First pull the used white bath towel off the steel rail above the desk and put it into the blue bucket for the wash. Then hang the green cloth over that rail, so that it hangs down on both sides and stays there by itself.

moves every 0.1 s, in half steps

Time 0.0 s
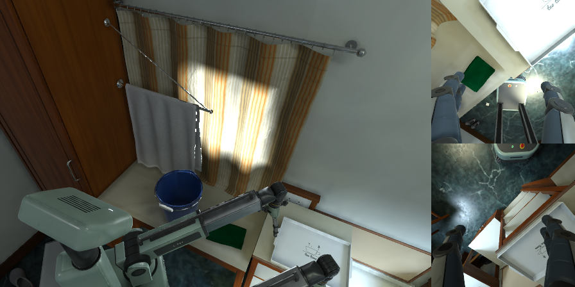C541 R612784347500600500466500594126t500425646i512574647m488574647e589728339 L583781427500600500534500406126t500575645i512426647m488426647e560726419

R500498500 L500498500t500499500i500501500m500501500
L495496502t500488500i500512500m500512500
L488492508503502501500i500512500m500512500
L472486521506502499500t500489500i500511500m500511500
L457478532511504500500t500493499i500511499m500511499
L439470549516506502500t500494500i500511500m500511500
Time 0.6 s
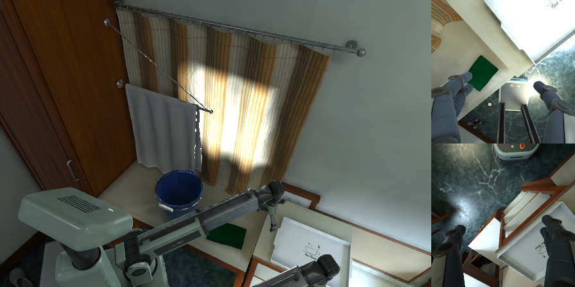C541 R612784347500600500466500594126t500425646i512574647m488574647e589728339 L579779430500600503533503406103t500561646i512441647m488441647e556724420

L422462561521508502500t500494500i500511500m500511500
L409456571524508500500t500494500i500512500m500512500
L403452573525508502500t500493500i500512500m500512500
L402452576525508502500t500492500i500512500m500512500
L402452576525510502500t500491500i500512500m500512500
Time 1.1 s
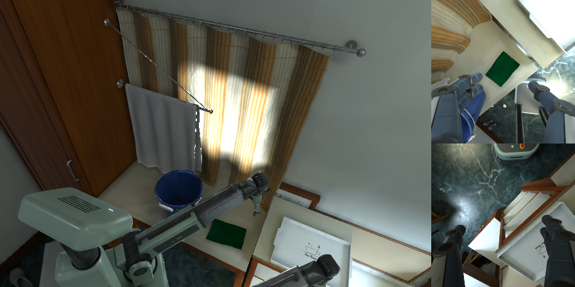C541 R612784347500600500466500594126t500425646i512574647m488574647e589728339 L560770446500598520527519406075t500551646i512459647m488459647e538718423

L402452576527510501500t500491500i500511500m500511500
L401452577527508501500t500491500i500505500m500505500
L402452576527508501500t500491500i500505500m500505500
L401454577526508504500t500489500
L402454576526510504500t500497499i500504499m500504499
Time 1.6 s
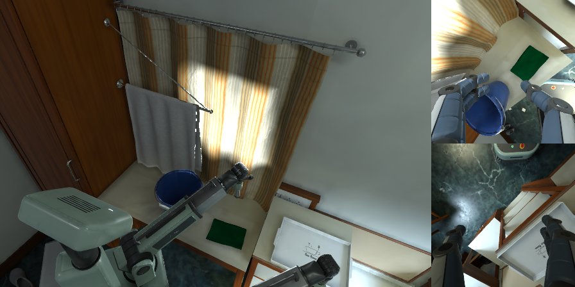C541 R612784347500600500466500594126t500425646i512574647m488574647e589728339 L540761462502593537521536409053t500539646i512468647m488468647e518714427

L401454577528510503500t500486497i500512497m500512497
L402452576527510501500t500495499i500504499m500504499
L401452577527508501500t500485497i500509498m500509498
L403454578525508502500t500502502i500494502m500494502
L401454579525508502500
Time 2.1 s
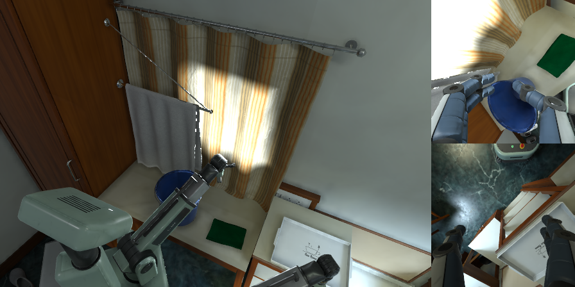C541 R612784347500600500466500594126t500425646i512574647m488574647e589728339 L516749481504583556513555418030t500524644i512477645m488477645e497711432

L402454576527508501500
L401452577527508501500t500503500
L402454576527508501500
L402454576527508501500
L402454576527510501500
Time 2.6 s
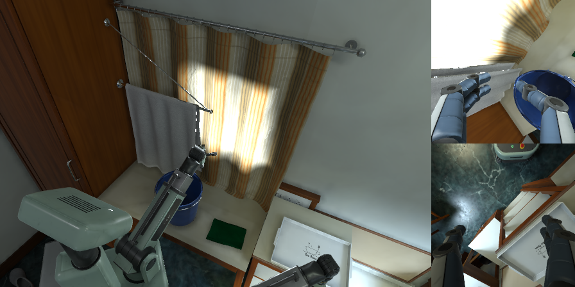C541 R612784347500600500466500594126t500425646i512574647m488574647e589728339 L496740498507572569508569428043t500531645i512471647m488471647e478709439

L401454577527510501500
L401454577525508502500
L401454577527508501500
L403452578528508503500
L403454578528508503500
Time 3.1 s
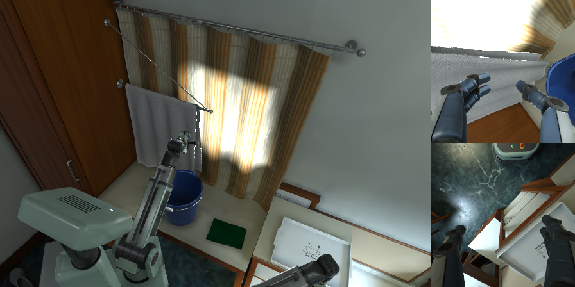C541 R612784347500600500466500594126t500425646i512574647m488574647e589728339 L472729517513555582502583444043t500531645i512471647m488471647e458708447

L402454576527508501500
L401454577527508501500
L401454577527510501500
L401454579527510501500
L402454576525508502500
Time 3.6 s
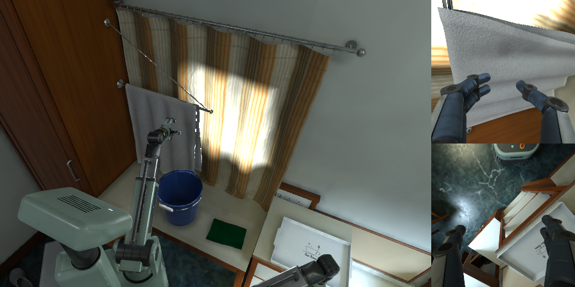C541 R612784347500600500466500594126t500425646i512574647m488574647e589728339 L451718535519538590497592462043t500531645i512471647m488471647e438708458

L404456575525508502500
L414460567522508501500
L426464559520506500500
L443472545515504500500
L463480530512502501500
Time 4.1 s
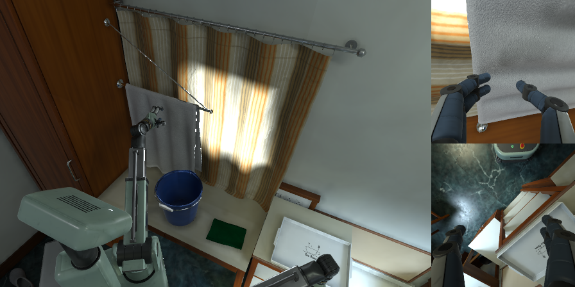C541 R611784347500600500466500594126t500425646i512574647m488574647e589728339 L432710550524524594495597477043t500531645i512471647m488471647e421707470

L479488516
hold
L498496501502500499500
L501498497
hold
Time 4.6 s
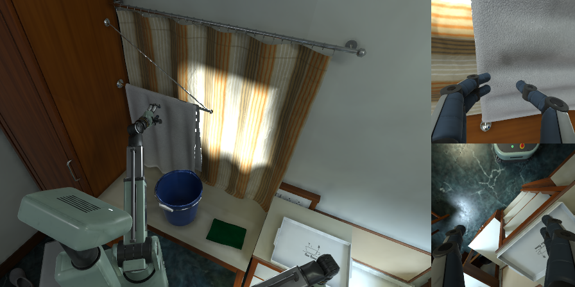C541 R612784347500600500466500594126t500425646i512574647m488574647e589728339 L430708552524521595495598480043t500531645i512471647m488471647e418707472

hold
L501488508
L501474522
L501454541
L501438561
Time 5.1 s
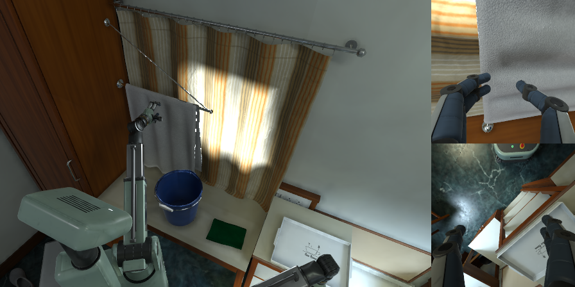C541 R612784347500600500466500594126t500425646i512574647m488574647e589728339 L430706554524521595495598480043t500531645i512471647m488471647e418704476

L503442571
L507460569
L510484561
L513500553
L512504543500500500500
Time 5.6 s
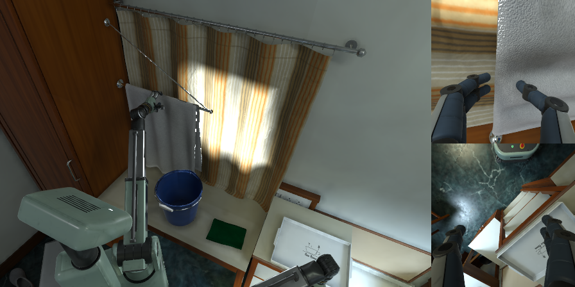C541 R612784347500600500466500594126t500425646i512574647m488574647e589728339 L431698570524521595495598480043t500531645i512471647m488471647e419697490

L510504533
L506502519
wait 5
L501496497
hold
hold
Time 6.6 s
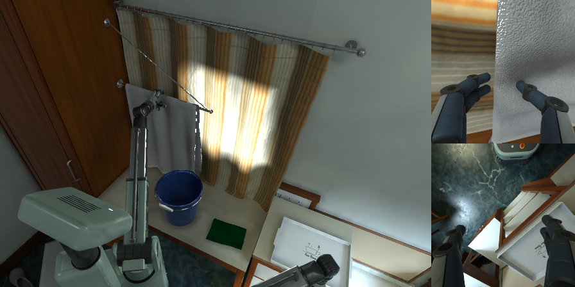C541 R612784347500600500466500594126t500425646i512574647m488574647e589728339 L432699575524521595495598480043t500531645i512471647m488471647e420697495

L501496497
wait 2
L502498499t500499500i500502500m500502500
L504498505t500495500i500506500m500506500
L507498510
L506500515t500495500i500506500m500506500
L506500515t500495500i500506500m500506500
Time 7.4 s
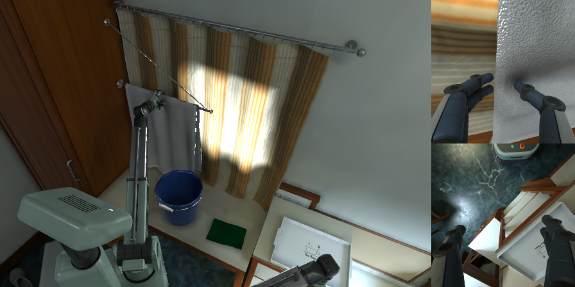C541 R612784347500600500466500594126t500425646i512574647m488574647e589728339 L433699576524521595495598480033t500527645i512476647m488476647e421697496

L505498511t500495500i500506500m500506500
Lt500496500i500506500m500506500
Lt500495500i500506500m500506500
Lt500495500i500506500m500506500
L502498499t500495500i500506499m500507499
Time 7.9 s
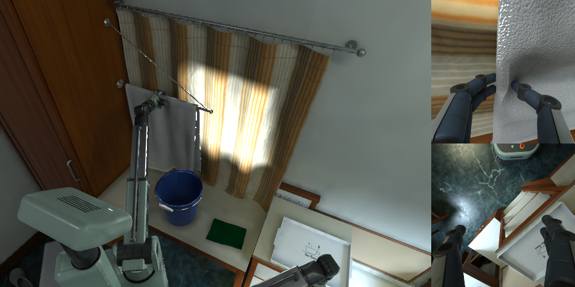C541 R612784347500600500466500594126t500425646i512574647m488574647e589728339 L433699578524521595495598480022t500522646i512483647m488482648e421697498

Lt500499500i500507499m500508499
Li500507499m500503499
L502500499t500499499i500508499
L500500496t500494498i500504498m500506498
L500498489t500489497i500507497m500509497
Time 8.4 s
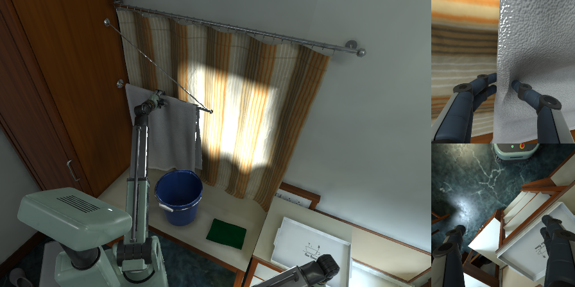C541 R612784347500600500466500594126t500425646i512574647m488574647e589728339 L433698577524521595495598480022t500523646i512485648m488483648e421697497

L498498486t500486495i500511495m500512495
L496496482t500487495
L496494480
L495494478t500488496m500512496
L494494476
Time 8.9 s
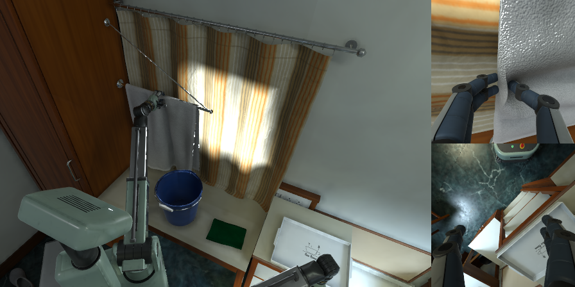C541 R612784347500600500466500594126t500425646i512574647m488574647e589728339 L432698574524521595495598480011t500515644i512486647m488488646e420696494

L497496477
L493494470m500506498
L491490465i500509497
L489488461
L491488460t500495499
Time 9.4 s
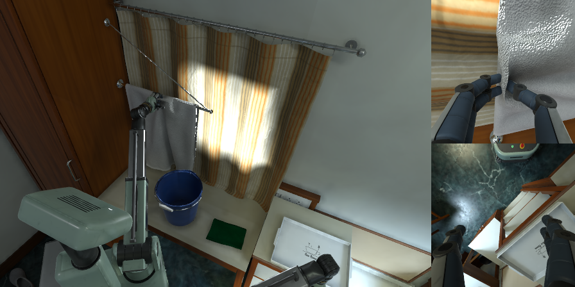C541 R612784347500600500466500594126t500425646i512574647m488574647e589728339 L431697569524521595495598480003t500512643i512491645m488492645e419696488

L494490472
Lt500494498i500506498
Lm500505499
Lt500494498i500507498
hold
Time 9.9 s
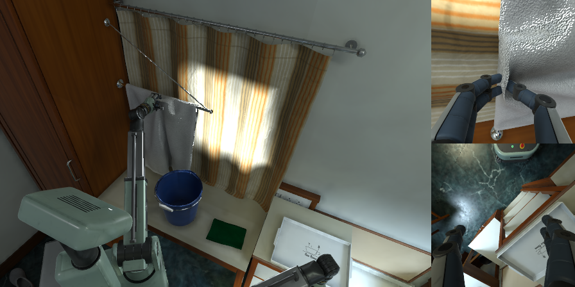C541 R612784347500600500466500594126t500425646i512574647m488574647e589728339 L430696565524521595495598480003t500512644i512492646m488493645e418695485

L500496496t500491497i500508497m500507498
L500490491502502499500t500482491i500515492m500514493
L498482486504502498500t500473484i500523487m500521488
L494466472507502497500t500473483i500524487m500521488
L488448459512504497500t500473484
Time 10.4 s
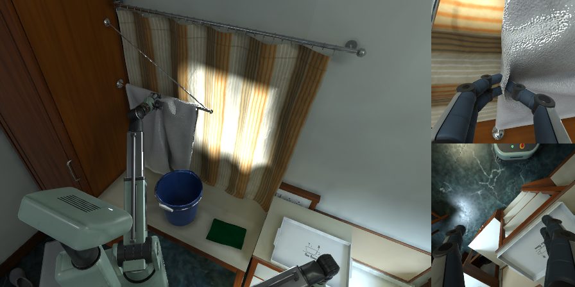C541 R612784347500600500466500594126t500425646i512574647m488574647e589728339 L430694563525519595496598481001t500511643i512492646m488494645e418694484

L484426444517506495500
L481410432521508493500
L480400421525508491500
L479394418526508490500
L478392416526508490500
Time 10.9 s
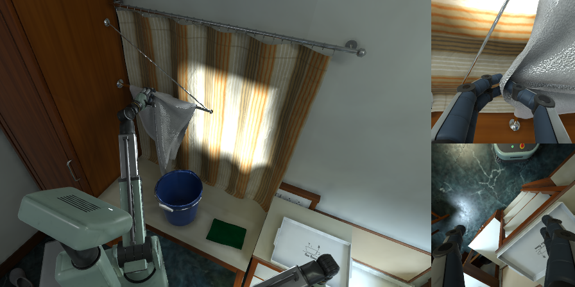C541 R612784347500600500466500594126t500425646i512574647m488574647e589728339 L426675549531503595500600497000t500511643i512492646m488494645e412687471

L477392418526510490500
L479392418526510490500
L479392418526510490500
L481392419526510490500
L486394423526510490500
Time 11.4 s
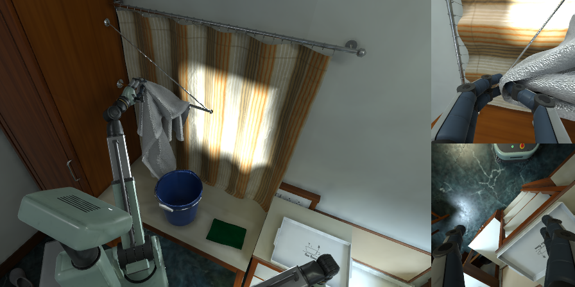C541 R612784347500600500466500594126t500425646i512574647m488574647e589728339 L421651531537482591508598516000t500510643i512492646m488494645e404678458

L500398432524514489500
L518404442523520488500
L539412454520528485500
L554420465519532483500
L568424472516536482500
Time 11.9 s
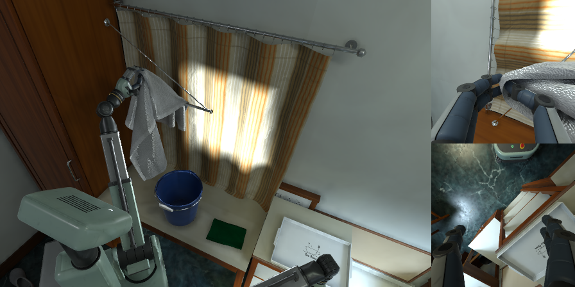C541 R611784347500600500466500594126t500425646i512574647m488574647e589728339 L426630519548464580521593529000t500510643i512492646m488494645e403670454

L576426473516540482500
L577426472514542483500
L572426470514542483500
L566426466515540480500t500475485
L562426462515540480500
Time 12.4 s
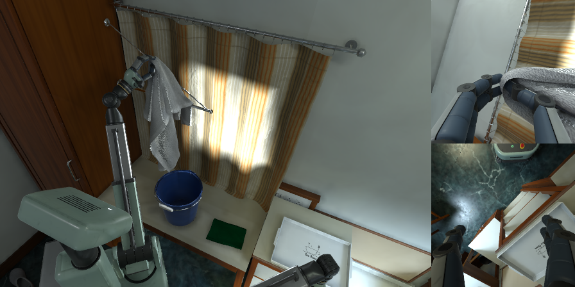C541 R612784347500600500466500594126t500425646i512574647m488574647e589728339 L442614512564449558542586529000t500510643i512492646m488494645e408663460

L556428460515540480500
L551428458515542480500
L545428458514540478500
L540428456514540478500
L534428454514540478500
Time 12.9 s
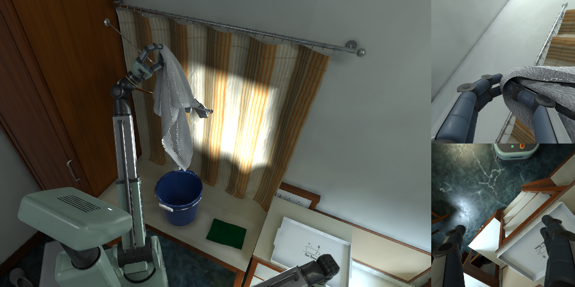C541 R612784347500600500466500594126t500425646i512574647m488574647e589728339 L453598503568434531563575521000t500510643i512493646m488494645e415656467

L530430454514538478500
L523438459513534479500
L518448466510528483500
L511462475507522486500
L507474482505514491500
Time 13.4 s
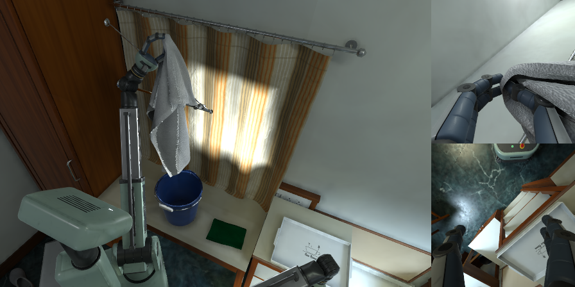C541 R612784347500600500466500594126t500425646i512574647m488574647e589728339 L457586495564424510576564510000t500510642i512493646m488494645e421651472

L506484489504508494500
hold
hold
hold
hold
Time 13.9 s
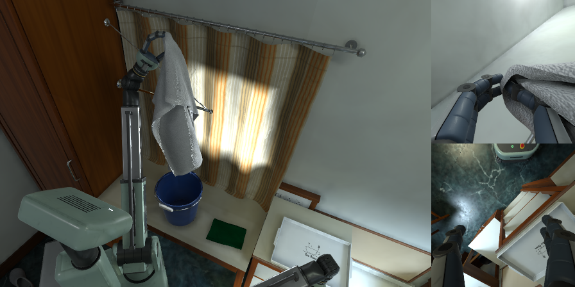C541 R612784347500600500466500594126t500425646i512574647m488574647e589728339 L458584493561421506578562508000t500510642i512493646m488494645e423650473

hold
hold
hold
hold
hold
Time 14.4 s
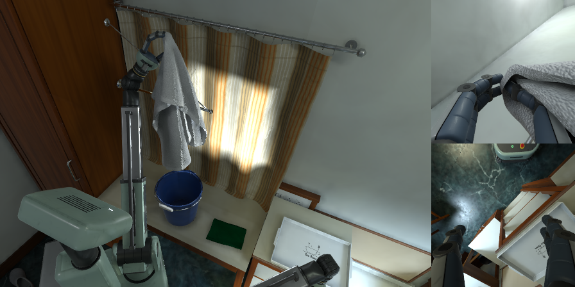C541 R612784347500600500466500594126t500425646i512574647m488574647e589728339 L458584493561421506578562508000t500510642i512493646m488494645e423650473

hold
hold
hold
hold
hold
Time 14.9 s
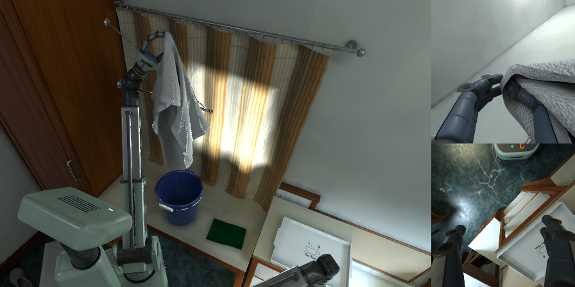C541 R612784347500600500466500594126t500425646i512574647m488574647e589728339 L458584493561421506578562508000t500510642i512493646m488494645e423650473

hold
hold
hold
hold
hold
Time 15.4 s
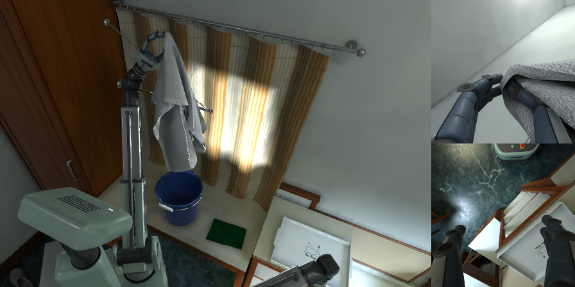C541 R612784347500600500466500594126t500425646i512574647m488574647e589728339 L458584493561421506578562508000t500510642i512493646m488494645e423650473

hold
hold
hold
hold
hold
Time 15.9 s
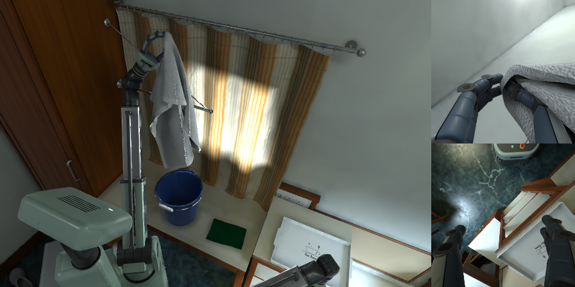C541 R612784347500600500466500594126t500425646i512574647m488574647e589728339 L458584493561421506578562508000t500510642i512493646m488494645e423650473

hold
hold
hold
hold
hold
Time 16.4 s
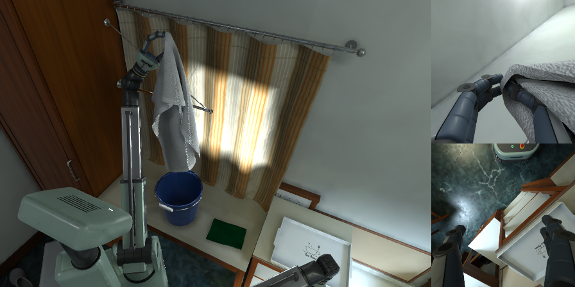C541 R612784347500600500466500594126t500425646i512574647m488574647e589728339 L458584493561421506578562508000t500510642i512493646m488494645e423650473

hold
hold
hold
hold
hold
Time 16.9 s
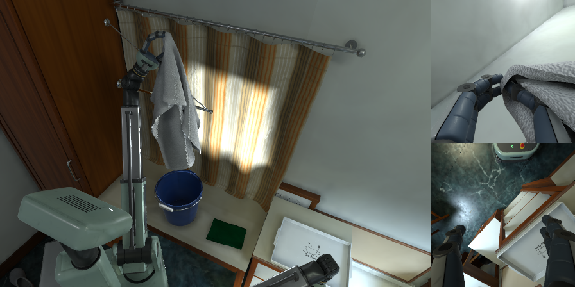C541 R612784347500600500466500594126t500425646i512574647m488574647e589728339 L458584493561421506578562508000t500510642i512493646m488494645e423650473

hold
hold
hold
hold
hold
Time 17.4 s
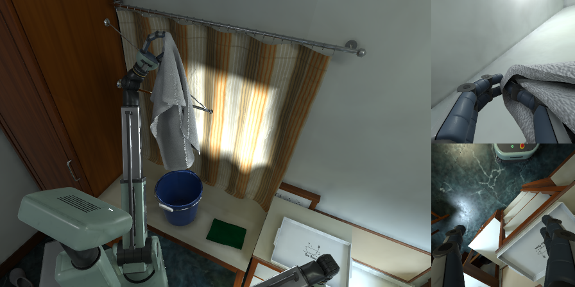C541 R612784347500600500466500594126t500425646i512574647m488574647e589728339 L458584493561421506578562508000t500510642i512493646m488494645e423650473

hold
hold
L501498497
L501506497499500503500
L501516497499500507500
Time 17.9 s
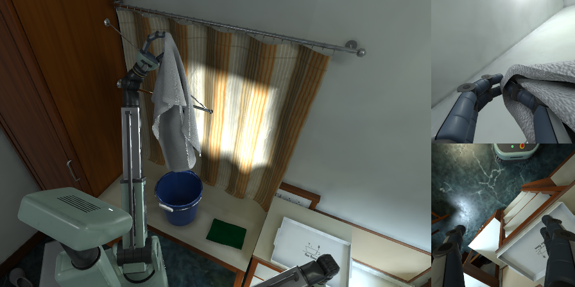C541 R612784347500600500466500594126t500425646i512574647m488574647e589728339 L458584493562422506578562508000t500510642i512493646m488494645e423650472

L499536498498500514500
L499556498497500523500
L499580498497502532500
L499596498497502538500
L497608499497500543500
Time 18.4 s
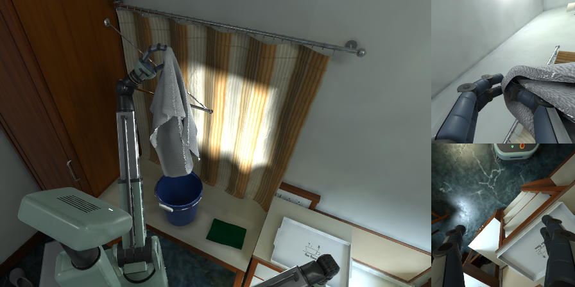C541 R612784347500600500466500594126t500425646i512574647m488574647e589728339 L458599493575435507565576506000t500510643i512493646m488494645e416657471

L498612496496500545500
L499614498495500548500
L499614498495500548500
L499614498496502545500
L501616497496502545500
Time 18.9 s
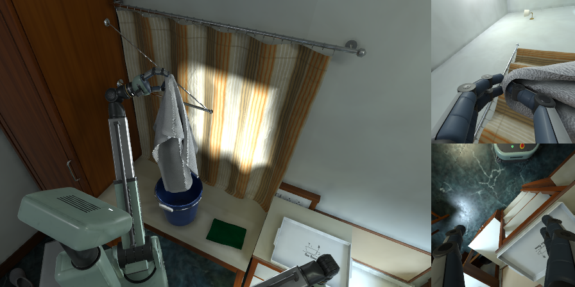C541 R612784347500600500466500594126t500425646i512574647m488574647e589728339 L458626493593465509535594503000t500510643i512493646m488495645e406664470

L504618498495500544500
L504620498495500544500
L505624498496500541500
L505626498496500541500
L505628498496500541500
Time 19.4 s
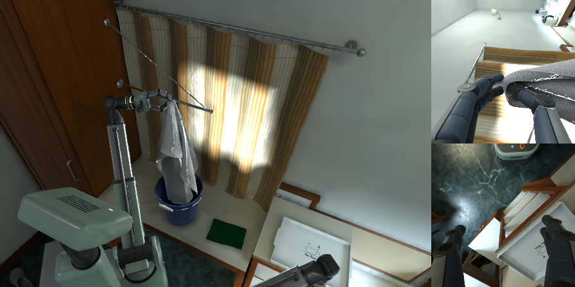C541 R612784347500600500466500594126t500425646i512574647m488574647e589728339 L459655493599496510504600500000t500511643i512494646m488495644e404673469

L507626497496500541500
L508626499496502539500
L508626499497502538500
L508626499497500538500
L506628499497500538500
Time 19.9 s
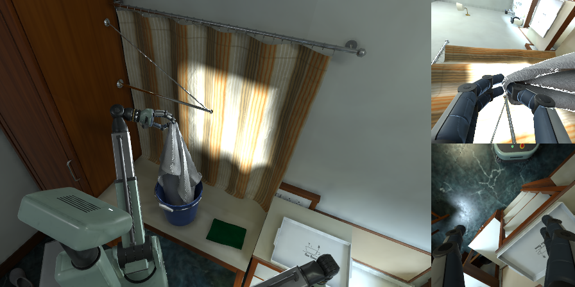C541 R612784347500600500466500594126t500425646i512574647m488574647e589728339 L460681493597523509477597498000t500511643i512494645m488495644e407684469

L505628498496500539500
L506628499497500538500i500521488
L508626499497500537500
L505626498496500535500
L505628498496500535500
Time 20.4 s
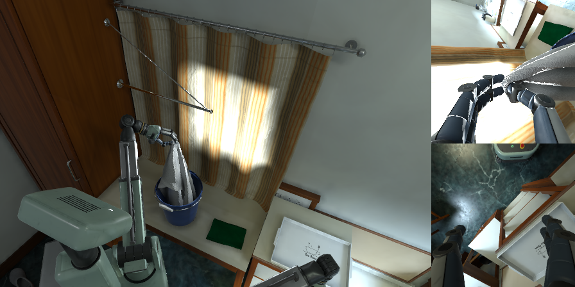C541 R612784347500600500466500594126t500425646i512574647m488574647e589728339 L461714493586551508449586495000t500511643i512495645m488496644e414696468

L505628498498500534500m500519490
L506628499498500534500
L506628499497500532500
L506628499497500532500
L505630498499500531500
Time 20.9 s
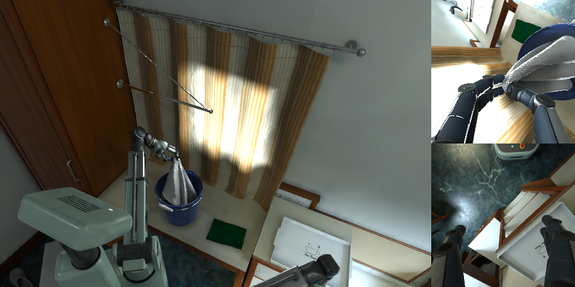C541 R612784347500600500466500594126t500425646i512574647m488574647e589728339 L462744493571571506430571493000t500511643i512495645m488496644e422712467

L504630498499500531500
L504630498498500529500
L504630498497500528500
L504630498499500527500
L502630499499498527500i500520489
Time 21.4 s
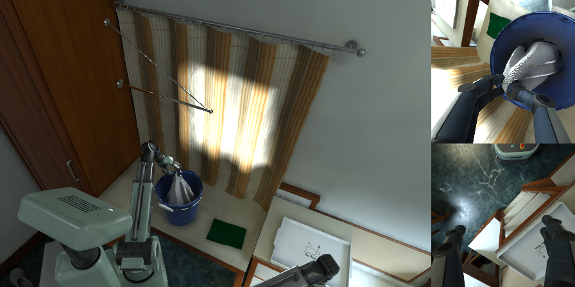C541 R612784347500600500466500594126t500425646i512574647m488574647e589728339 L463775493554584504416554492000t500511643i512495645m488496644e431730467

L504628498498498525500
L504628498498500525500
L504624498498500525500
L502610499499500522500
L502590499499500518500
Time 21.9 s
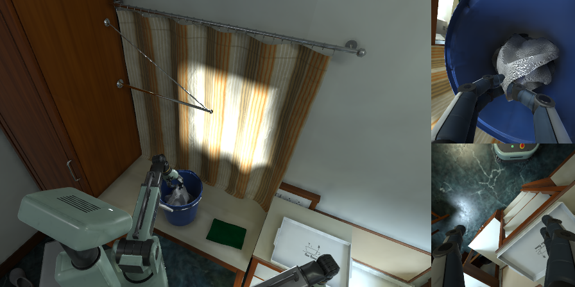C541 R612784347500600500466500594126t500425646i512574647m488574647e589728339 L463803493537593503408537491000t500511644i512495644m488496644e439749467

L501562497499500513500
L501540497500500509500
L500520500
hold
hold
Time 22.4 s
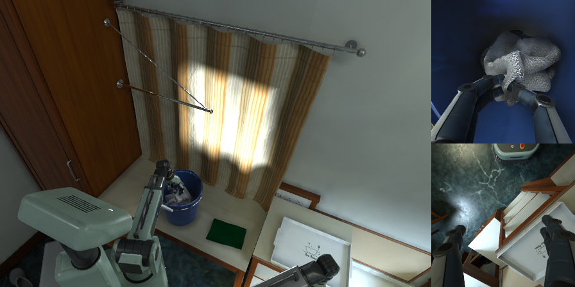C541 R612784347500600500466500594126t500425646i512574647m488574647e589728339 L463813493532595503406532491000t500511644i512495644m488496644e442756467

hold
hold
hold
L501498497
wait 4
Lt500477486i500516491m500515492
Lt500492495i500501498m500500498
Lt500511501i500483502m500482502
Lt500518502i500477502m500477503
Lt500520503i500477502m500476503
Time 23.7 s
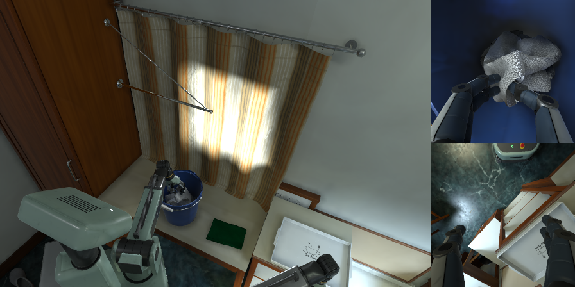C541 R612784347500600500466500594126t500425646i512574647m488574647e589728339 L463813493532595503406532491018t500519644i512483646m488483645e442756467

Lt500512502i500488501m500487502
Lt500504500i500496500m500495500
hold
Lt500499500m500501500
hold
L500492500
L500484500
L500466500
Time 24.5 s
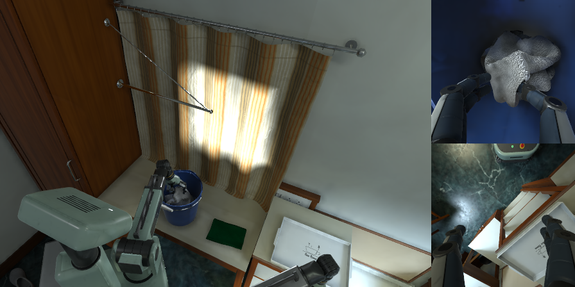C541 R612784347500600500466500594126t500425646i512574647m488574647e589728339 L463812493531595503406532491040t500529646i512472647m488472647e442755467

L502446499
L504422498
L507404495501500502500
L515400489500504504500
L530410480501508506500
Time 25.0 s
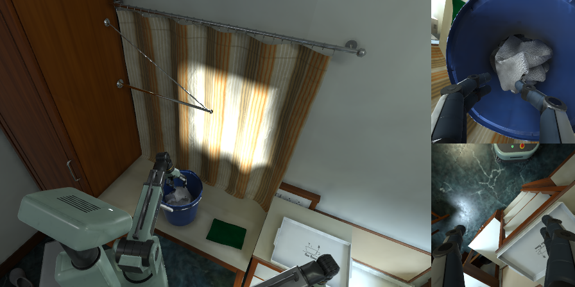C541 R612784347500600500466500594126t500425646i512574647m488574647e589728339 L464796493530595503405531492040t500529646i512472647m488472647e443742466

L552430468500512511500
L575454456501518513500
L592474446501522517500
L604490439502526519500
L611496433503526521500
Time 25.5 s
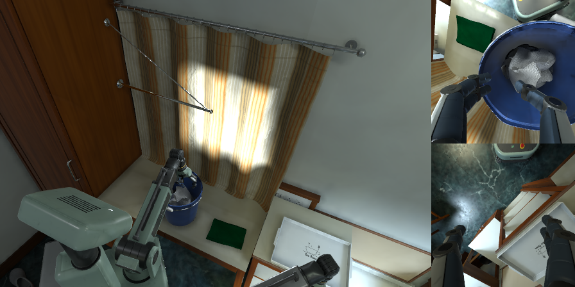C541 R612784347500600500466500594126t500425646i512574647m488574647e589728339 L480786483520598500402520505040t500529646i512472647m488472647e461733460

L614500432503528521500
L614504432503526521500
L614508432502524519500
L610514432501522517500
L608522432499518513500
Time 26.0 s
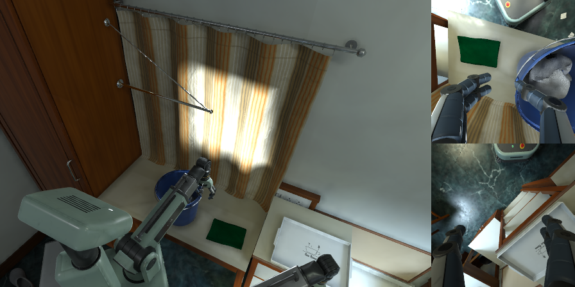C541 R612784347500600500466500594126t500425646i512574647m488574647e589728339 L505787468504600500403504525040t500529646i512472647m488472647e488733448

L605532436500512509500
L603544437500506504500
L601552438
L600556438
L600556438
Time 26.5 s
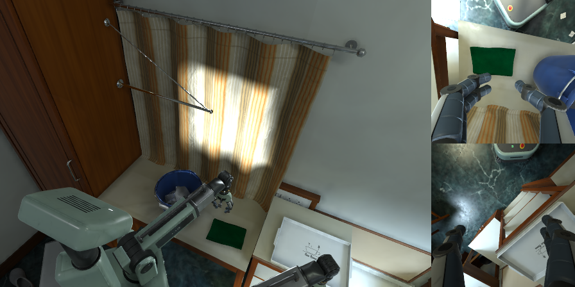C541 R612784347500600500466500594126t500425646i512574647m488574647e589728339 L528797454499600500405499530040t500529646i512472647m488472647e510741438

L600556438
L596558440
L593560443
L582568448
L570578456
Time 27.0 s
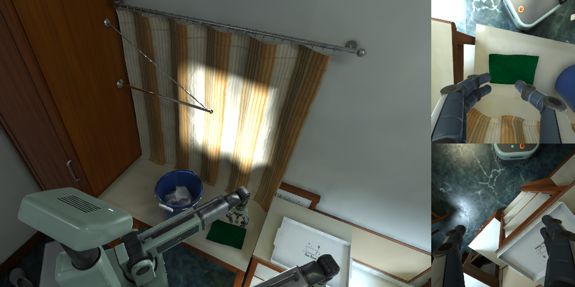C541 R612784347500600500466500594126t500425646i512574647m488574647e589728339 L549811441499600500405499530040t500529646i512472647m488472647e528752428

L551590467
L532600479
L517600488
L507590495
L501570497
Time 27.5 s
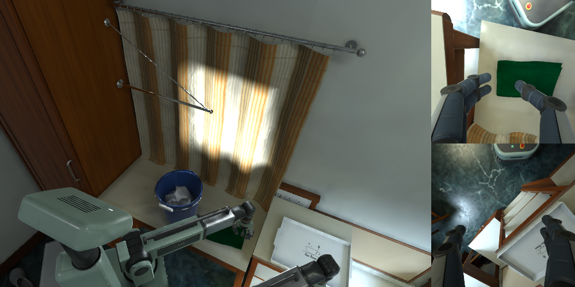C541 R612784347500600500466500594126t500425646i512574647m488574647e589728339 L557833436499600500405500530040t500529646i512472647m488472647e535769425

L498546501
L498526501
hold
hold
hold
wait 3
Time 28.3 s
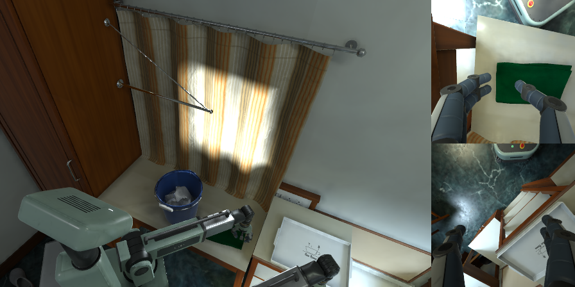C541 R612784347500600500466500594126t500425646i512574647m488574647e589728339 L556839436500600500405500530040t500529646i512472647m488472647e534775425

L498498501
hold
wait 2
L500530500
L500564500
L499588498
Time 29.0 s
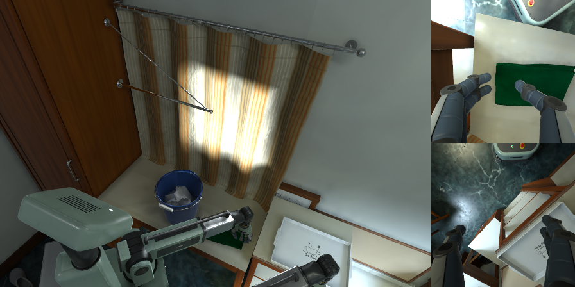C541 R612784347500600500466500594126t500425646i512574647m488574647e589728339 L556844437500600500405500530040t500529646i512472647m488472647e535779425

L501586497
L501568497502502499500
L500548500
L498532501
L498524501
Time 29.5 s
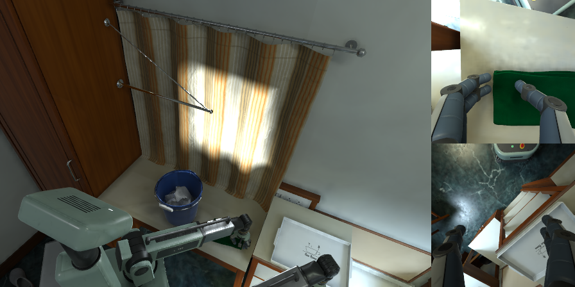C541 R612784347500600500466500594126t500425646i512574647m488574647e589728339 L556859436500600500405500531040t500529646i512472647m488472647e535791425

hold
hold
hold
L498500501500498500500t500495500i500505500m500505500
L498502501
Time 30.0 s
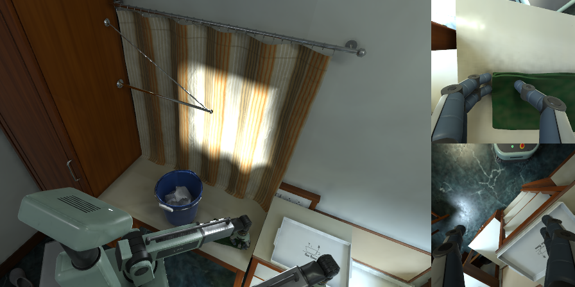C541 R612784347500600500466500594126t500425646i512574647m488574647e589728339 L556861437500600500405500530036t500527646i512474647m488474647e535792425

L496502500t500495500i500505500m500505500
L496502500t500495500i500505500m500505500
L496502500t500495500i500505500m500505500
L496502502t500495500i500505500m500505500
L496502502499500498500t500495500i500505500m500505500
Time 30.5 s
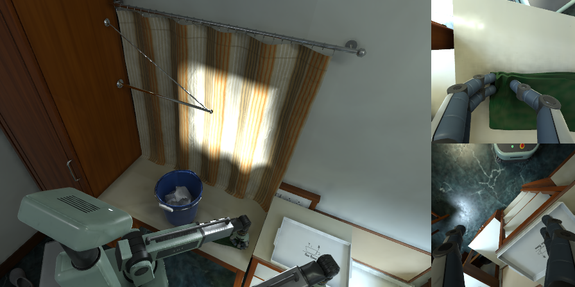C541 R612784347500600500466500594126t500425646i512574647m488574647e589728339 L555861437500600501405499530022t500520645i512481647m488481647e534792425

L495502502t500495500i500505500m500505500
Lt500495500i500505500m500506500
L496502500t500496500i500505500m500506500
L496502500t500496500i500505500m500506500
L496502500t500495500i500506500m500506500
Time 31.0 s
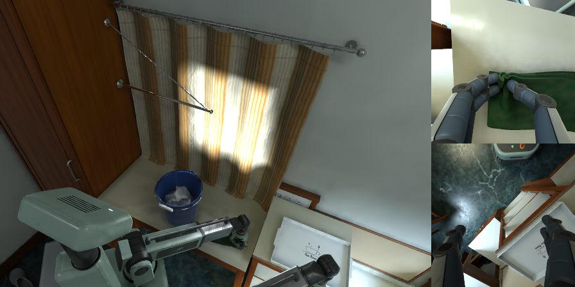C541 R612784347500600500466500594126t500425646i512574647m488574647e589728339 L554861437500600500405500530011t500515645i512486647m488487647e533792426

Li500506499m500507499
Lt500501500i500507499m500507499
Lt500501500i500507499m500507499
hold
Li500507499m500507499
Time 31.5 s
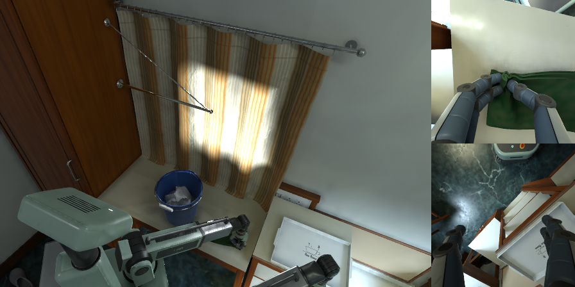C541 R612784347500600500466500594126t500425646i512574647m488574647e589728339 L554861437500600500405500530006t500515646i512491647m488494647e533792426

L498500501i500507499m500507499
L500488504i500507499
L501474508i500508499
L502460510t500486495i500511495m500511495
L502452510t500474487i500519489m500520489
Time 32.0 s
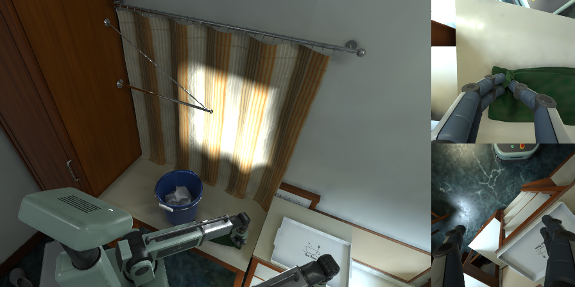C541 R612784347500600500466500594126t500425646i512574647m488574647e589728339 L554856438500600500405500530002t500516646i512496647m488497647e533789427

L502452510t500465480i500525484m500526484
L502458510
L501472508
L502484504
hold
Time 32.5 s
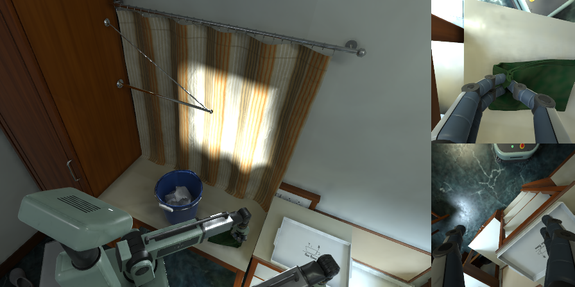C541 R612784347500600500466500594126t500425646i512574647m488574647e589728339 L555849440500600500405500530000t500514646i512497646m488498647e533783428

hold
hold
L498512496
L497526493
L495538489
L494542487
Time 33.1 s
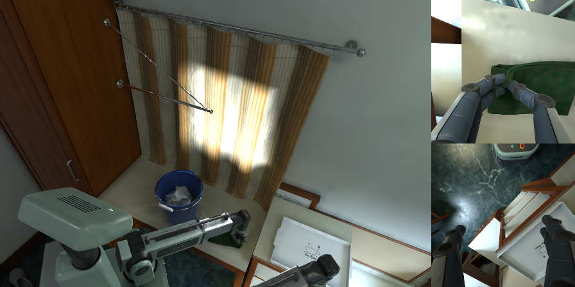C541 R612784347500600500466500594126t500425646i512574647m488574647e589728339 L555852439500600500405500530000t500514646i512497646m488498647e533786427

L495540489
L496536491
L498522495
hold
hold
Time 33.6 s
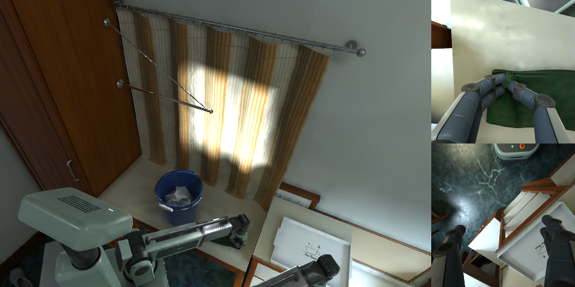C541 R612784347500600500466500594126t500425646i512574647m488574647e589728339 L554860437500600500405500530000t500514646i512497646m488498647e533792426

L499500498
hold
Lt500468481i500523486
L501500497t500478488i500512492m500514491
L504500498498500501500t500498496i500492498m500492498
L504498498t500513499i500477500m500479499
L504498498t500517501i500475501m500475500
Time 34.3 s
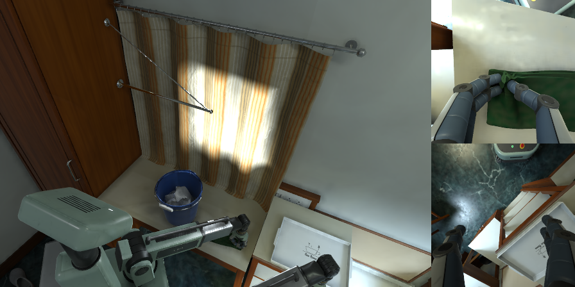C541 R612784347500600500466500594126t500425646i512574647m488574647e589728339 L554860437500600500405500530017t500519644i512485646m488486646e533792426

L504496498t500516502i500479501m500477501
L505496498t500507501i500491501m500489501
Lt500501500i500498500m500497500
L504498498i500501500
L504498498m500501500
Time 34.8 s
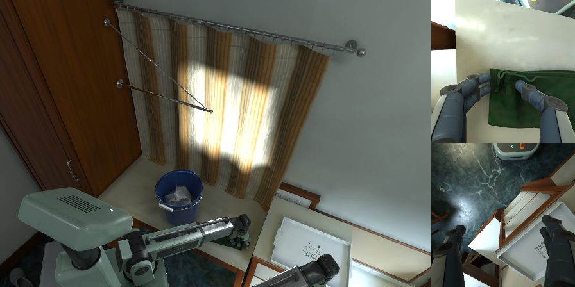C541 R612784347500600500466500594126t500425646i512574647m488574647e589728339 L555860437500600499405500530041t500529645i512471647m488471646e534792426

L505496498
hold
L504496498
hold
hold
hold
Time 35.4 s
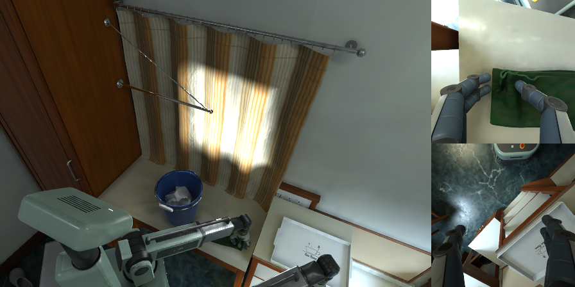C541 R612784347500600500466500594126t500425646i512574647m488574647e589728339 L556859436500600499405500530040t500529645i512471647m488472647e535791426

Lt500496500i500505500m500505500
Lt500495500
Li500505500m500505500
Lt500495500i500505500m500505500
Lt500495500i500505500m500505500
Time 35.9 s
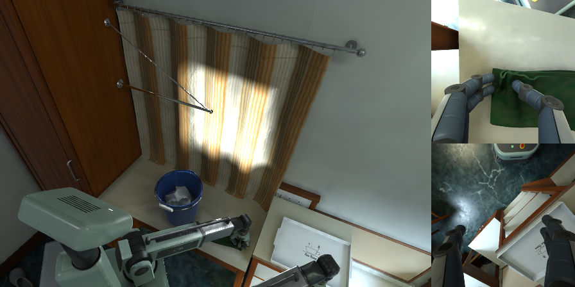C541 R612784347500600500466500594126t500425646i512574647m488574647e589728339 L556859436500600499405500530028t500523645i512478647m488478647e535791426

Li500505500m500505500
Lt500496500i500505500m500505500
Lt500496500i500505500m500505500
Lt500496500i500505500m500505500
Lt500496500i500505500m500505500
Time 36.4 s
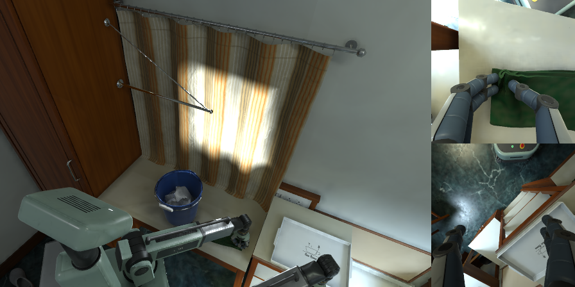C541 R612784347500600500466500594126t500425646i512574647m488574647e589728339 L556859436500600499405500530015t500517645i512485647m488485647e535791426

Lt500496500i500505500m500505500
Lt500495500i500505500m500505500
Lt500495500i500505500m500505500
Lt500495500i500505500m500505500
Lt500495500i500505500m500505500
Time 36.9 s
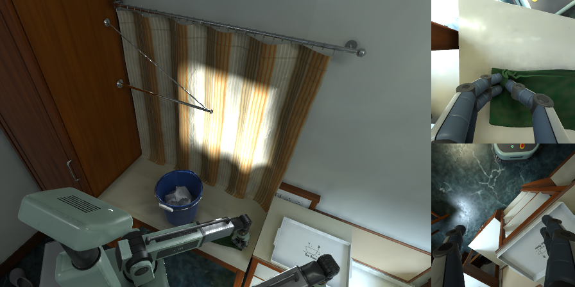C541 R612784347500600500466500594126t500425646i512574647m488574647e589728339 L556859436500600499405500530003t500512646i512491647m488492647e535791426

Lt500495500i500506500m500506500
Lt500494499i500507499m500506499
Lt500493499i500508499m500507499
Lt500492497i500507497m500506498
Lt500480489i500517491m500516492
Lt500468480i500526485m500525486
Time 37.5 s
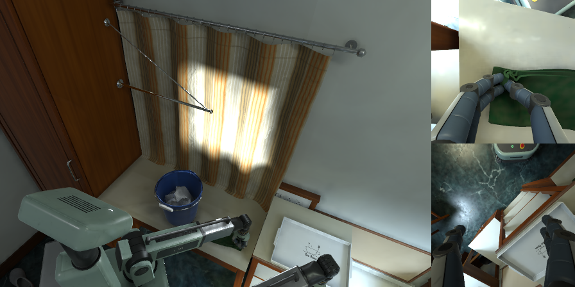C541 R612784347500600500466500594126t500425646i512574647m488574647e589728339 L556859436500600499405500530000t500510646i512493648m488495648e535791426

Lt500465477i500529483m500528483
Lt500466478m500527484
hold
L497498499
hold
hold
L497500499
hold
hold
L497498499
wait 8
L501486502
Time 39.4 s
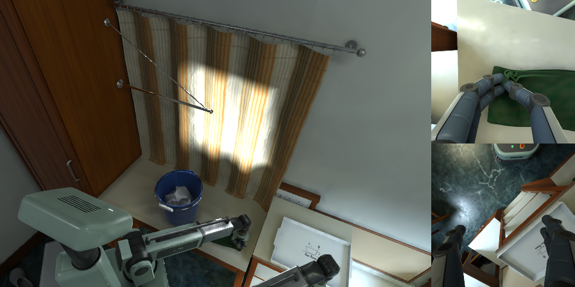C541 R612784347500600500466500594126t500425646i512574647m488574647e589728339 L555859436500600499405500530000t500509646i512494648m488496647e534791425

L501472506
L502460510
L503454512
L503454512
L502458510
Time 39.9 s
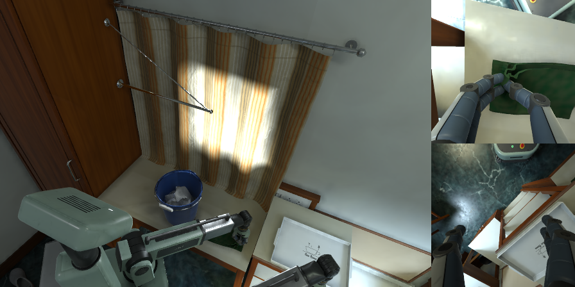C541 R612784347500600500466500594126t500425646i512574647m488574647e589728339 L556853438500600499405500530000t500509646i512494648m488496647e534785427

L502470505
hold
hold
hold
hold
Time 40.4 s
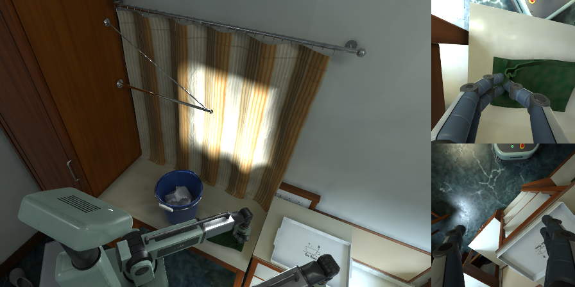C541 R612784347500600500466500594126t500425646i512574647m488574647e589728339 L556848439500600499405500530000t500509646i512494648m488496647e535782427

L497486499
L495470493
L492444486
L489422481
L485402476
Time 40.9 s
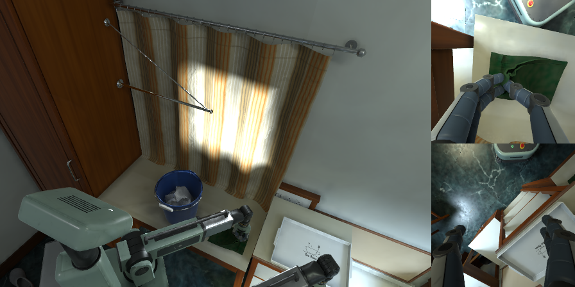C541 R612784347500600500466500594126t500425646i512574647m488574647e589728339 L555838437500600500405500530000t500509646i512494648m488496647e533775426

L484392474
L481386471
L479386468
L476386460
L471388454500498500500
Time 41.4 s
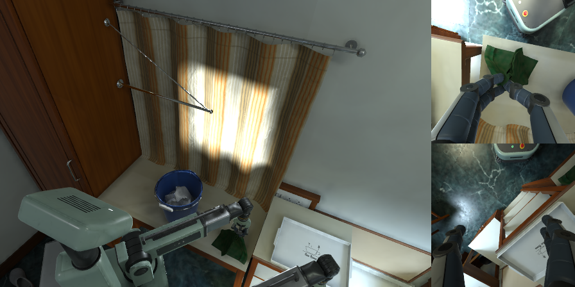C541 R612784347500600500466500594126t500425646i512574647m488574647e589728339 L550813429500600500405500530000t500509646i512494648m488496647e528755419

L467388445
L463390442
L464394444501498502500
L466400452
L475424478
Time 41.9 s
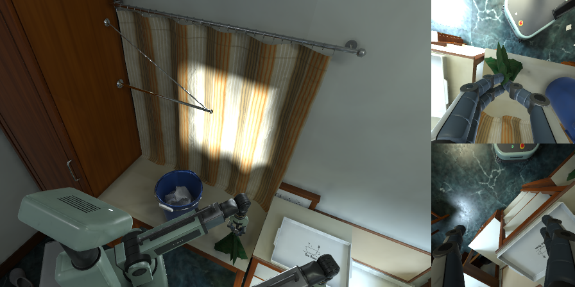C541 R612784347500600500466500594126t500425646i512574647m488574647e589728339 L543790418500600501404500529000t500508646i512494648m488496647e521736409

L486452513
L500488559
L510516592
L515540612
L516552615
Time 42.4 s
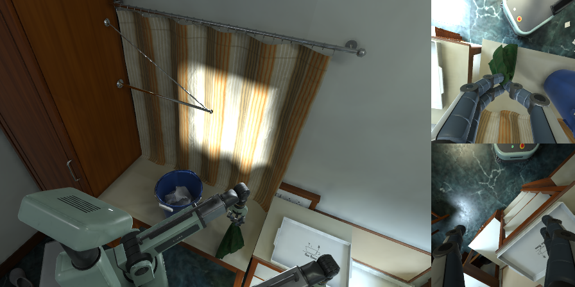C541 R612784347500600500466500594126t500425646i512574647m488574647e589728339 L543790433500600500404500528000t500508646i512494648m488496647e522734419

L516564611
L516572605
L516578600
L515580598
L514584595
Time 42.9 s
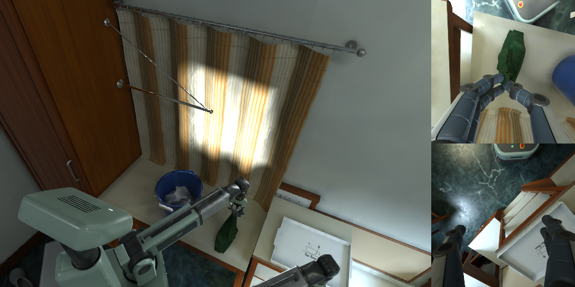C541 R612784347500600500466500594126t500425646i512574647m488574647e589728339 L547807456499600500404500529000t500508646i512494648m488496647e527747440

L513588593
L512592587
L511596585
L512598580
L512600580
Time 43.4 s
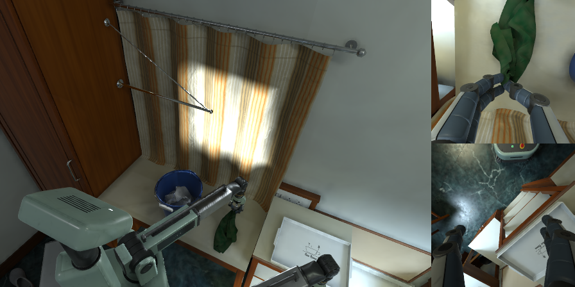C541 R612784347500600500466500594126t500425646i512574647m488574647e589728339 L550829476499600500404500529000t500508646i512494648m488496647e531764458

L513600578
L511602574
L511600569501498497500
L508596562503498497500
L507582551505500496500
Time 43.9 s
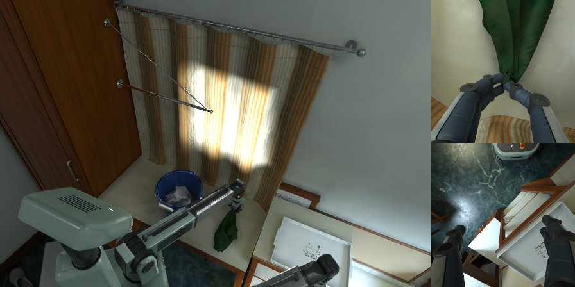C541 R612784347500600500466500594126t500425646i512574647m488574647e589728339 L552852492500600500404500528000t500508646i512494648m488496647e535784473

L504564540505500496500
L502540525505500496500
L501522513
L502508504504500498500
L501502502
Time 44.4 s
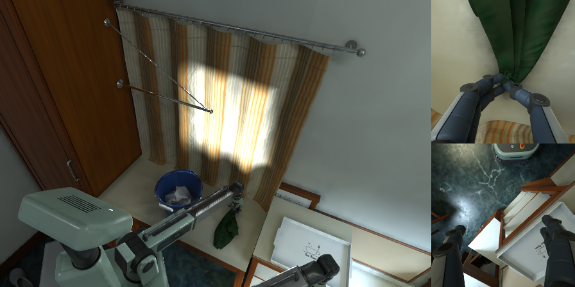C541 R612784347500600500466500594126t500425646i512574647m488574647e589728339 L553859496503600503404502528000t500508646i512494648m488496647e535792477

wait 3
Lt500469480i500526485m500524486
Lt500485490i500511493m500509493
Lt500508498i500489498m500488499
Lt500520500i500479499m500478500
Lt500523501i500477500m500475501
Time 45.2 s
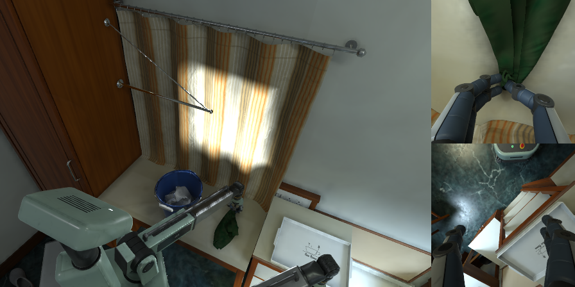C541 R612784347500600500466500594126t500425646i512574647m488574647e589728339 L553859497503600503404502528011t500515644i512486646m488487646e535793477

Lt500516501i500484501m500484501
Lt500506500i500494500
Lm500499500
Lt500499500
hold
L499494498
L499484498
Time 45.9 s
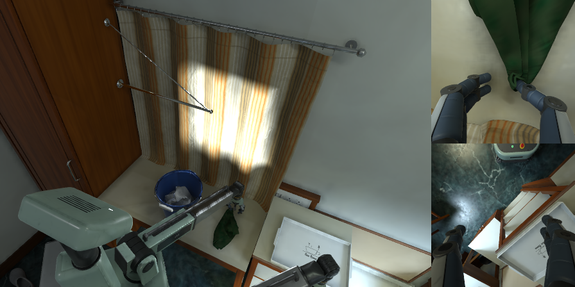C541 R612784347500600500466500594126t500425646i512574647m488574647e589728339 L553859496503600503404502528040t500529646i512472646m488472647e535792477

L499470498
L499456498500496500500
L498452496500488500500
L498460495499478498500
L495474493497468499500
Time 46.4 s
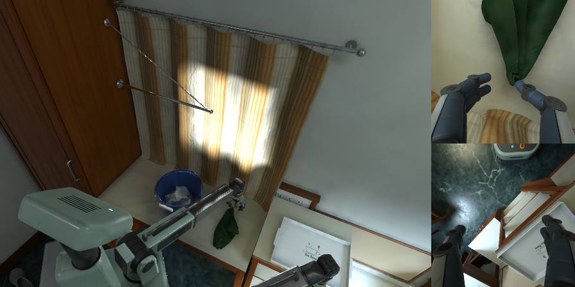C541 R612784347500600500466500594126t500425646i512574647m488574647e589728339 L553851496503600503402502519040t500529646i512472646m488472647e534786476

L494486492497462499500
L494490492498458501500
L495492489498456501500
L495492489498456501500
L493492490500456500500
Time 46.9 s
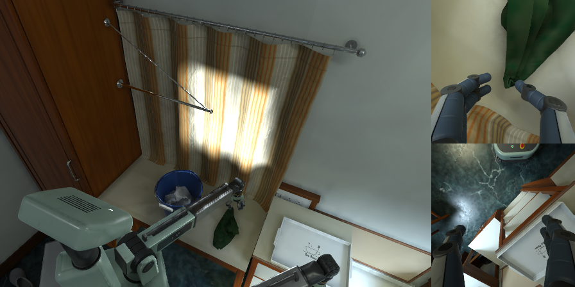C541 R612784347500600500466500594126t500425646i512574647m488574647e589728339 L552849494502600503401502487040t500529646i512472646m488472647e533784475

L493492490500456500500
L493492490498456501500
L494492492497456499500
L494492492497456499500
L494492492500456500500
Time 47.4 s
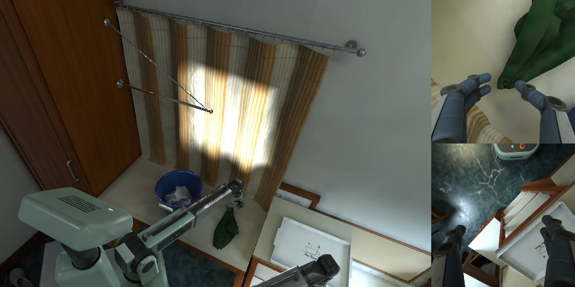C541 R612784347500600500466500594126t500425646i512574647m488574647e589728339 L550848492501600502410502457040t500529646i512472646m488472647e532783473

L493492490498456501500
L495492489498456501500
L493492490497456499500
L493492490499456498500
L493492490500456500500
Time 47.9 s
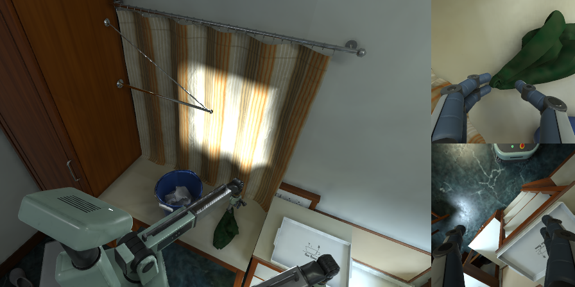C541 R612784347500600500466500594126t500425646i512574647m488574647e589728339 L549847490501600501432501427040t500529646i512472646m488472647e531781472

L493492490498458501500
L496492491498458501500
L494494492497462499500
L497494493500468500500
L498496495500478500500
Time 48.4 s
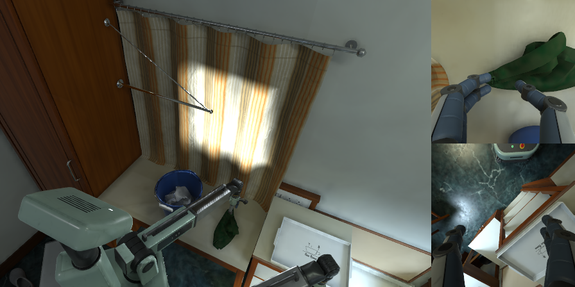C541 R612784347500600500466500594126t500425646i512574647m488574647e589728339 L548845488500600500456501410040t500529646i512472646m488472647e530780470

L498496496
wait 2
L500498500
hold
L496506495500496500500
L485528485500488500500
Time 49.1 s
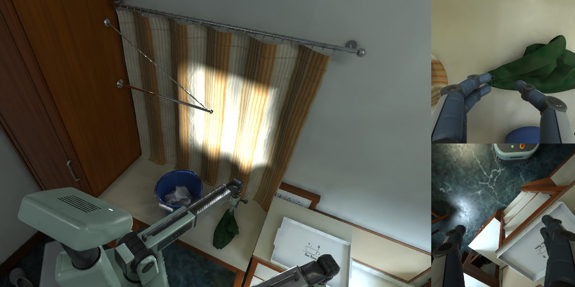C541 R612784347500600500466500594126t500425646i512574647m488574647e589728339 L548846488500600500459500409040t500529646i512472646m488472647e530780470

L476550476498480501500
L473560473498478501500
L478556479500482500500
L488544488
L495534493
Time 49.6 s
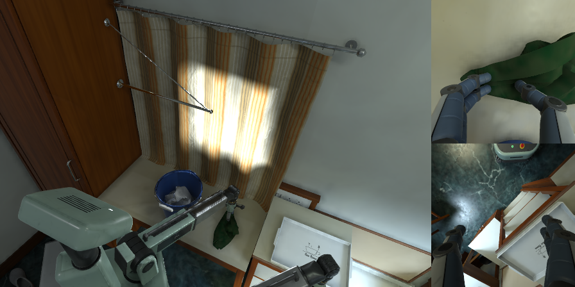C541 R612784347500600500466500594126t500425646i512574647m488574647e589728339 L543857483500600500471500404040t500529646i512472646m488472647e526790466

L499524498
L500518500
L500510500
hold
hold
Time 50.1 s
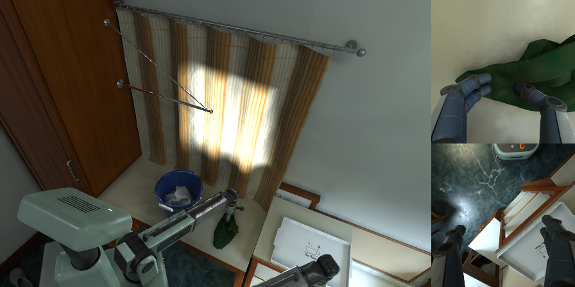C541 R612784347500600500466500594126t500425646i512574647m488574647e589728339 L543861483500600500472500404040t500529645i512472646m488472647e526793466

Lt500499500i500500501m500502500
Lt500495500i500504501m500505500
hold
L499504498498500501500t500495500i500505500m500505500
Lt500495500i500505500m500505500
Lt500495500i500505500m500505500
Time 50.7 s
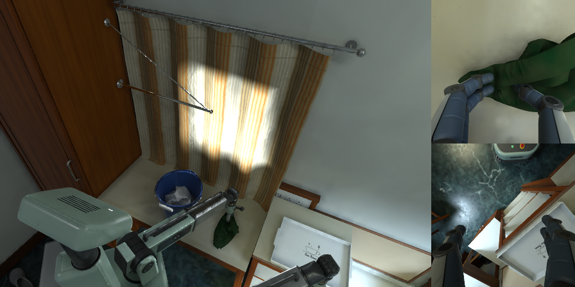C541 R612784347500600500466500594126t500425646i512574647m488574647e589728339 L543860483500600500472500404029t500524645i512477647m488477647e526793466

L500502500t500495500i500505500m500505500
Lt500495500i500505500m500505500
L500504500t500495500i500504500m500505500
Lt500495500i500504500m500505500
Lt500495500i500504500m500505500
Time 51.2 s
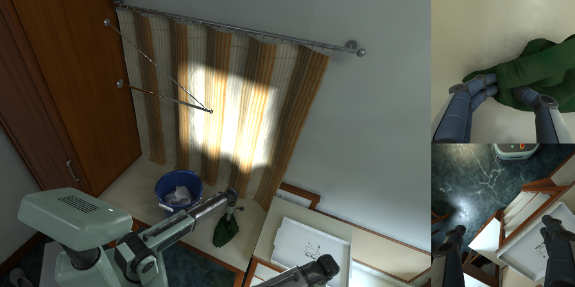C541 R612784347500600500466500594126t500425646i512574647m488574647e589728339 L543860483500600500472500404016t500517646i512483646m488484647e526793466

Lt500495500i500504501m500505500
Lt500495500i500504501m500505500
Lt500494500i500505500m500505500
L499504498t500499500i500506500m500506500
Lt500499499i500506499m500507499
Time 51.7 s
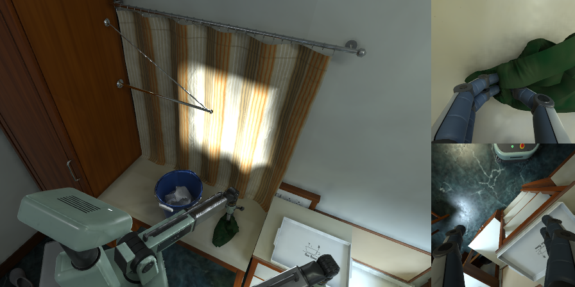C541 R612784347500600500466500594126t500425646i512574647m488574647e589728339 L543860483500600500472500404011t500515647i512487647m488488648e526793466

L499504498i500507499m500508499
Li500507499m500508499
Lm500505499
Lt500489496i500507497m500508496
L499504498t500476489i500516492m500517491
Lt500466481i500524487m500525486
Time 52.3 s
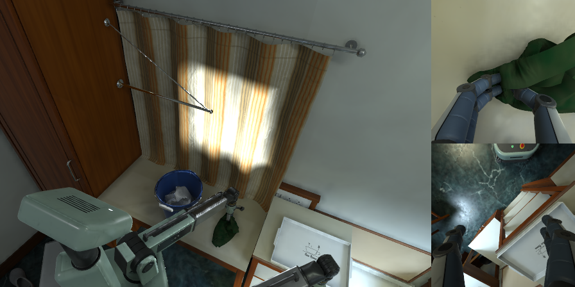C541 R612784347500600500466500594126t500425646i512574647m488574647e589728339 L543860483500600500472500404007t500516646i512491647m488492647e526793466

Lt500466480i500525487m500525486
hold
hold
hold
hold
L500504500
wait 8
L498500501
L498494501
L499482498
L499466498
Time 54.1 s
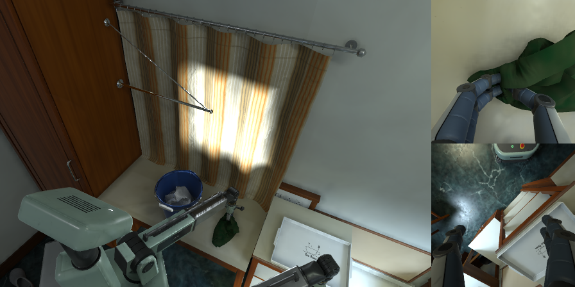C541 R612784347500600500466500594126t500425646i512574647m488574647e589728339 L543859483500600500472500404004t500513645i512491647m488493647e526792466

L497444499502504499500i500525486
L496424500504506498500
L494406501505512496500
L493392499508516494500
L491380500510520493500
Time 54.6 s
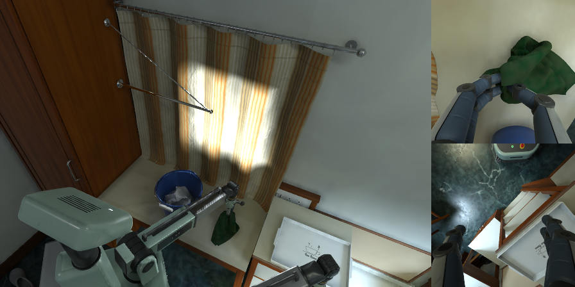C541 R612784347500600500466500594126t500425646i512574647m488574647e589728339 L542843483502600502466503406004t500513645i512491647m488493647e523778464

L488372499512522492500
L487368499512522492500
L487366499512524492500
L487366499512524492500
L487366499514526492500
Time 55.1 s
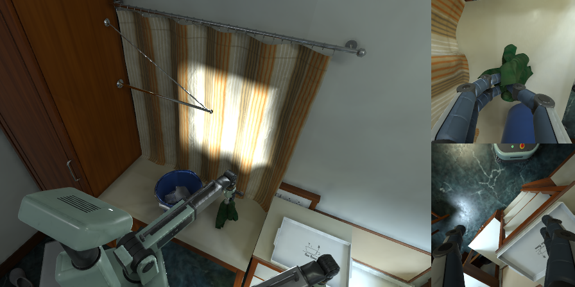C541 R612784347500600500466500594126t500425646i512574647m488574647e589728339 L540814483510599511451514414003t500512645i512491647m488493647e516754459

L487366499514524492500
L487366499514524492500
L487366501512524492500
L486366502512524492500t500470482
L484368503512524492500
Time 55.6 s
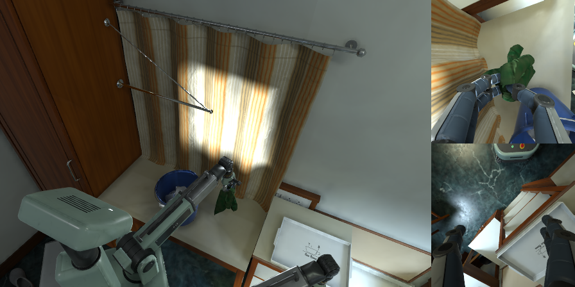C541 R612784347500600500466500594126t500425646i512574647m488574647e589728339 L537784484519597518437526427003t500512645i512491647m488493647e509731455

L478372505514522492500
L466380513516516491500
L452388521517508488500
L437396530516500486500
L425404538518494486500
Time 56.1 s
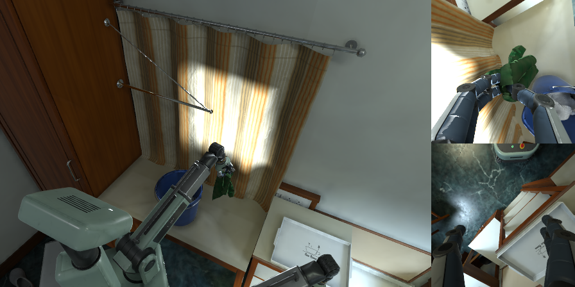C541 R612784347500600500466500594126t500425646i512574647m488574647e589728339 L529758488528592527433539437002t500512645i512491647m488493647e497712453

L416410542520490485500
L413412545520488485500
L411414546519488483500
L412414548519488483500
L411414546519488483500
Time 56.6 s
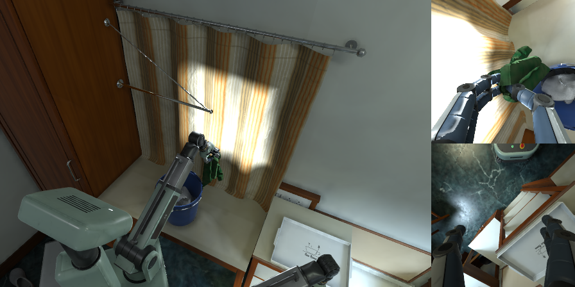C541 R612784347500600500466500594126t500425646i512574647m488574647e589728339 L510738498537583542444556439002t500511644i512491647m488493647e478701454

L409414547520486485500
L409414547520486485500
L410416549521486484500
L408420549523486483500
L406424550526484484500
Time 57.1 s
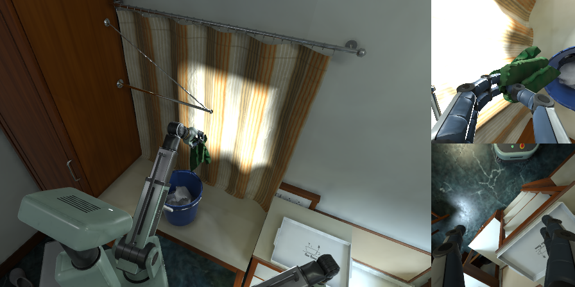C541 R612784347500600500466500594126t500425646i512574647m488574647e589728339 L490719509541571558458571443002t500511644i512491647m488493647e459691455

L405430551528482485500
L401436553531480486500
L400440555535480485500
L398444556537480486500
L398444556537478486500
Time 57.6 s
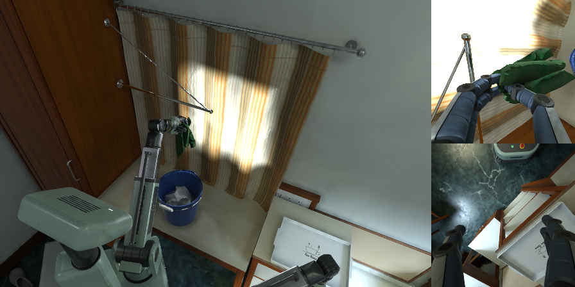C541 R612784347500600500466500594126t500425646i512574647m488574647e589728339 L468705522539550578474587458001t500510644i512491647m488493647e442690455

L398446556538478487500
L398446556539478485500
L396446557540478487500
L396446557539478485500
L397446559537478486500
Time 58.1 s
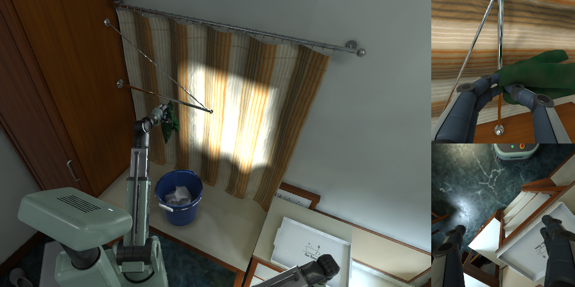C541 R612784347500600500466500594126t500425646i512574647m488574647e589728339 L444692536528521594489598482001t500510643i512491647m488493647e428694458

L401446557537478486500
L404448556536478488500
L416454548532480488500t500473484
L430462540526484490500
L450472526521488493500
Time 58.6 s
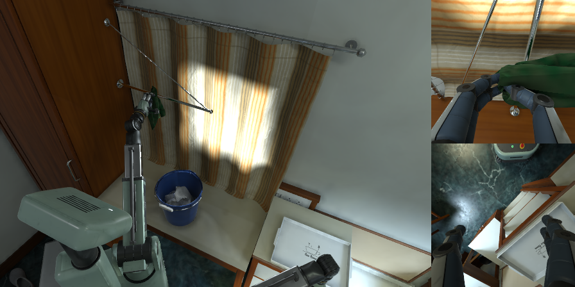C541 R612784347500600500466500594126t500425646i512574647m488574647e589728339 L424681548515494599500600506000t500509643i512491647m488492647e418698466

L470482516514492496500
L485490506
L495494502
hold
L502498499502500499500
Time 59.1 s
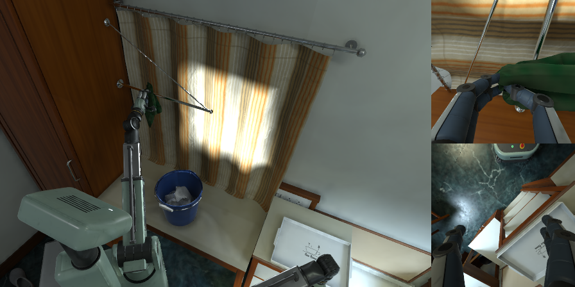C541 R612784347500600500466500594126t500425646i512574647m488574647e589728339 L419679550511488599501599512000t500509643i512491647m488492647e417699469

hold
hold
hold
hold
hold
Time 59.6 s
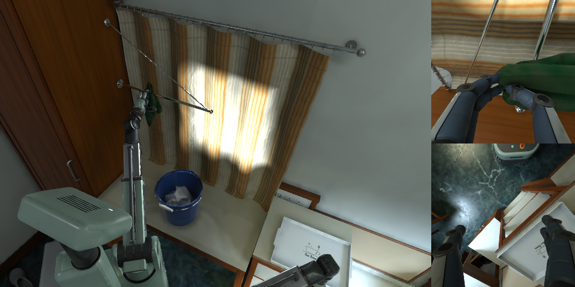C541 R612784347500600500466500594126t500425646i512574647m488574647e589728339 L419679550511488599501599512000t500509643i512491647m488492647e417699469

hold
hold
hold
hold
hold
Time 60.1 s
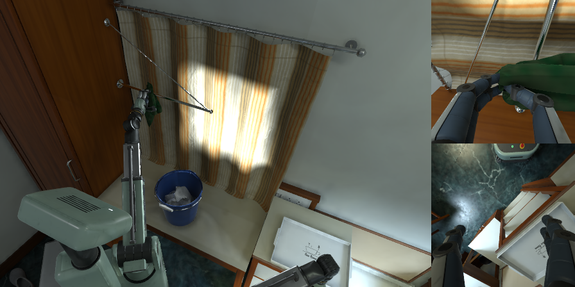C541 R612784347500600500466500594126t500425646i512574647m488574647e589728339 L419679550511488599501599512000t500509643i512491647m488492647e417699469

hold
hold
hold
hold
hold
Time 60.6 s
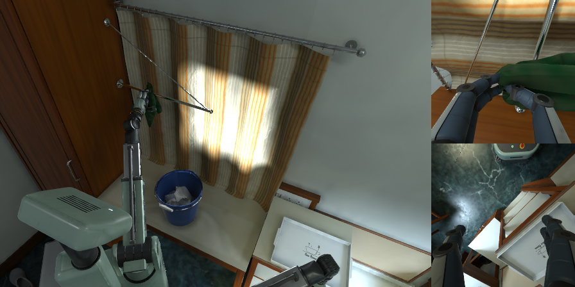C541 R612784347500600500466500594126t500425646i512574647m488574647e589728339 L419679550511488599501599512000t500509643i512491647m488492647e417699469

hold
hold
L507496525498500501500
L514492555496502500500
L521490591494504501500
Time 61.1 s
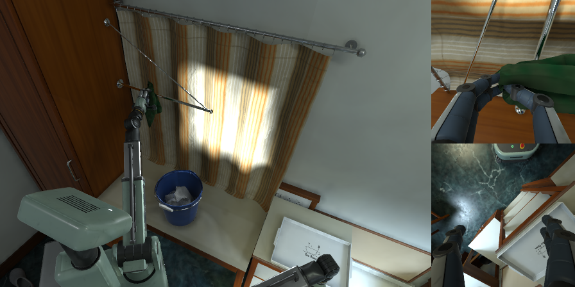C541 R612784347500600500466500594126t500425646i512574647m488574647e589728339 L420678554511489599501599511000t500509643i512491647m488492647e417698473

L526490609494504501500
L526494609494504501500
L524496594496502500500
L523498577
L521500567
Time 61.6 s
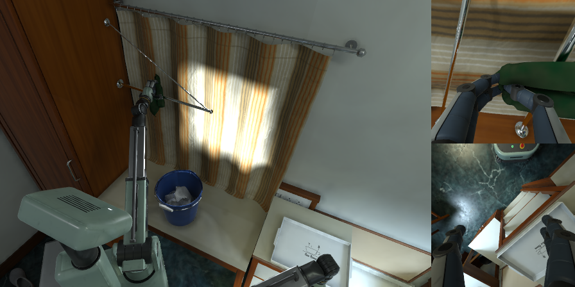C541 R612784347500600500466500594126t500425646i512574647m488574647e589728339 L426678576514493599501600507000t500509643i512491647m488492647e420693494

L520500561
L519500557
L515504544
L509508529
L502512510
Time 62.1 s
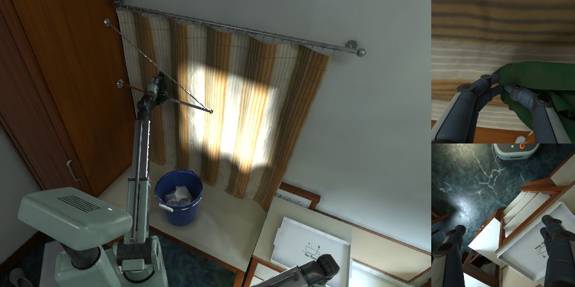C541 R612784347500600500466500594126t500425646i512574647m488574647e589728339 L429679588514493599501600506000t500509643i512491647m488492647e423694505

L499514498
L499514492
L499510492
L498508495
hold
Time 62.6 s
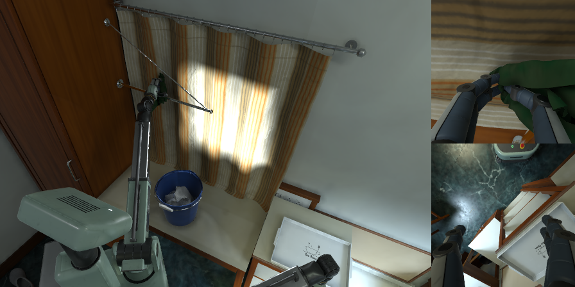C541 R612784347500600500466500594126t500425646i512574647m488574647e589728339 L429681587514493599501600507000t500509643i512491647m488492647e422696504

L500504500
hold
hold
hold
L503500503t500479488i500520489m500519489
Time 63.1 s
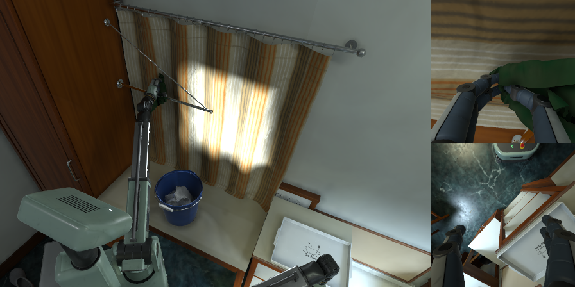C541 R612784347500600500466500594126t500425646i512574647m488574647e589728339 L428682587514494599501600506000t500509643i512491647m488492647e422696504

L503498503t500506501i500494500m500493500
L503496503t500538504i500468502m500461502
L503496503t500549502i500460501m500453500
L504498505t500551498i500463499m500459498
L504504509t500540493i500474497
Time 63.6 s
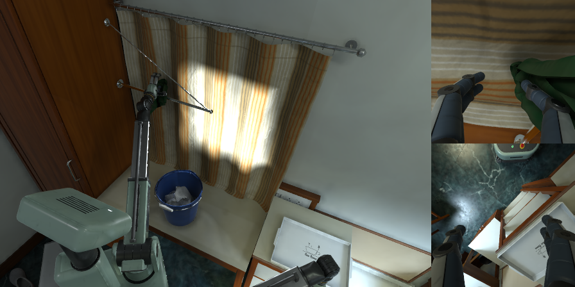C541 R611783347500600500466500594126t500425646i512574647m488574647e589728339 L428679586513494599501600506075t500546648i512455649m488451648e422694504

L506508513t500531491i500486497m500491498
Lt500526492i500493499
L507516510t500522492
L507518510t500520493
L507518510t500520493
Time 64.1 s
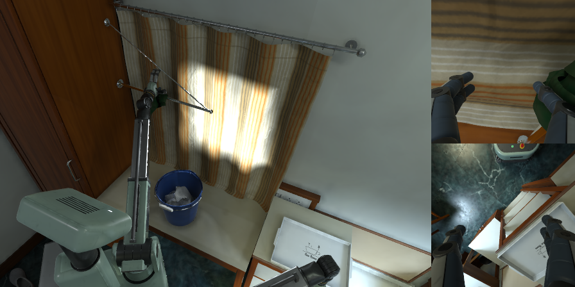C541 R611784347500600500466500594126t500425646i512574647m488574647e589728339 L429677587513493599501600507102t500561644i512441647m488442646e422692505

L506518508
L506518508t500517494
L506516508
L506516508t500514495
L506514508t500512496
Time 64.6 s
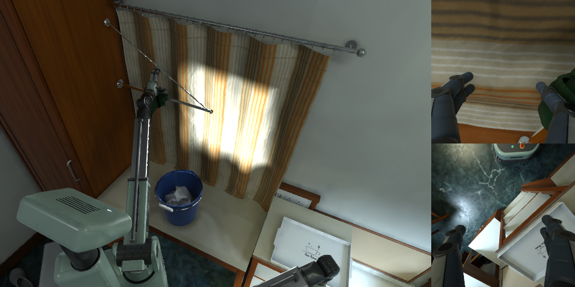C541 R611784347500600500466500594126t500425646i512574647m488574647e589728339 L429676588514494599501600506107t500566644i512441647m488442646e423691506

L506514508t500510496
L506512508t500508497
L507512506t500507498
L507512506t500506498
Lt500504499
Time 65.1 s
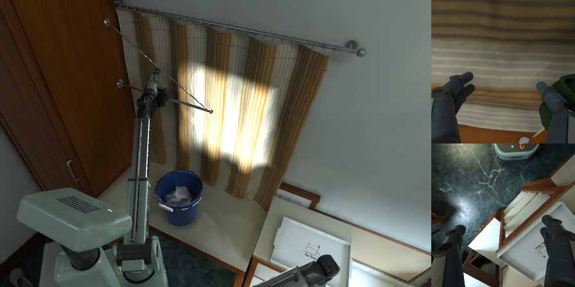C541 R611783347500600500466500594126t500425646i512574647m488574647e589728339 L429676588514494599501600506107t500566644i512441647m488442646e423691506

Lt500503499
L505510507t500502499
L505510507504500498500t500501499
Lt500501500
L504508505t500501500
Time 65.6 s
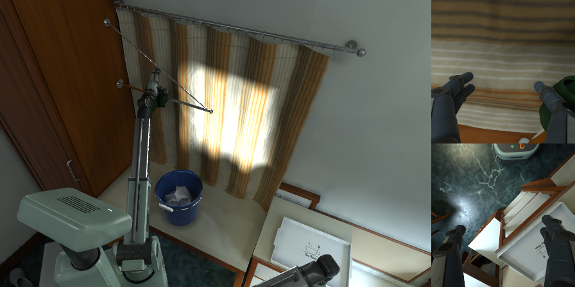C541 R612783347500600500466500594126t500425646i512574647m488574647e589728339 L429676589513493599501600507103t500562645i512441647m488442646e423691506

L504508505t500501500
L504508505504498500500
Lt500501500
hold
L504506505502500499500t500501499
hold
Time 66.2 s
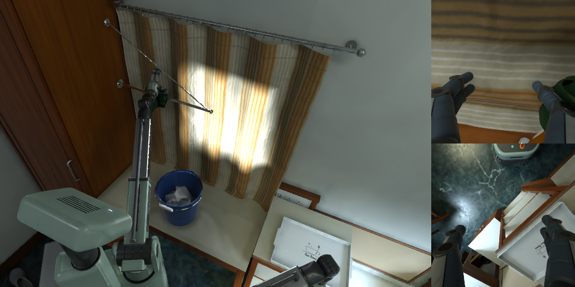C541 R612783347500600500466500594126t500425646i512574647m488574647e589728339 L429676589513492599501600508100t500559646i512441647m488442646e424692506

hold
hold
L504504505504500498500t500490500i500511500m500512500
Lt500489500
L505504507506498499500t500490500i500511500m500512500
L504502505506498499500t500495500i500511500m500512500
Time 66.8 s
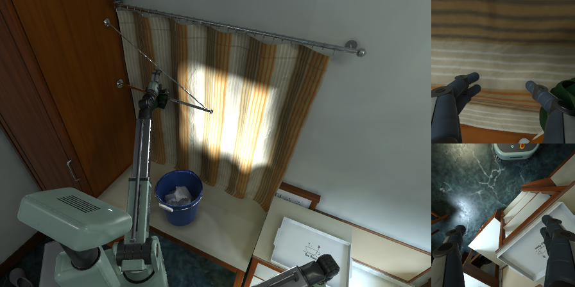C541 R611783347500600500466500594126t500425646i512574647m488574647e589728339 L430676589512491599501600509076t500547646i512453647m488455646e424693507

L504502505506498499500t500497500i500512500m500512500
L504500505506498499500t500497500i500512500m500512500
Lt500494500i500511500m500505500
L503498503t500492500i500505500m500505500
L502496499t500489500i500505500m500504500
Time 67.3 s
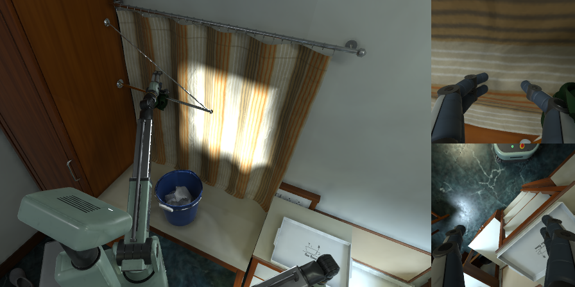C541 R612784347500600500466500594126t500425646i512574647m488574647e589728339 L430676590511488599501599512054t500538646i512467647m488467647e425694507

L501494497502500499500t500493499i500507499m500508499
L500492496i500502500m500502500
L500490496502500499500t500490498i500508499m500507499
L500488496t500499500i500498500m500498500
L499488494502500499500i500498500
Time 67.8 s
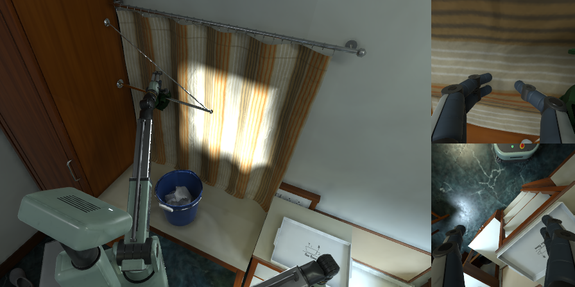C541 R612783347500600500466500594126t500425646i512574647m488574647e589728339 L430675590511487599502599513039t500529645i512472646m488472646e425693507

L499488494
L499486492
L497486493
L497486493502498499500
L497486493
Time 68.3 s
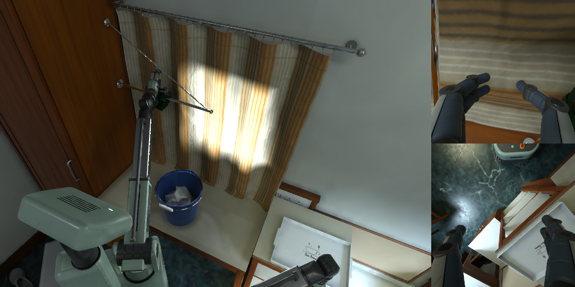C541 R612784347500600500466500594126t500425646i512574647m488574647e589728339 L429673589510486599502599513044t500531645i512470646m488470646e424692506

L497486493
L498488495501500502500
L498492495
L500494496
hold
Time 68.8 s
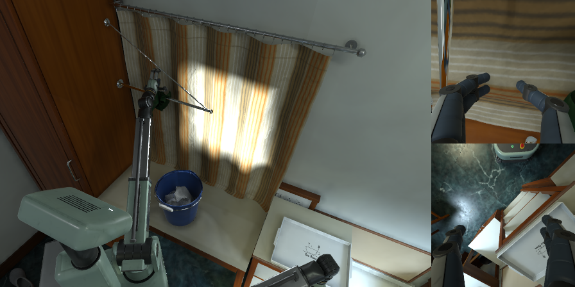C541 R612784347500600500466500594126t500425646i512574647m488574647e589728339 L428671588510486599501599514044t500531645i512470646m488470646e424691505

hold
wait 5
L492496488
L485494476
L474494457
L467494445
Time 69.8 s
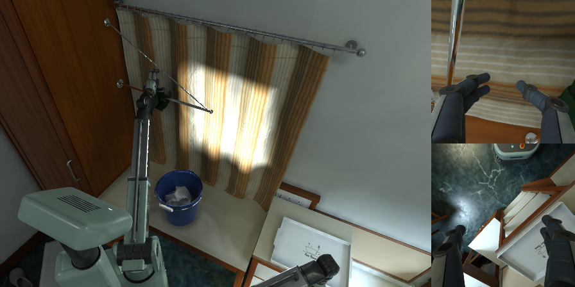C541 R612784347500600500466500594126t500425646i512574647m488574647e589728339 L426670585510486599501599514044t500531645i512470646m488470646e422690502

L459494433
L456496425
L451500414
L446504404
L441504397
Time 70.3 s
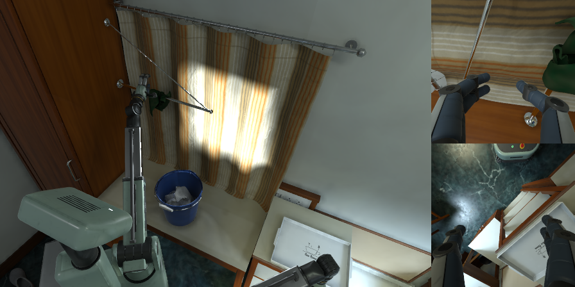C541 R612784347500600500466500594126t500425646i512574647m488574647e589728339 L416671568510486599501599514044t500531645i512470646m488470646e414692486

L443504396
L452504412
L463502431
L478502460
hold
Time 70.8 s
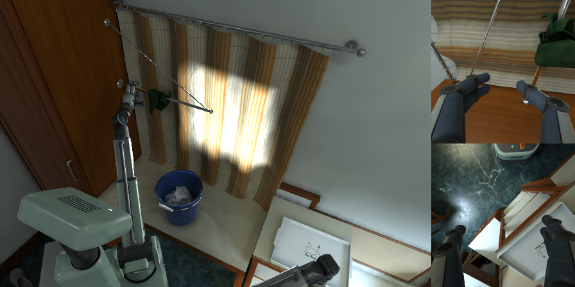C541 R611784347500600500466500594126t500425646i512574647m488574647e589728339 L406672550510486598501599514044t500531645i512470646m488470646e406694469

L498498495
hold
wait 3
L504498498
hold
hold
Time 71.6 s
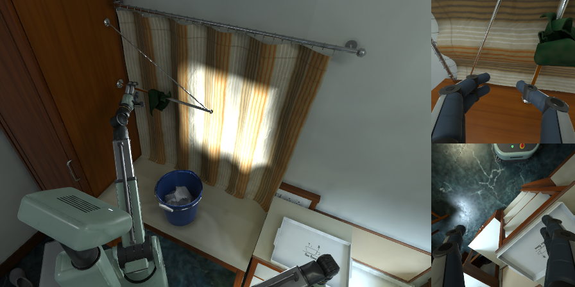C541 R612784347500600500466500594126t500425646i512574647m488574647e589728339 L406672549510486599501599514044t500531645i512470646m488470646e406694469

hold
L500510496504500498500t500507500i500493500m500494500
L500528491508502499500t500518500i500481500m500482500
L502558484518504496500t500519500i500481500m500481500
L503582477525506498500m500486500
L503600472529508496500
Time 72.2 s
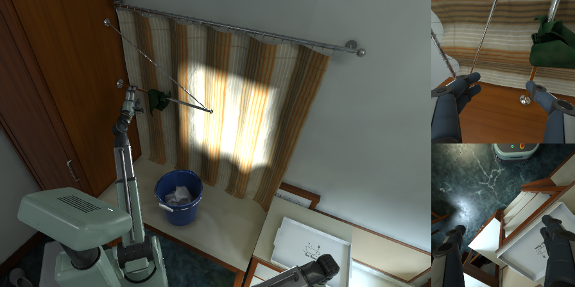C541 R612784347500600500466500594126t500425646i512574647m488574647e589728339 L406678547512479597503598521077t500548645i512453647m488454646e405706467

L501606473531508495500
L502608475532508494500
L503608481535508495500
L509608490537508495500
L513608499541506493500
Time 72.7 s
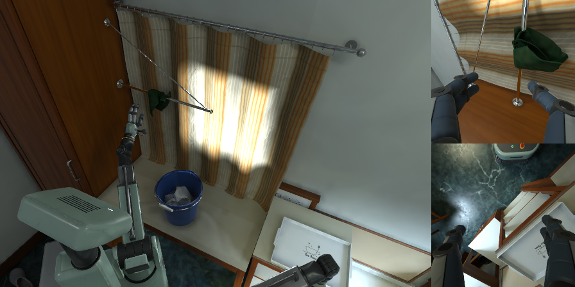C541 R612784347500600500466500594126t500425646i512574647m488574647e589728339 L407705542517454587509589545084t500551645i512450647m488450646e404738466

L517606508540506491500
L520600515538506492500
L522584525532506493500
L522560534524504494500
L522532540516504497500
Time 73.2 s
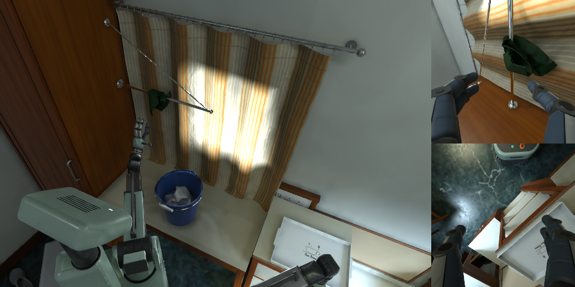C541 R611784347500600500466500594126t500425646i512574647m488574647e589728339 L411725546517431571517573566084t500551645i512450647m488450646e407765478

L521510543
L518498540
L513496529
L510496517
L505496507
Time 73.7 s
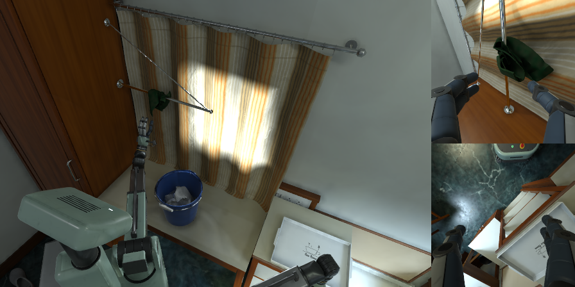C541 R612784347500600500466500594126t500425646i512574647m488574647e589728339 L415727554518429568518570569084t500551645i512450647m488450646e409768488

hold
hold
hold
L502496510t500492500i500505500m500506500
L504494524
L507492541t500494500i500505500m500506500
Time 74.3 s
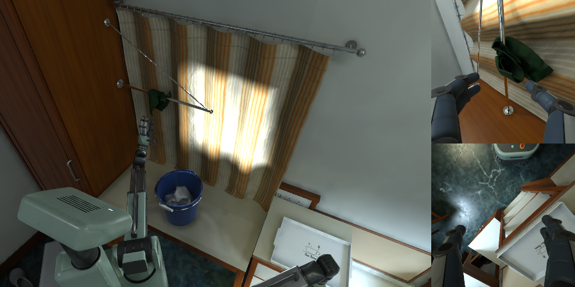C541 R612784347500600500466500594126t500425646i512574647m488574647e589728339 L415726556518429568518570569075t500546645i512453646m488454646e410768490

L508490547t500499500i500505500m500505500
L509484544i500505500m500505500
L509476535t500505500i500505500m500505500
L509470529i500505500m500505500
L507466525i500505500m500505500
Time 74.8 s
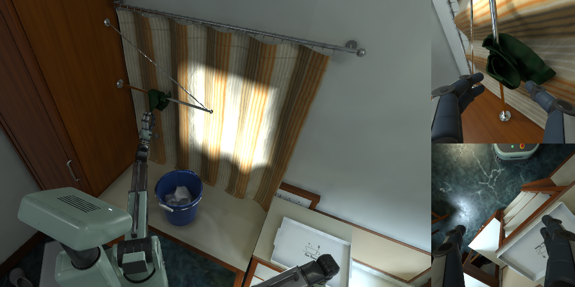C541 R612784347500600500466500594126t500425646i512574647m488574647e589728339 L417723565518429568518570569070t500548645i512460646m488461646e411765499

L505468522t500501500i500505500m500505500
L505472517i500505500m500505500
L505482511i500505500m500505500
Li500505500m500505500
Li500505500m500505500
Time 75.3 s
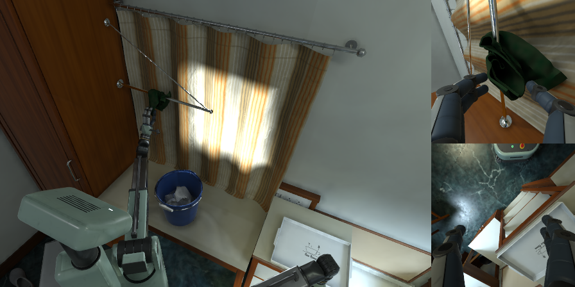C541 R612784347500600500466500594126t500425646i512574647m488574647e589728339 L418718569518429568518570569064t500549645i512467647m488468646e411761503

Li500505500m500505500
Li500505500m500505500
Li500505500m500505500
Li500505500m500505500
Li500505500m500504500
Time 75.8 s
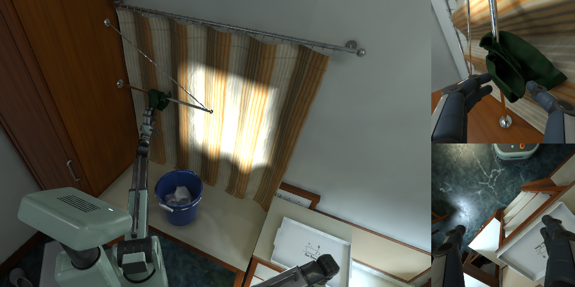C541 R612784347500600500466500594126t500425646i512574647m488574647e589728339 L418718569518429568518570569057t500549645i512474647m488475646e411761503

Li500505500m500504500
Li500505500m500504500
Li500505500m500504500
Li500505500m500504500
Li500505500m500504500
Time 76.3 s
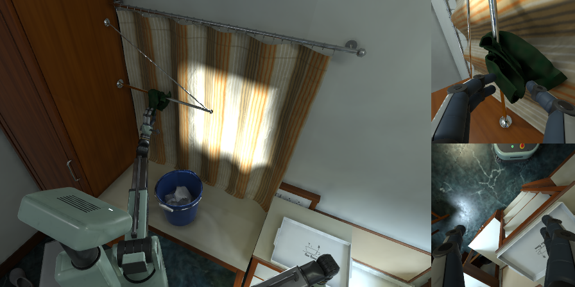C541 R612784347500600500466500594126t500425646i512574647m488574647e589728339 L418718569518429568518570569051t500549645i512481647m488480646e411761503

Li500505500m500504500
Li500505500m500504500
Li500505500m500504500
Li500505500m500504500
Li500505500m500504500
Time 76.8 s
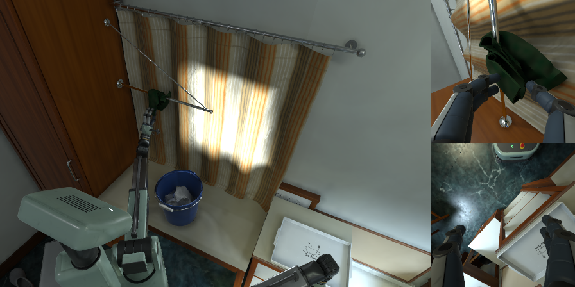C541 R612784347500600500466500594126t500425646i512574647m488574647e589728339 L418718569518429568518570569045t500549645i512488647m488486646e411761503

L501500497i500505500m500504500
L500502496i500505500m500505500
L499508492i500505500m500505500
L496510491i500505500m500505500
L496512491i500506500m500505500
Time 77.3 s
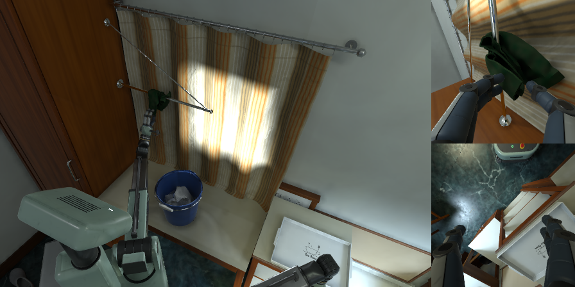C541 R612784347500600500466500594126t500425646i512574647m488574647e589728339 L417719568518429568518570569038t500549645i512495647m488493647e411762502

L499512492i500505500m500505500
L499514492m500505500
L498514490t500498500i500501499m500501500
L496514491t500488500i500507497m500505497
L496512491t500494500i500501500m500503500
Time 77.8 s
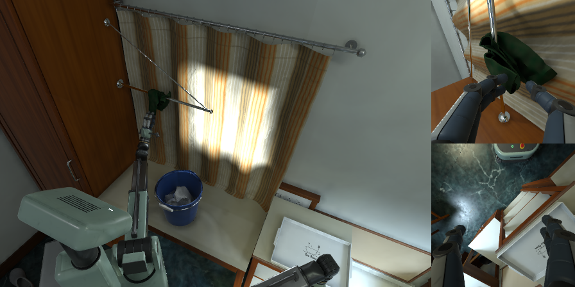C541 R612784347500600500466500594126t500425646i512574647m488574647e589728339 L417723567518429568518570569029t500546645i512500646m488498646e410765500

L498512490t500495500
L498512490t500495500
L499510492
L498508495t500495500i500499500
Lt500495500
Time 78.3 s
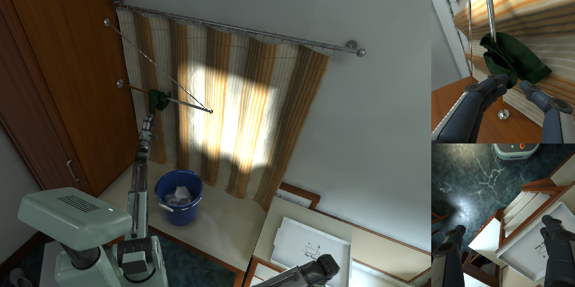C541 R612784347500600500466500594126t500425646i512574647m488574647e589728339 L416726565518429568518570569019t500537645i512501647m488500647e410767499

Lt500495500
Lt500495500
Lt500495500
Lt500495500i500496500m500496500
Lt500495500
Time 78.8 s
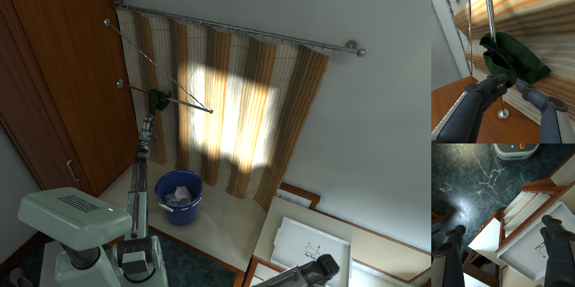C541 R612784347500600500466500594126t500425646i512574647m488574647e589728339 L416726565518429568518570569013t500531646i512500646m488500647e410768499

Lt500495500
Lt500495500i500502500m500502500
Lt500495500
Lt500495500
Lt500495500
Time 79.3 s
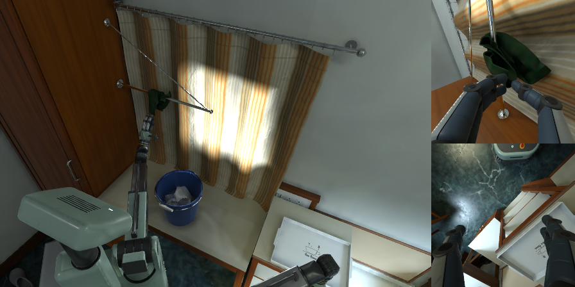C541 R612784347500600500466500594126t500425646i512574647m488574647e589728339 L416726565518429568518570569006t500522645i512499646m488499647e410768499

Lt500495500
Lt500495500
Lt500499500i500482500m500482500
L502500499502500499500t500513500i500475500m500475500
L504502500504500498500t500521500i500471500m500471500
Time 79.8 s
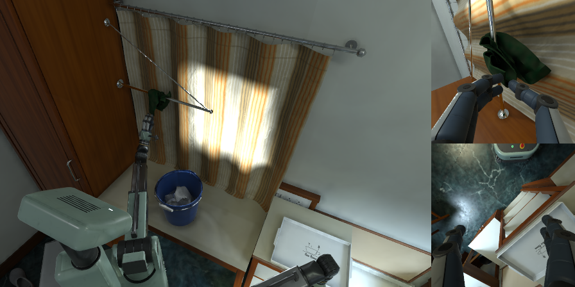C541 R612784347500600500466500594126t500425646i512574647m488574647e589728339 L416726565518429568518570569015t500520646i512488646m488488647e410768499

L505504502505500498500i500475500m500475500
L505506502507498497500
L505506502508498499500
L505508502508500499500
L506506504508500499500
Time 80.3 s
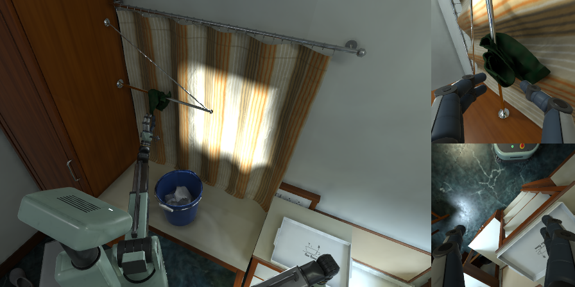C541 R612784347500600500466500594126t500425646i512574647m488574647e589728339 L417728566516425564518566573057t500538646i512463646m488464647e411771502

L506504504507500497500
L507496506505500498500
L506492508506500499500
L506490508506500499500
L506490508506500499500
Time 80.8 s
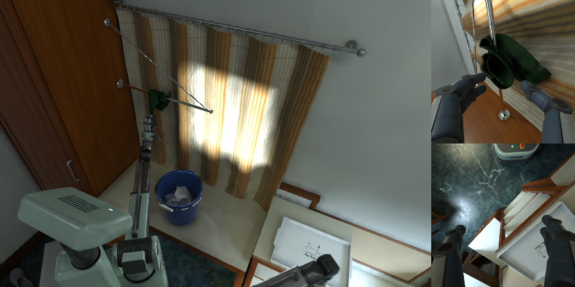C541 R612784347500600500466500594126t500425646i512574647m488574647e589728339 L418728567515422560519562576058t500538646i512463646m488463647e413773506

L506490508504502500500
L504488509504502500500
L504484509504502500500
L504478509
L506474508503500501500
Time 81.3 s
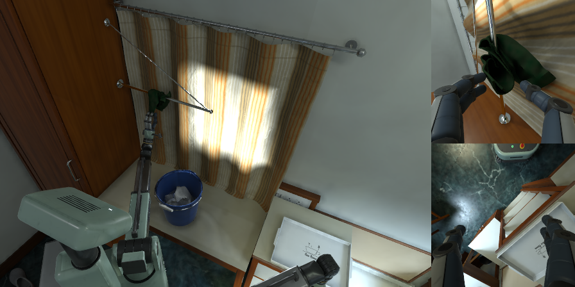C541 R612784347500600500466500594126t500425646i512574647m488574647e589728339 L419725570516420558520560578058t500538646i512463646m488463647e413772510

L507470510
L507470510
L507470510
L506474508
L505478507
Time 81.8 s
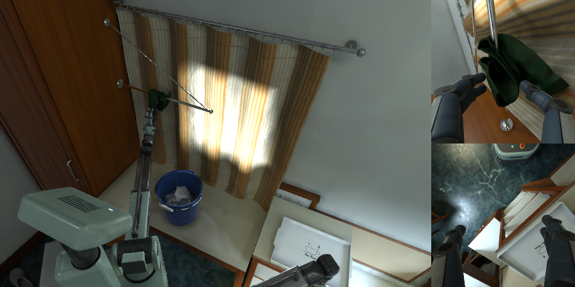C541 R612784347500600500466500594126t500425646i512574647m488574647e589728339 L420720572516420557520559578058t500538646i512463646m488463647e414767513

hold
hold
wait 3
Lt500495500i500505500m500505500
hold
Lt500495500i500505500m500505500
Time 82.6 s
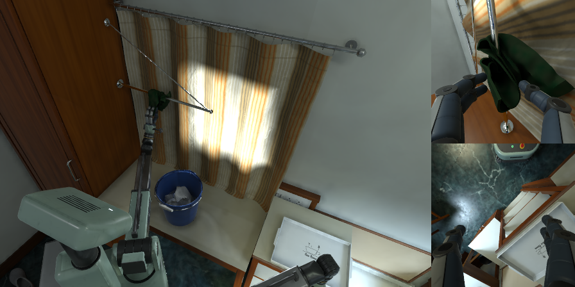C541 R612784347500600500466500594126t500425646i512574647m488574647e589728339 L420718573516420557520559578051t500535646i512466646m488466647e414766513

Lt500495500i500505500m500505500
Lt500495500i500505500m500505500
Lt500495500i500505500m500505500
Lt500495500i500505500m500505500
Lt500495500i500505500m500505500
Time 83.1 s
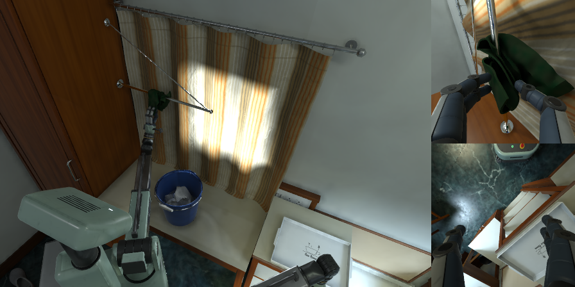C541 R612784347500600500466500594126t500425646i512574647m488574647e589728339 L420718573516420557520559578038t500528646i512473646m488473647e414766513

Lt500495500i500505500m500505500
Lt500495500i500505500m500505500
Lt500495500i500505500m500505500
Lt500495500i500505500m500505500
Lt500495500i500505500m500505500
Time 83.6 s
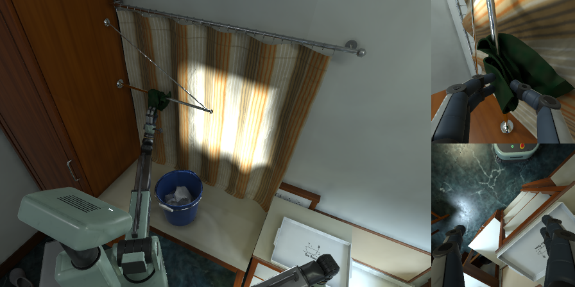C541 R612784347500600500466500594126t500425646i512574647m488574647e589728339 L420718573516420557520559578023t500520646i512480646m488480647e414766513

Lt500495500i500505500m500505500
Lt500495500i500505500m500505500
Lt500495500i500505500m500505500
Lt500495500i500505500m500505500
Lt500495500i500505500m500505500
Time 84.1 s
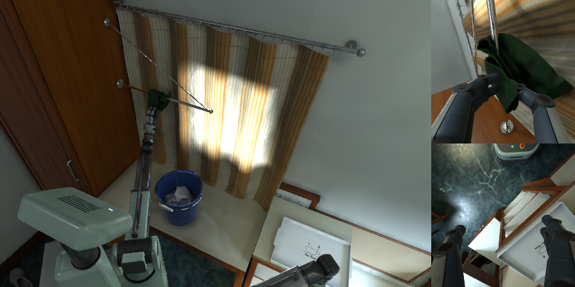C541 R612784347500600500466500594126t500425646i512574647m488574647e589728339 L420718573516420557520559578009t500513646i512487647m488487647e414766513

Lt500495500i500505500m500505500
Lt500495500i500505500m500505500
Lt500495500i500505500m500506500
Lt500494499i500506499m500507499
Lt500497499i500507499m500508499
Li500507499m500509498
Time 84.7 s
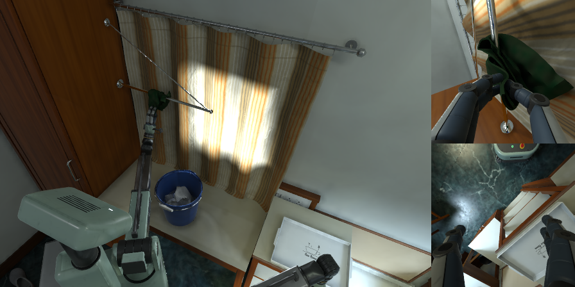C541 R612784347500600500466500594126t500425646i512574647m488574647e589728339 L420718573516420557520559578001t500510647i512493648m488492649e414766513

Li500507499m500504498
Lt500490496i500507497m500509496
Lt500477488i500515491m500518491
Lt500467480i500523486m500526486
Lt500465477i500526485m500528484
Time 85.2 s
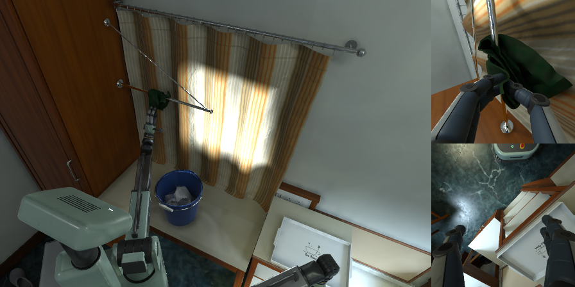C541 R612784347500600500466500594126t500425646i512574647m488574647e589728339 L420718573516420557520559578000t500509646i512495647m488494648e414766513

Li500525485
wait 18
L501500497
L500504496
L499510494
L498514495
L497516493
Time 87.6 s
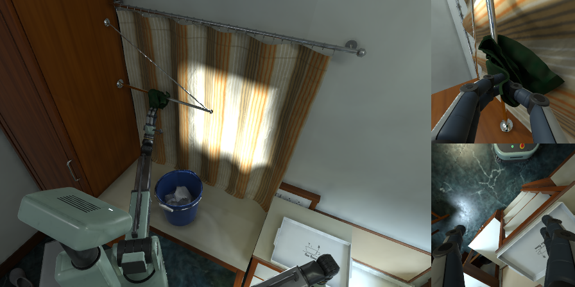C541 R612784347500600500466500594126t500425646i512574647m488574647e589728339 L420720572516420557520559578000t500508646i512495647m488494648e414767513

L499518492
L499518492
L499516492
L497516493
L499514492
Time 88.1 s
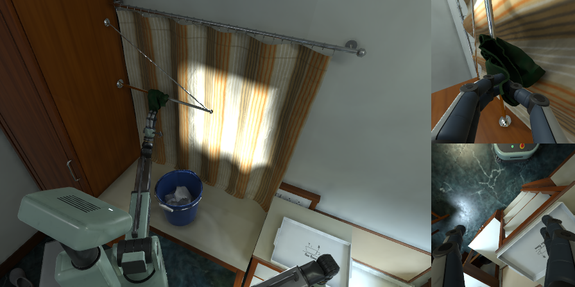C541 R612784347500600500466500594126t500425646i512574647m488574647e589728339 L420724571516420557520559578000t500508646i512495647m488494648e414771511

L499512494
L500510496
hold
hold
hold
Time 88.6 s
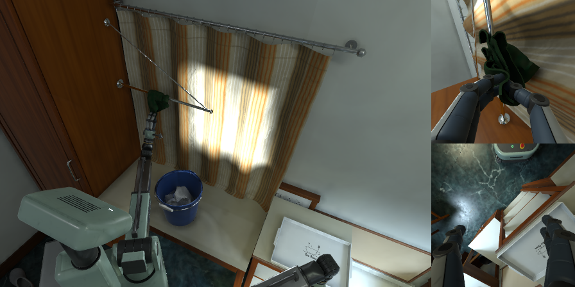C541 R612784347500600500466500594126t500425646i512574647m488574647e589728339 L419727570516420557520559578000t500508646i512495647m488494648e413773511

hold
hold
hold
hold
hold
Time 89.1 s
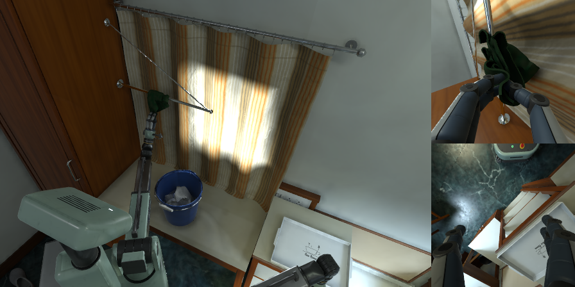C541 R612784347500600500466500594126t500425646i512574647m488574647e589728339 L419727570516420557520559578000t500508646i512495647m488494648e413773511

hold
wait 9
L501494497
L501490497
L501486497
L502484499
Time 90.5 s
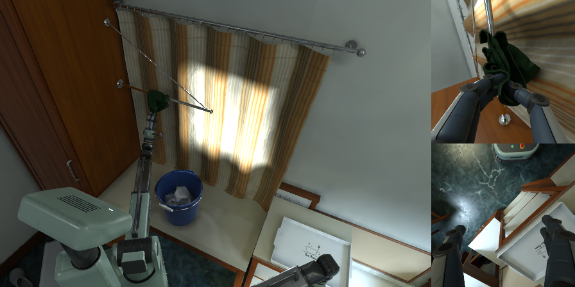C541 R612784347500600500466500594126t500425646i512574647m488574647e589728339 L419726570516420557520559578000t500508646i512495647m488494648e413772511

L500482500
L501480502
L502482499
L502486499
hold
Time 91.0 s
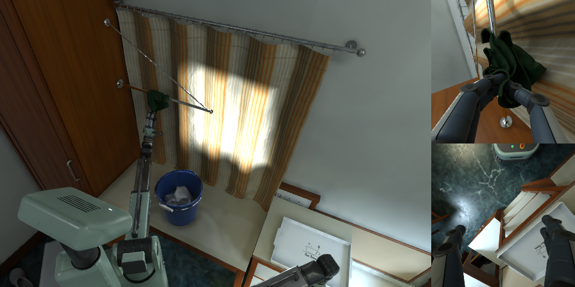C541 R612784347500600500466500594126t500425646i512574647m488574647e589728339 L419723571516420557520559578000t500508646i512495647m488494648e413769511

hold
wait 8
L501500497
L501504497
L501510497
L502512499
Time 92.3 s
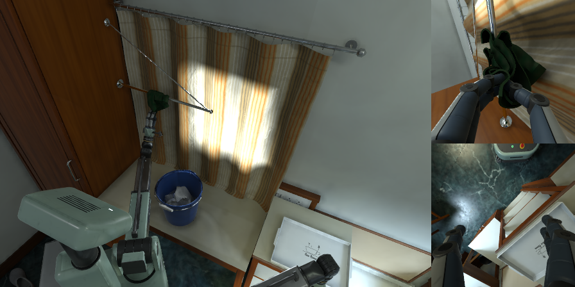C541 R612784347500600500466500594126t500425646i512574647m488574647e589728339 L419723571516420557520559578000t500508646i512495647m488494648e413770511

L502512499
L502508499
L501504497
hold
hold
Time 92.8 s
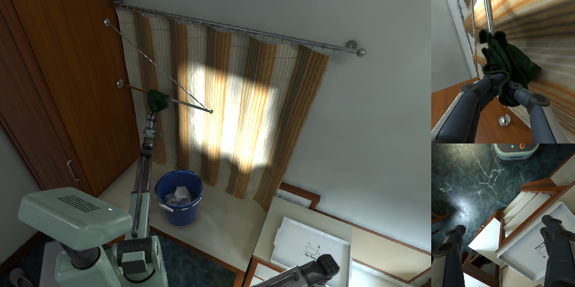C541 R612784347500600500466500594126t500425646i512574647m488574647e589728339 L419725571516420557520559578000t500508646i512495647m488494648e414772511

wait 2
Lt500468478i500524486
Lt500478486i500515491m500517490
Lt500500496i500495498m500496497
Lt500516499i500481500m500482499
Lt500520500i500479501m500480500
Lt500519501i500482501m500482500
Lt500508500i500492500m500492500
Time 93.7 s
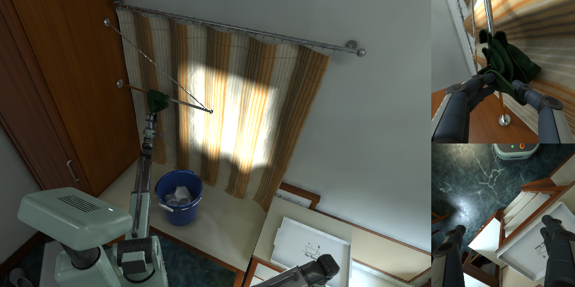C541 R612784347500600500466500594126t500425646i512574647m488574647e589728339 L419725571516420557520559578032t500526645i512476647m488476646e413772511

Lt500501500i500498500m500498500
Lt500499500i500501500
Lt500493499i500506499m500505499
Lt500488497i500510498m500510498
Lt500487496i500511497m500511497
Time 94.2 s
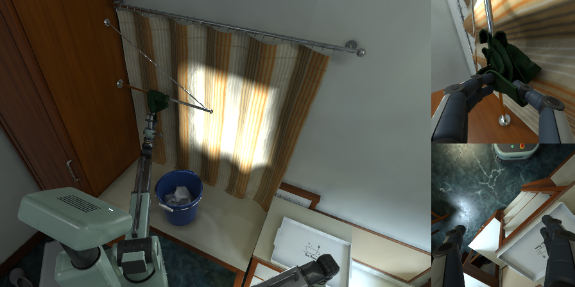C541 R612784347500600500466500594126t500425646i512574647m488574647e589728339 L419725571516420557520559578031t500524645i512477646m488476646e413772511

Lt500493498i500507499m500507499
Lt500499500i500503500m500502500
Lt500502502i500500501m500499501
Lt500503502i500499501m500499501
Li500498501m500498501
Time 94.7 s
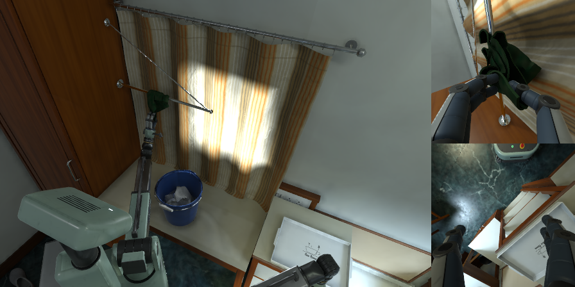C541 R612784347500600500466500594126t500425646i512574647m488574647e589728339 L419725571516420557520559578016t500517643i512485645m488483645e413772511

Lt500502501m500499501
Lm500499501
Lt500502501i500499501
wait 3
L499500498i500499500m500499500
L499502498t500507501i500492501m500492501
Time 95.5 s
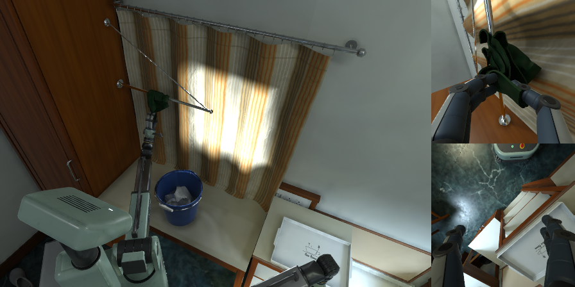C541 R612784347500600500466500594126t500425646i512574647m488574647e589728339 L419726571516420557520559578021t500520645i512482646m488481646e413772511

L499508498t500520501i500479501m500480501
L500510496t500527500i500472500m500473500
L500512496t500522500i500477500m500477500
L500512496i500486499
L500514496
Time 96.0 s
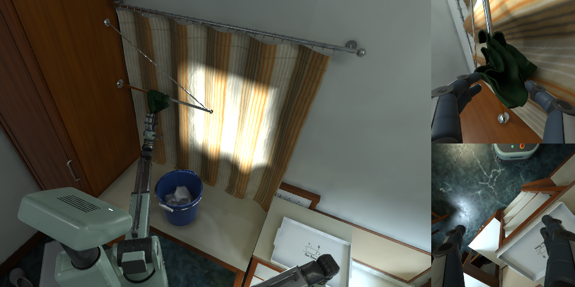C541 R612784347500600500466500594126t500425646i512574647m488574647e589728339 L419729570516420557520559578077t500548646i512453647m488453647e413774511

L499516494
L499520492
L498526490
L497530488
L496532486
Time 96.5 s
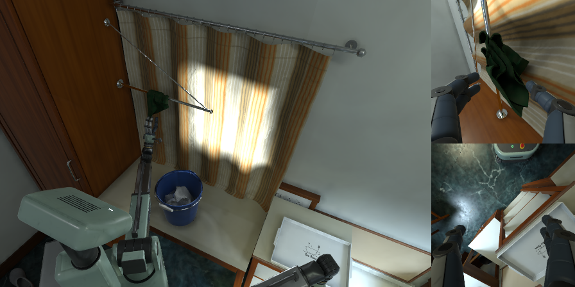C541 R612784347500600500466500594126t500425646i512574647m488574647e589728339 L419734569516420557520559578079t500549646i512452647m488452647e413779509

L496532486
L494534485
L488534477498500501500
L480534465494498501500
L470534448490496498500
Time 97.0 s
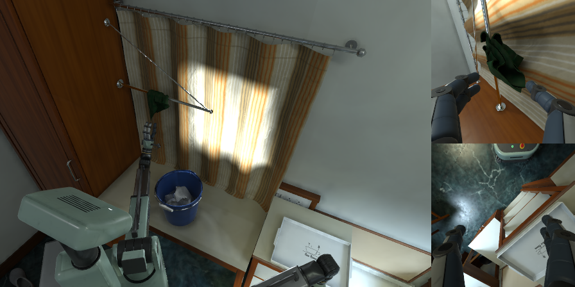C541 R612784347500600500466500594126t500425646i512574647m488574647e589728339 L416742565516420558519561577079t500549646i512452647m488452647e411785505

L460532435487494499500
L452530425485494500500
L450530428484496503500
L459524442487496501500
L471516458492498501500
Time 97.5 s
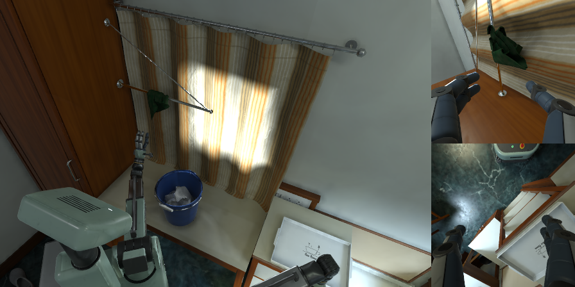C541 R611784347500600500466500594126t500425646i512574647m488574647e589728339 L406750549514428568516569570079t500549646i512452647m488452647e404787486

L485508476496498500500
hold
hold
hold
hold
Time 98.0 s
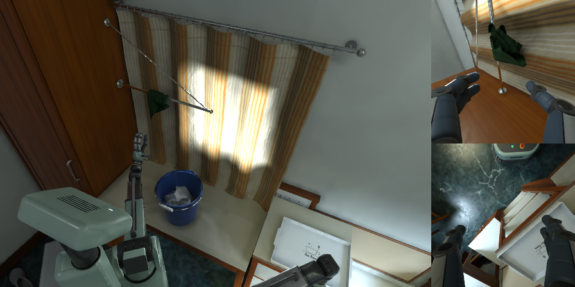C541 R612784347500600500466500594126t500425646i512574647m488574647e589728339 L404751547513429569516570569079t500549646i512452647m488452647e403788482

hold
hold
hold
hold
hold
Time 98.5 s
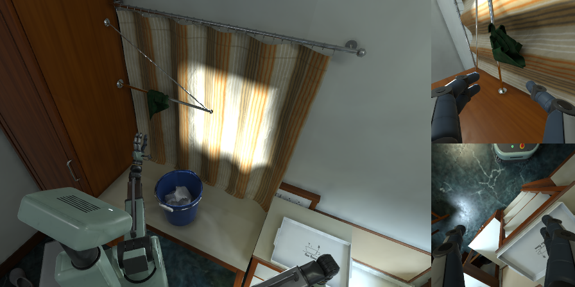C541 R612784347500600500466500594126t500425646i512574647m488574647e589728339 L404751547513429569516570569079t500549646i512452647m488452647e403788482

hold
hold
hold
hold
hold
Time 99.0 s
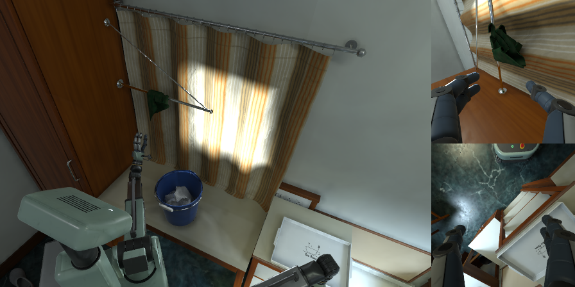C541 R612784347500600500466500594126t500425646i512574647m488574647e589728339 L404751547513429569516570569079t500549646i512452647m488452647e403788482

hold
hold
hold
hold
hold
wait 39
done
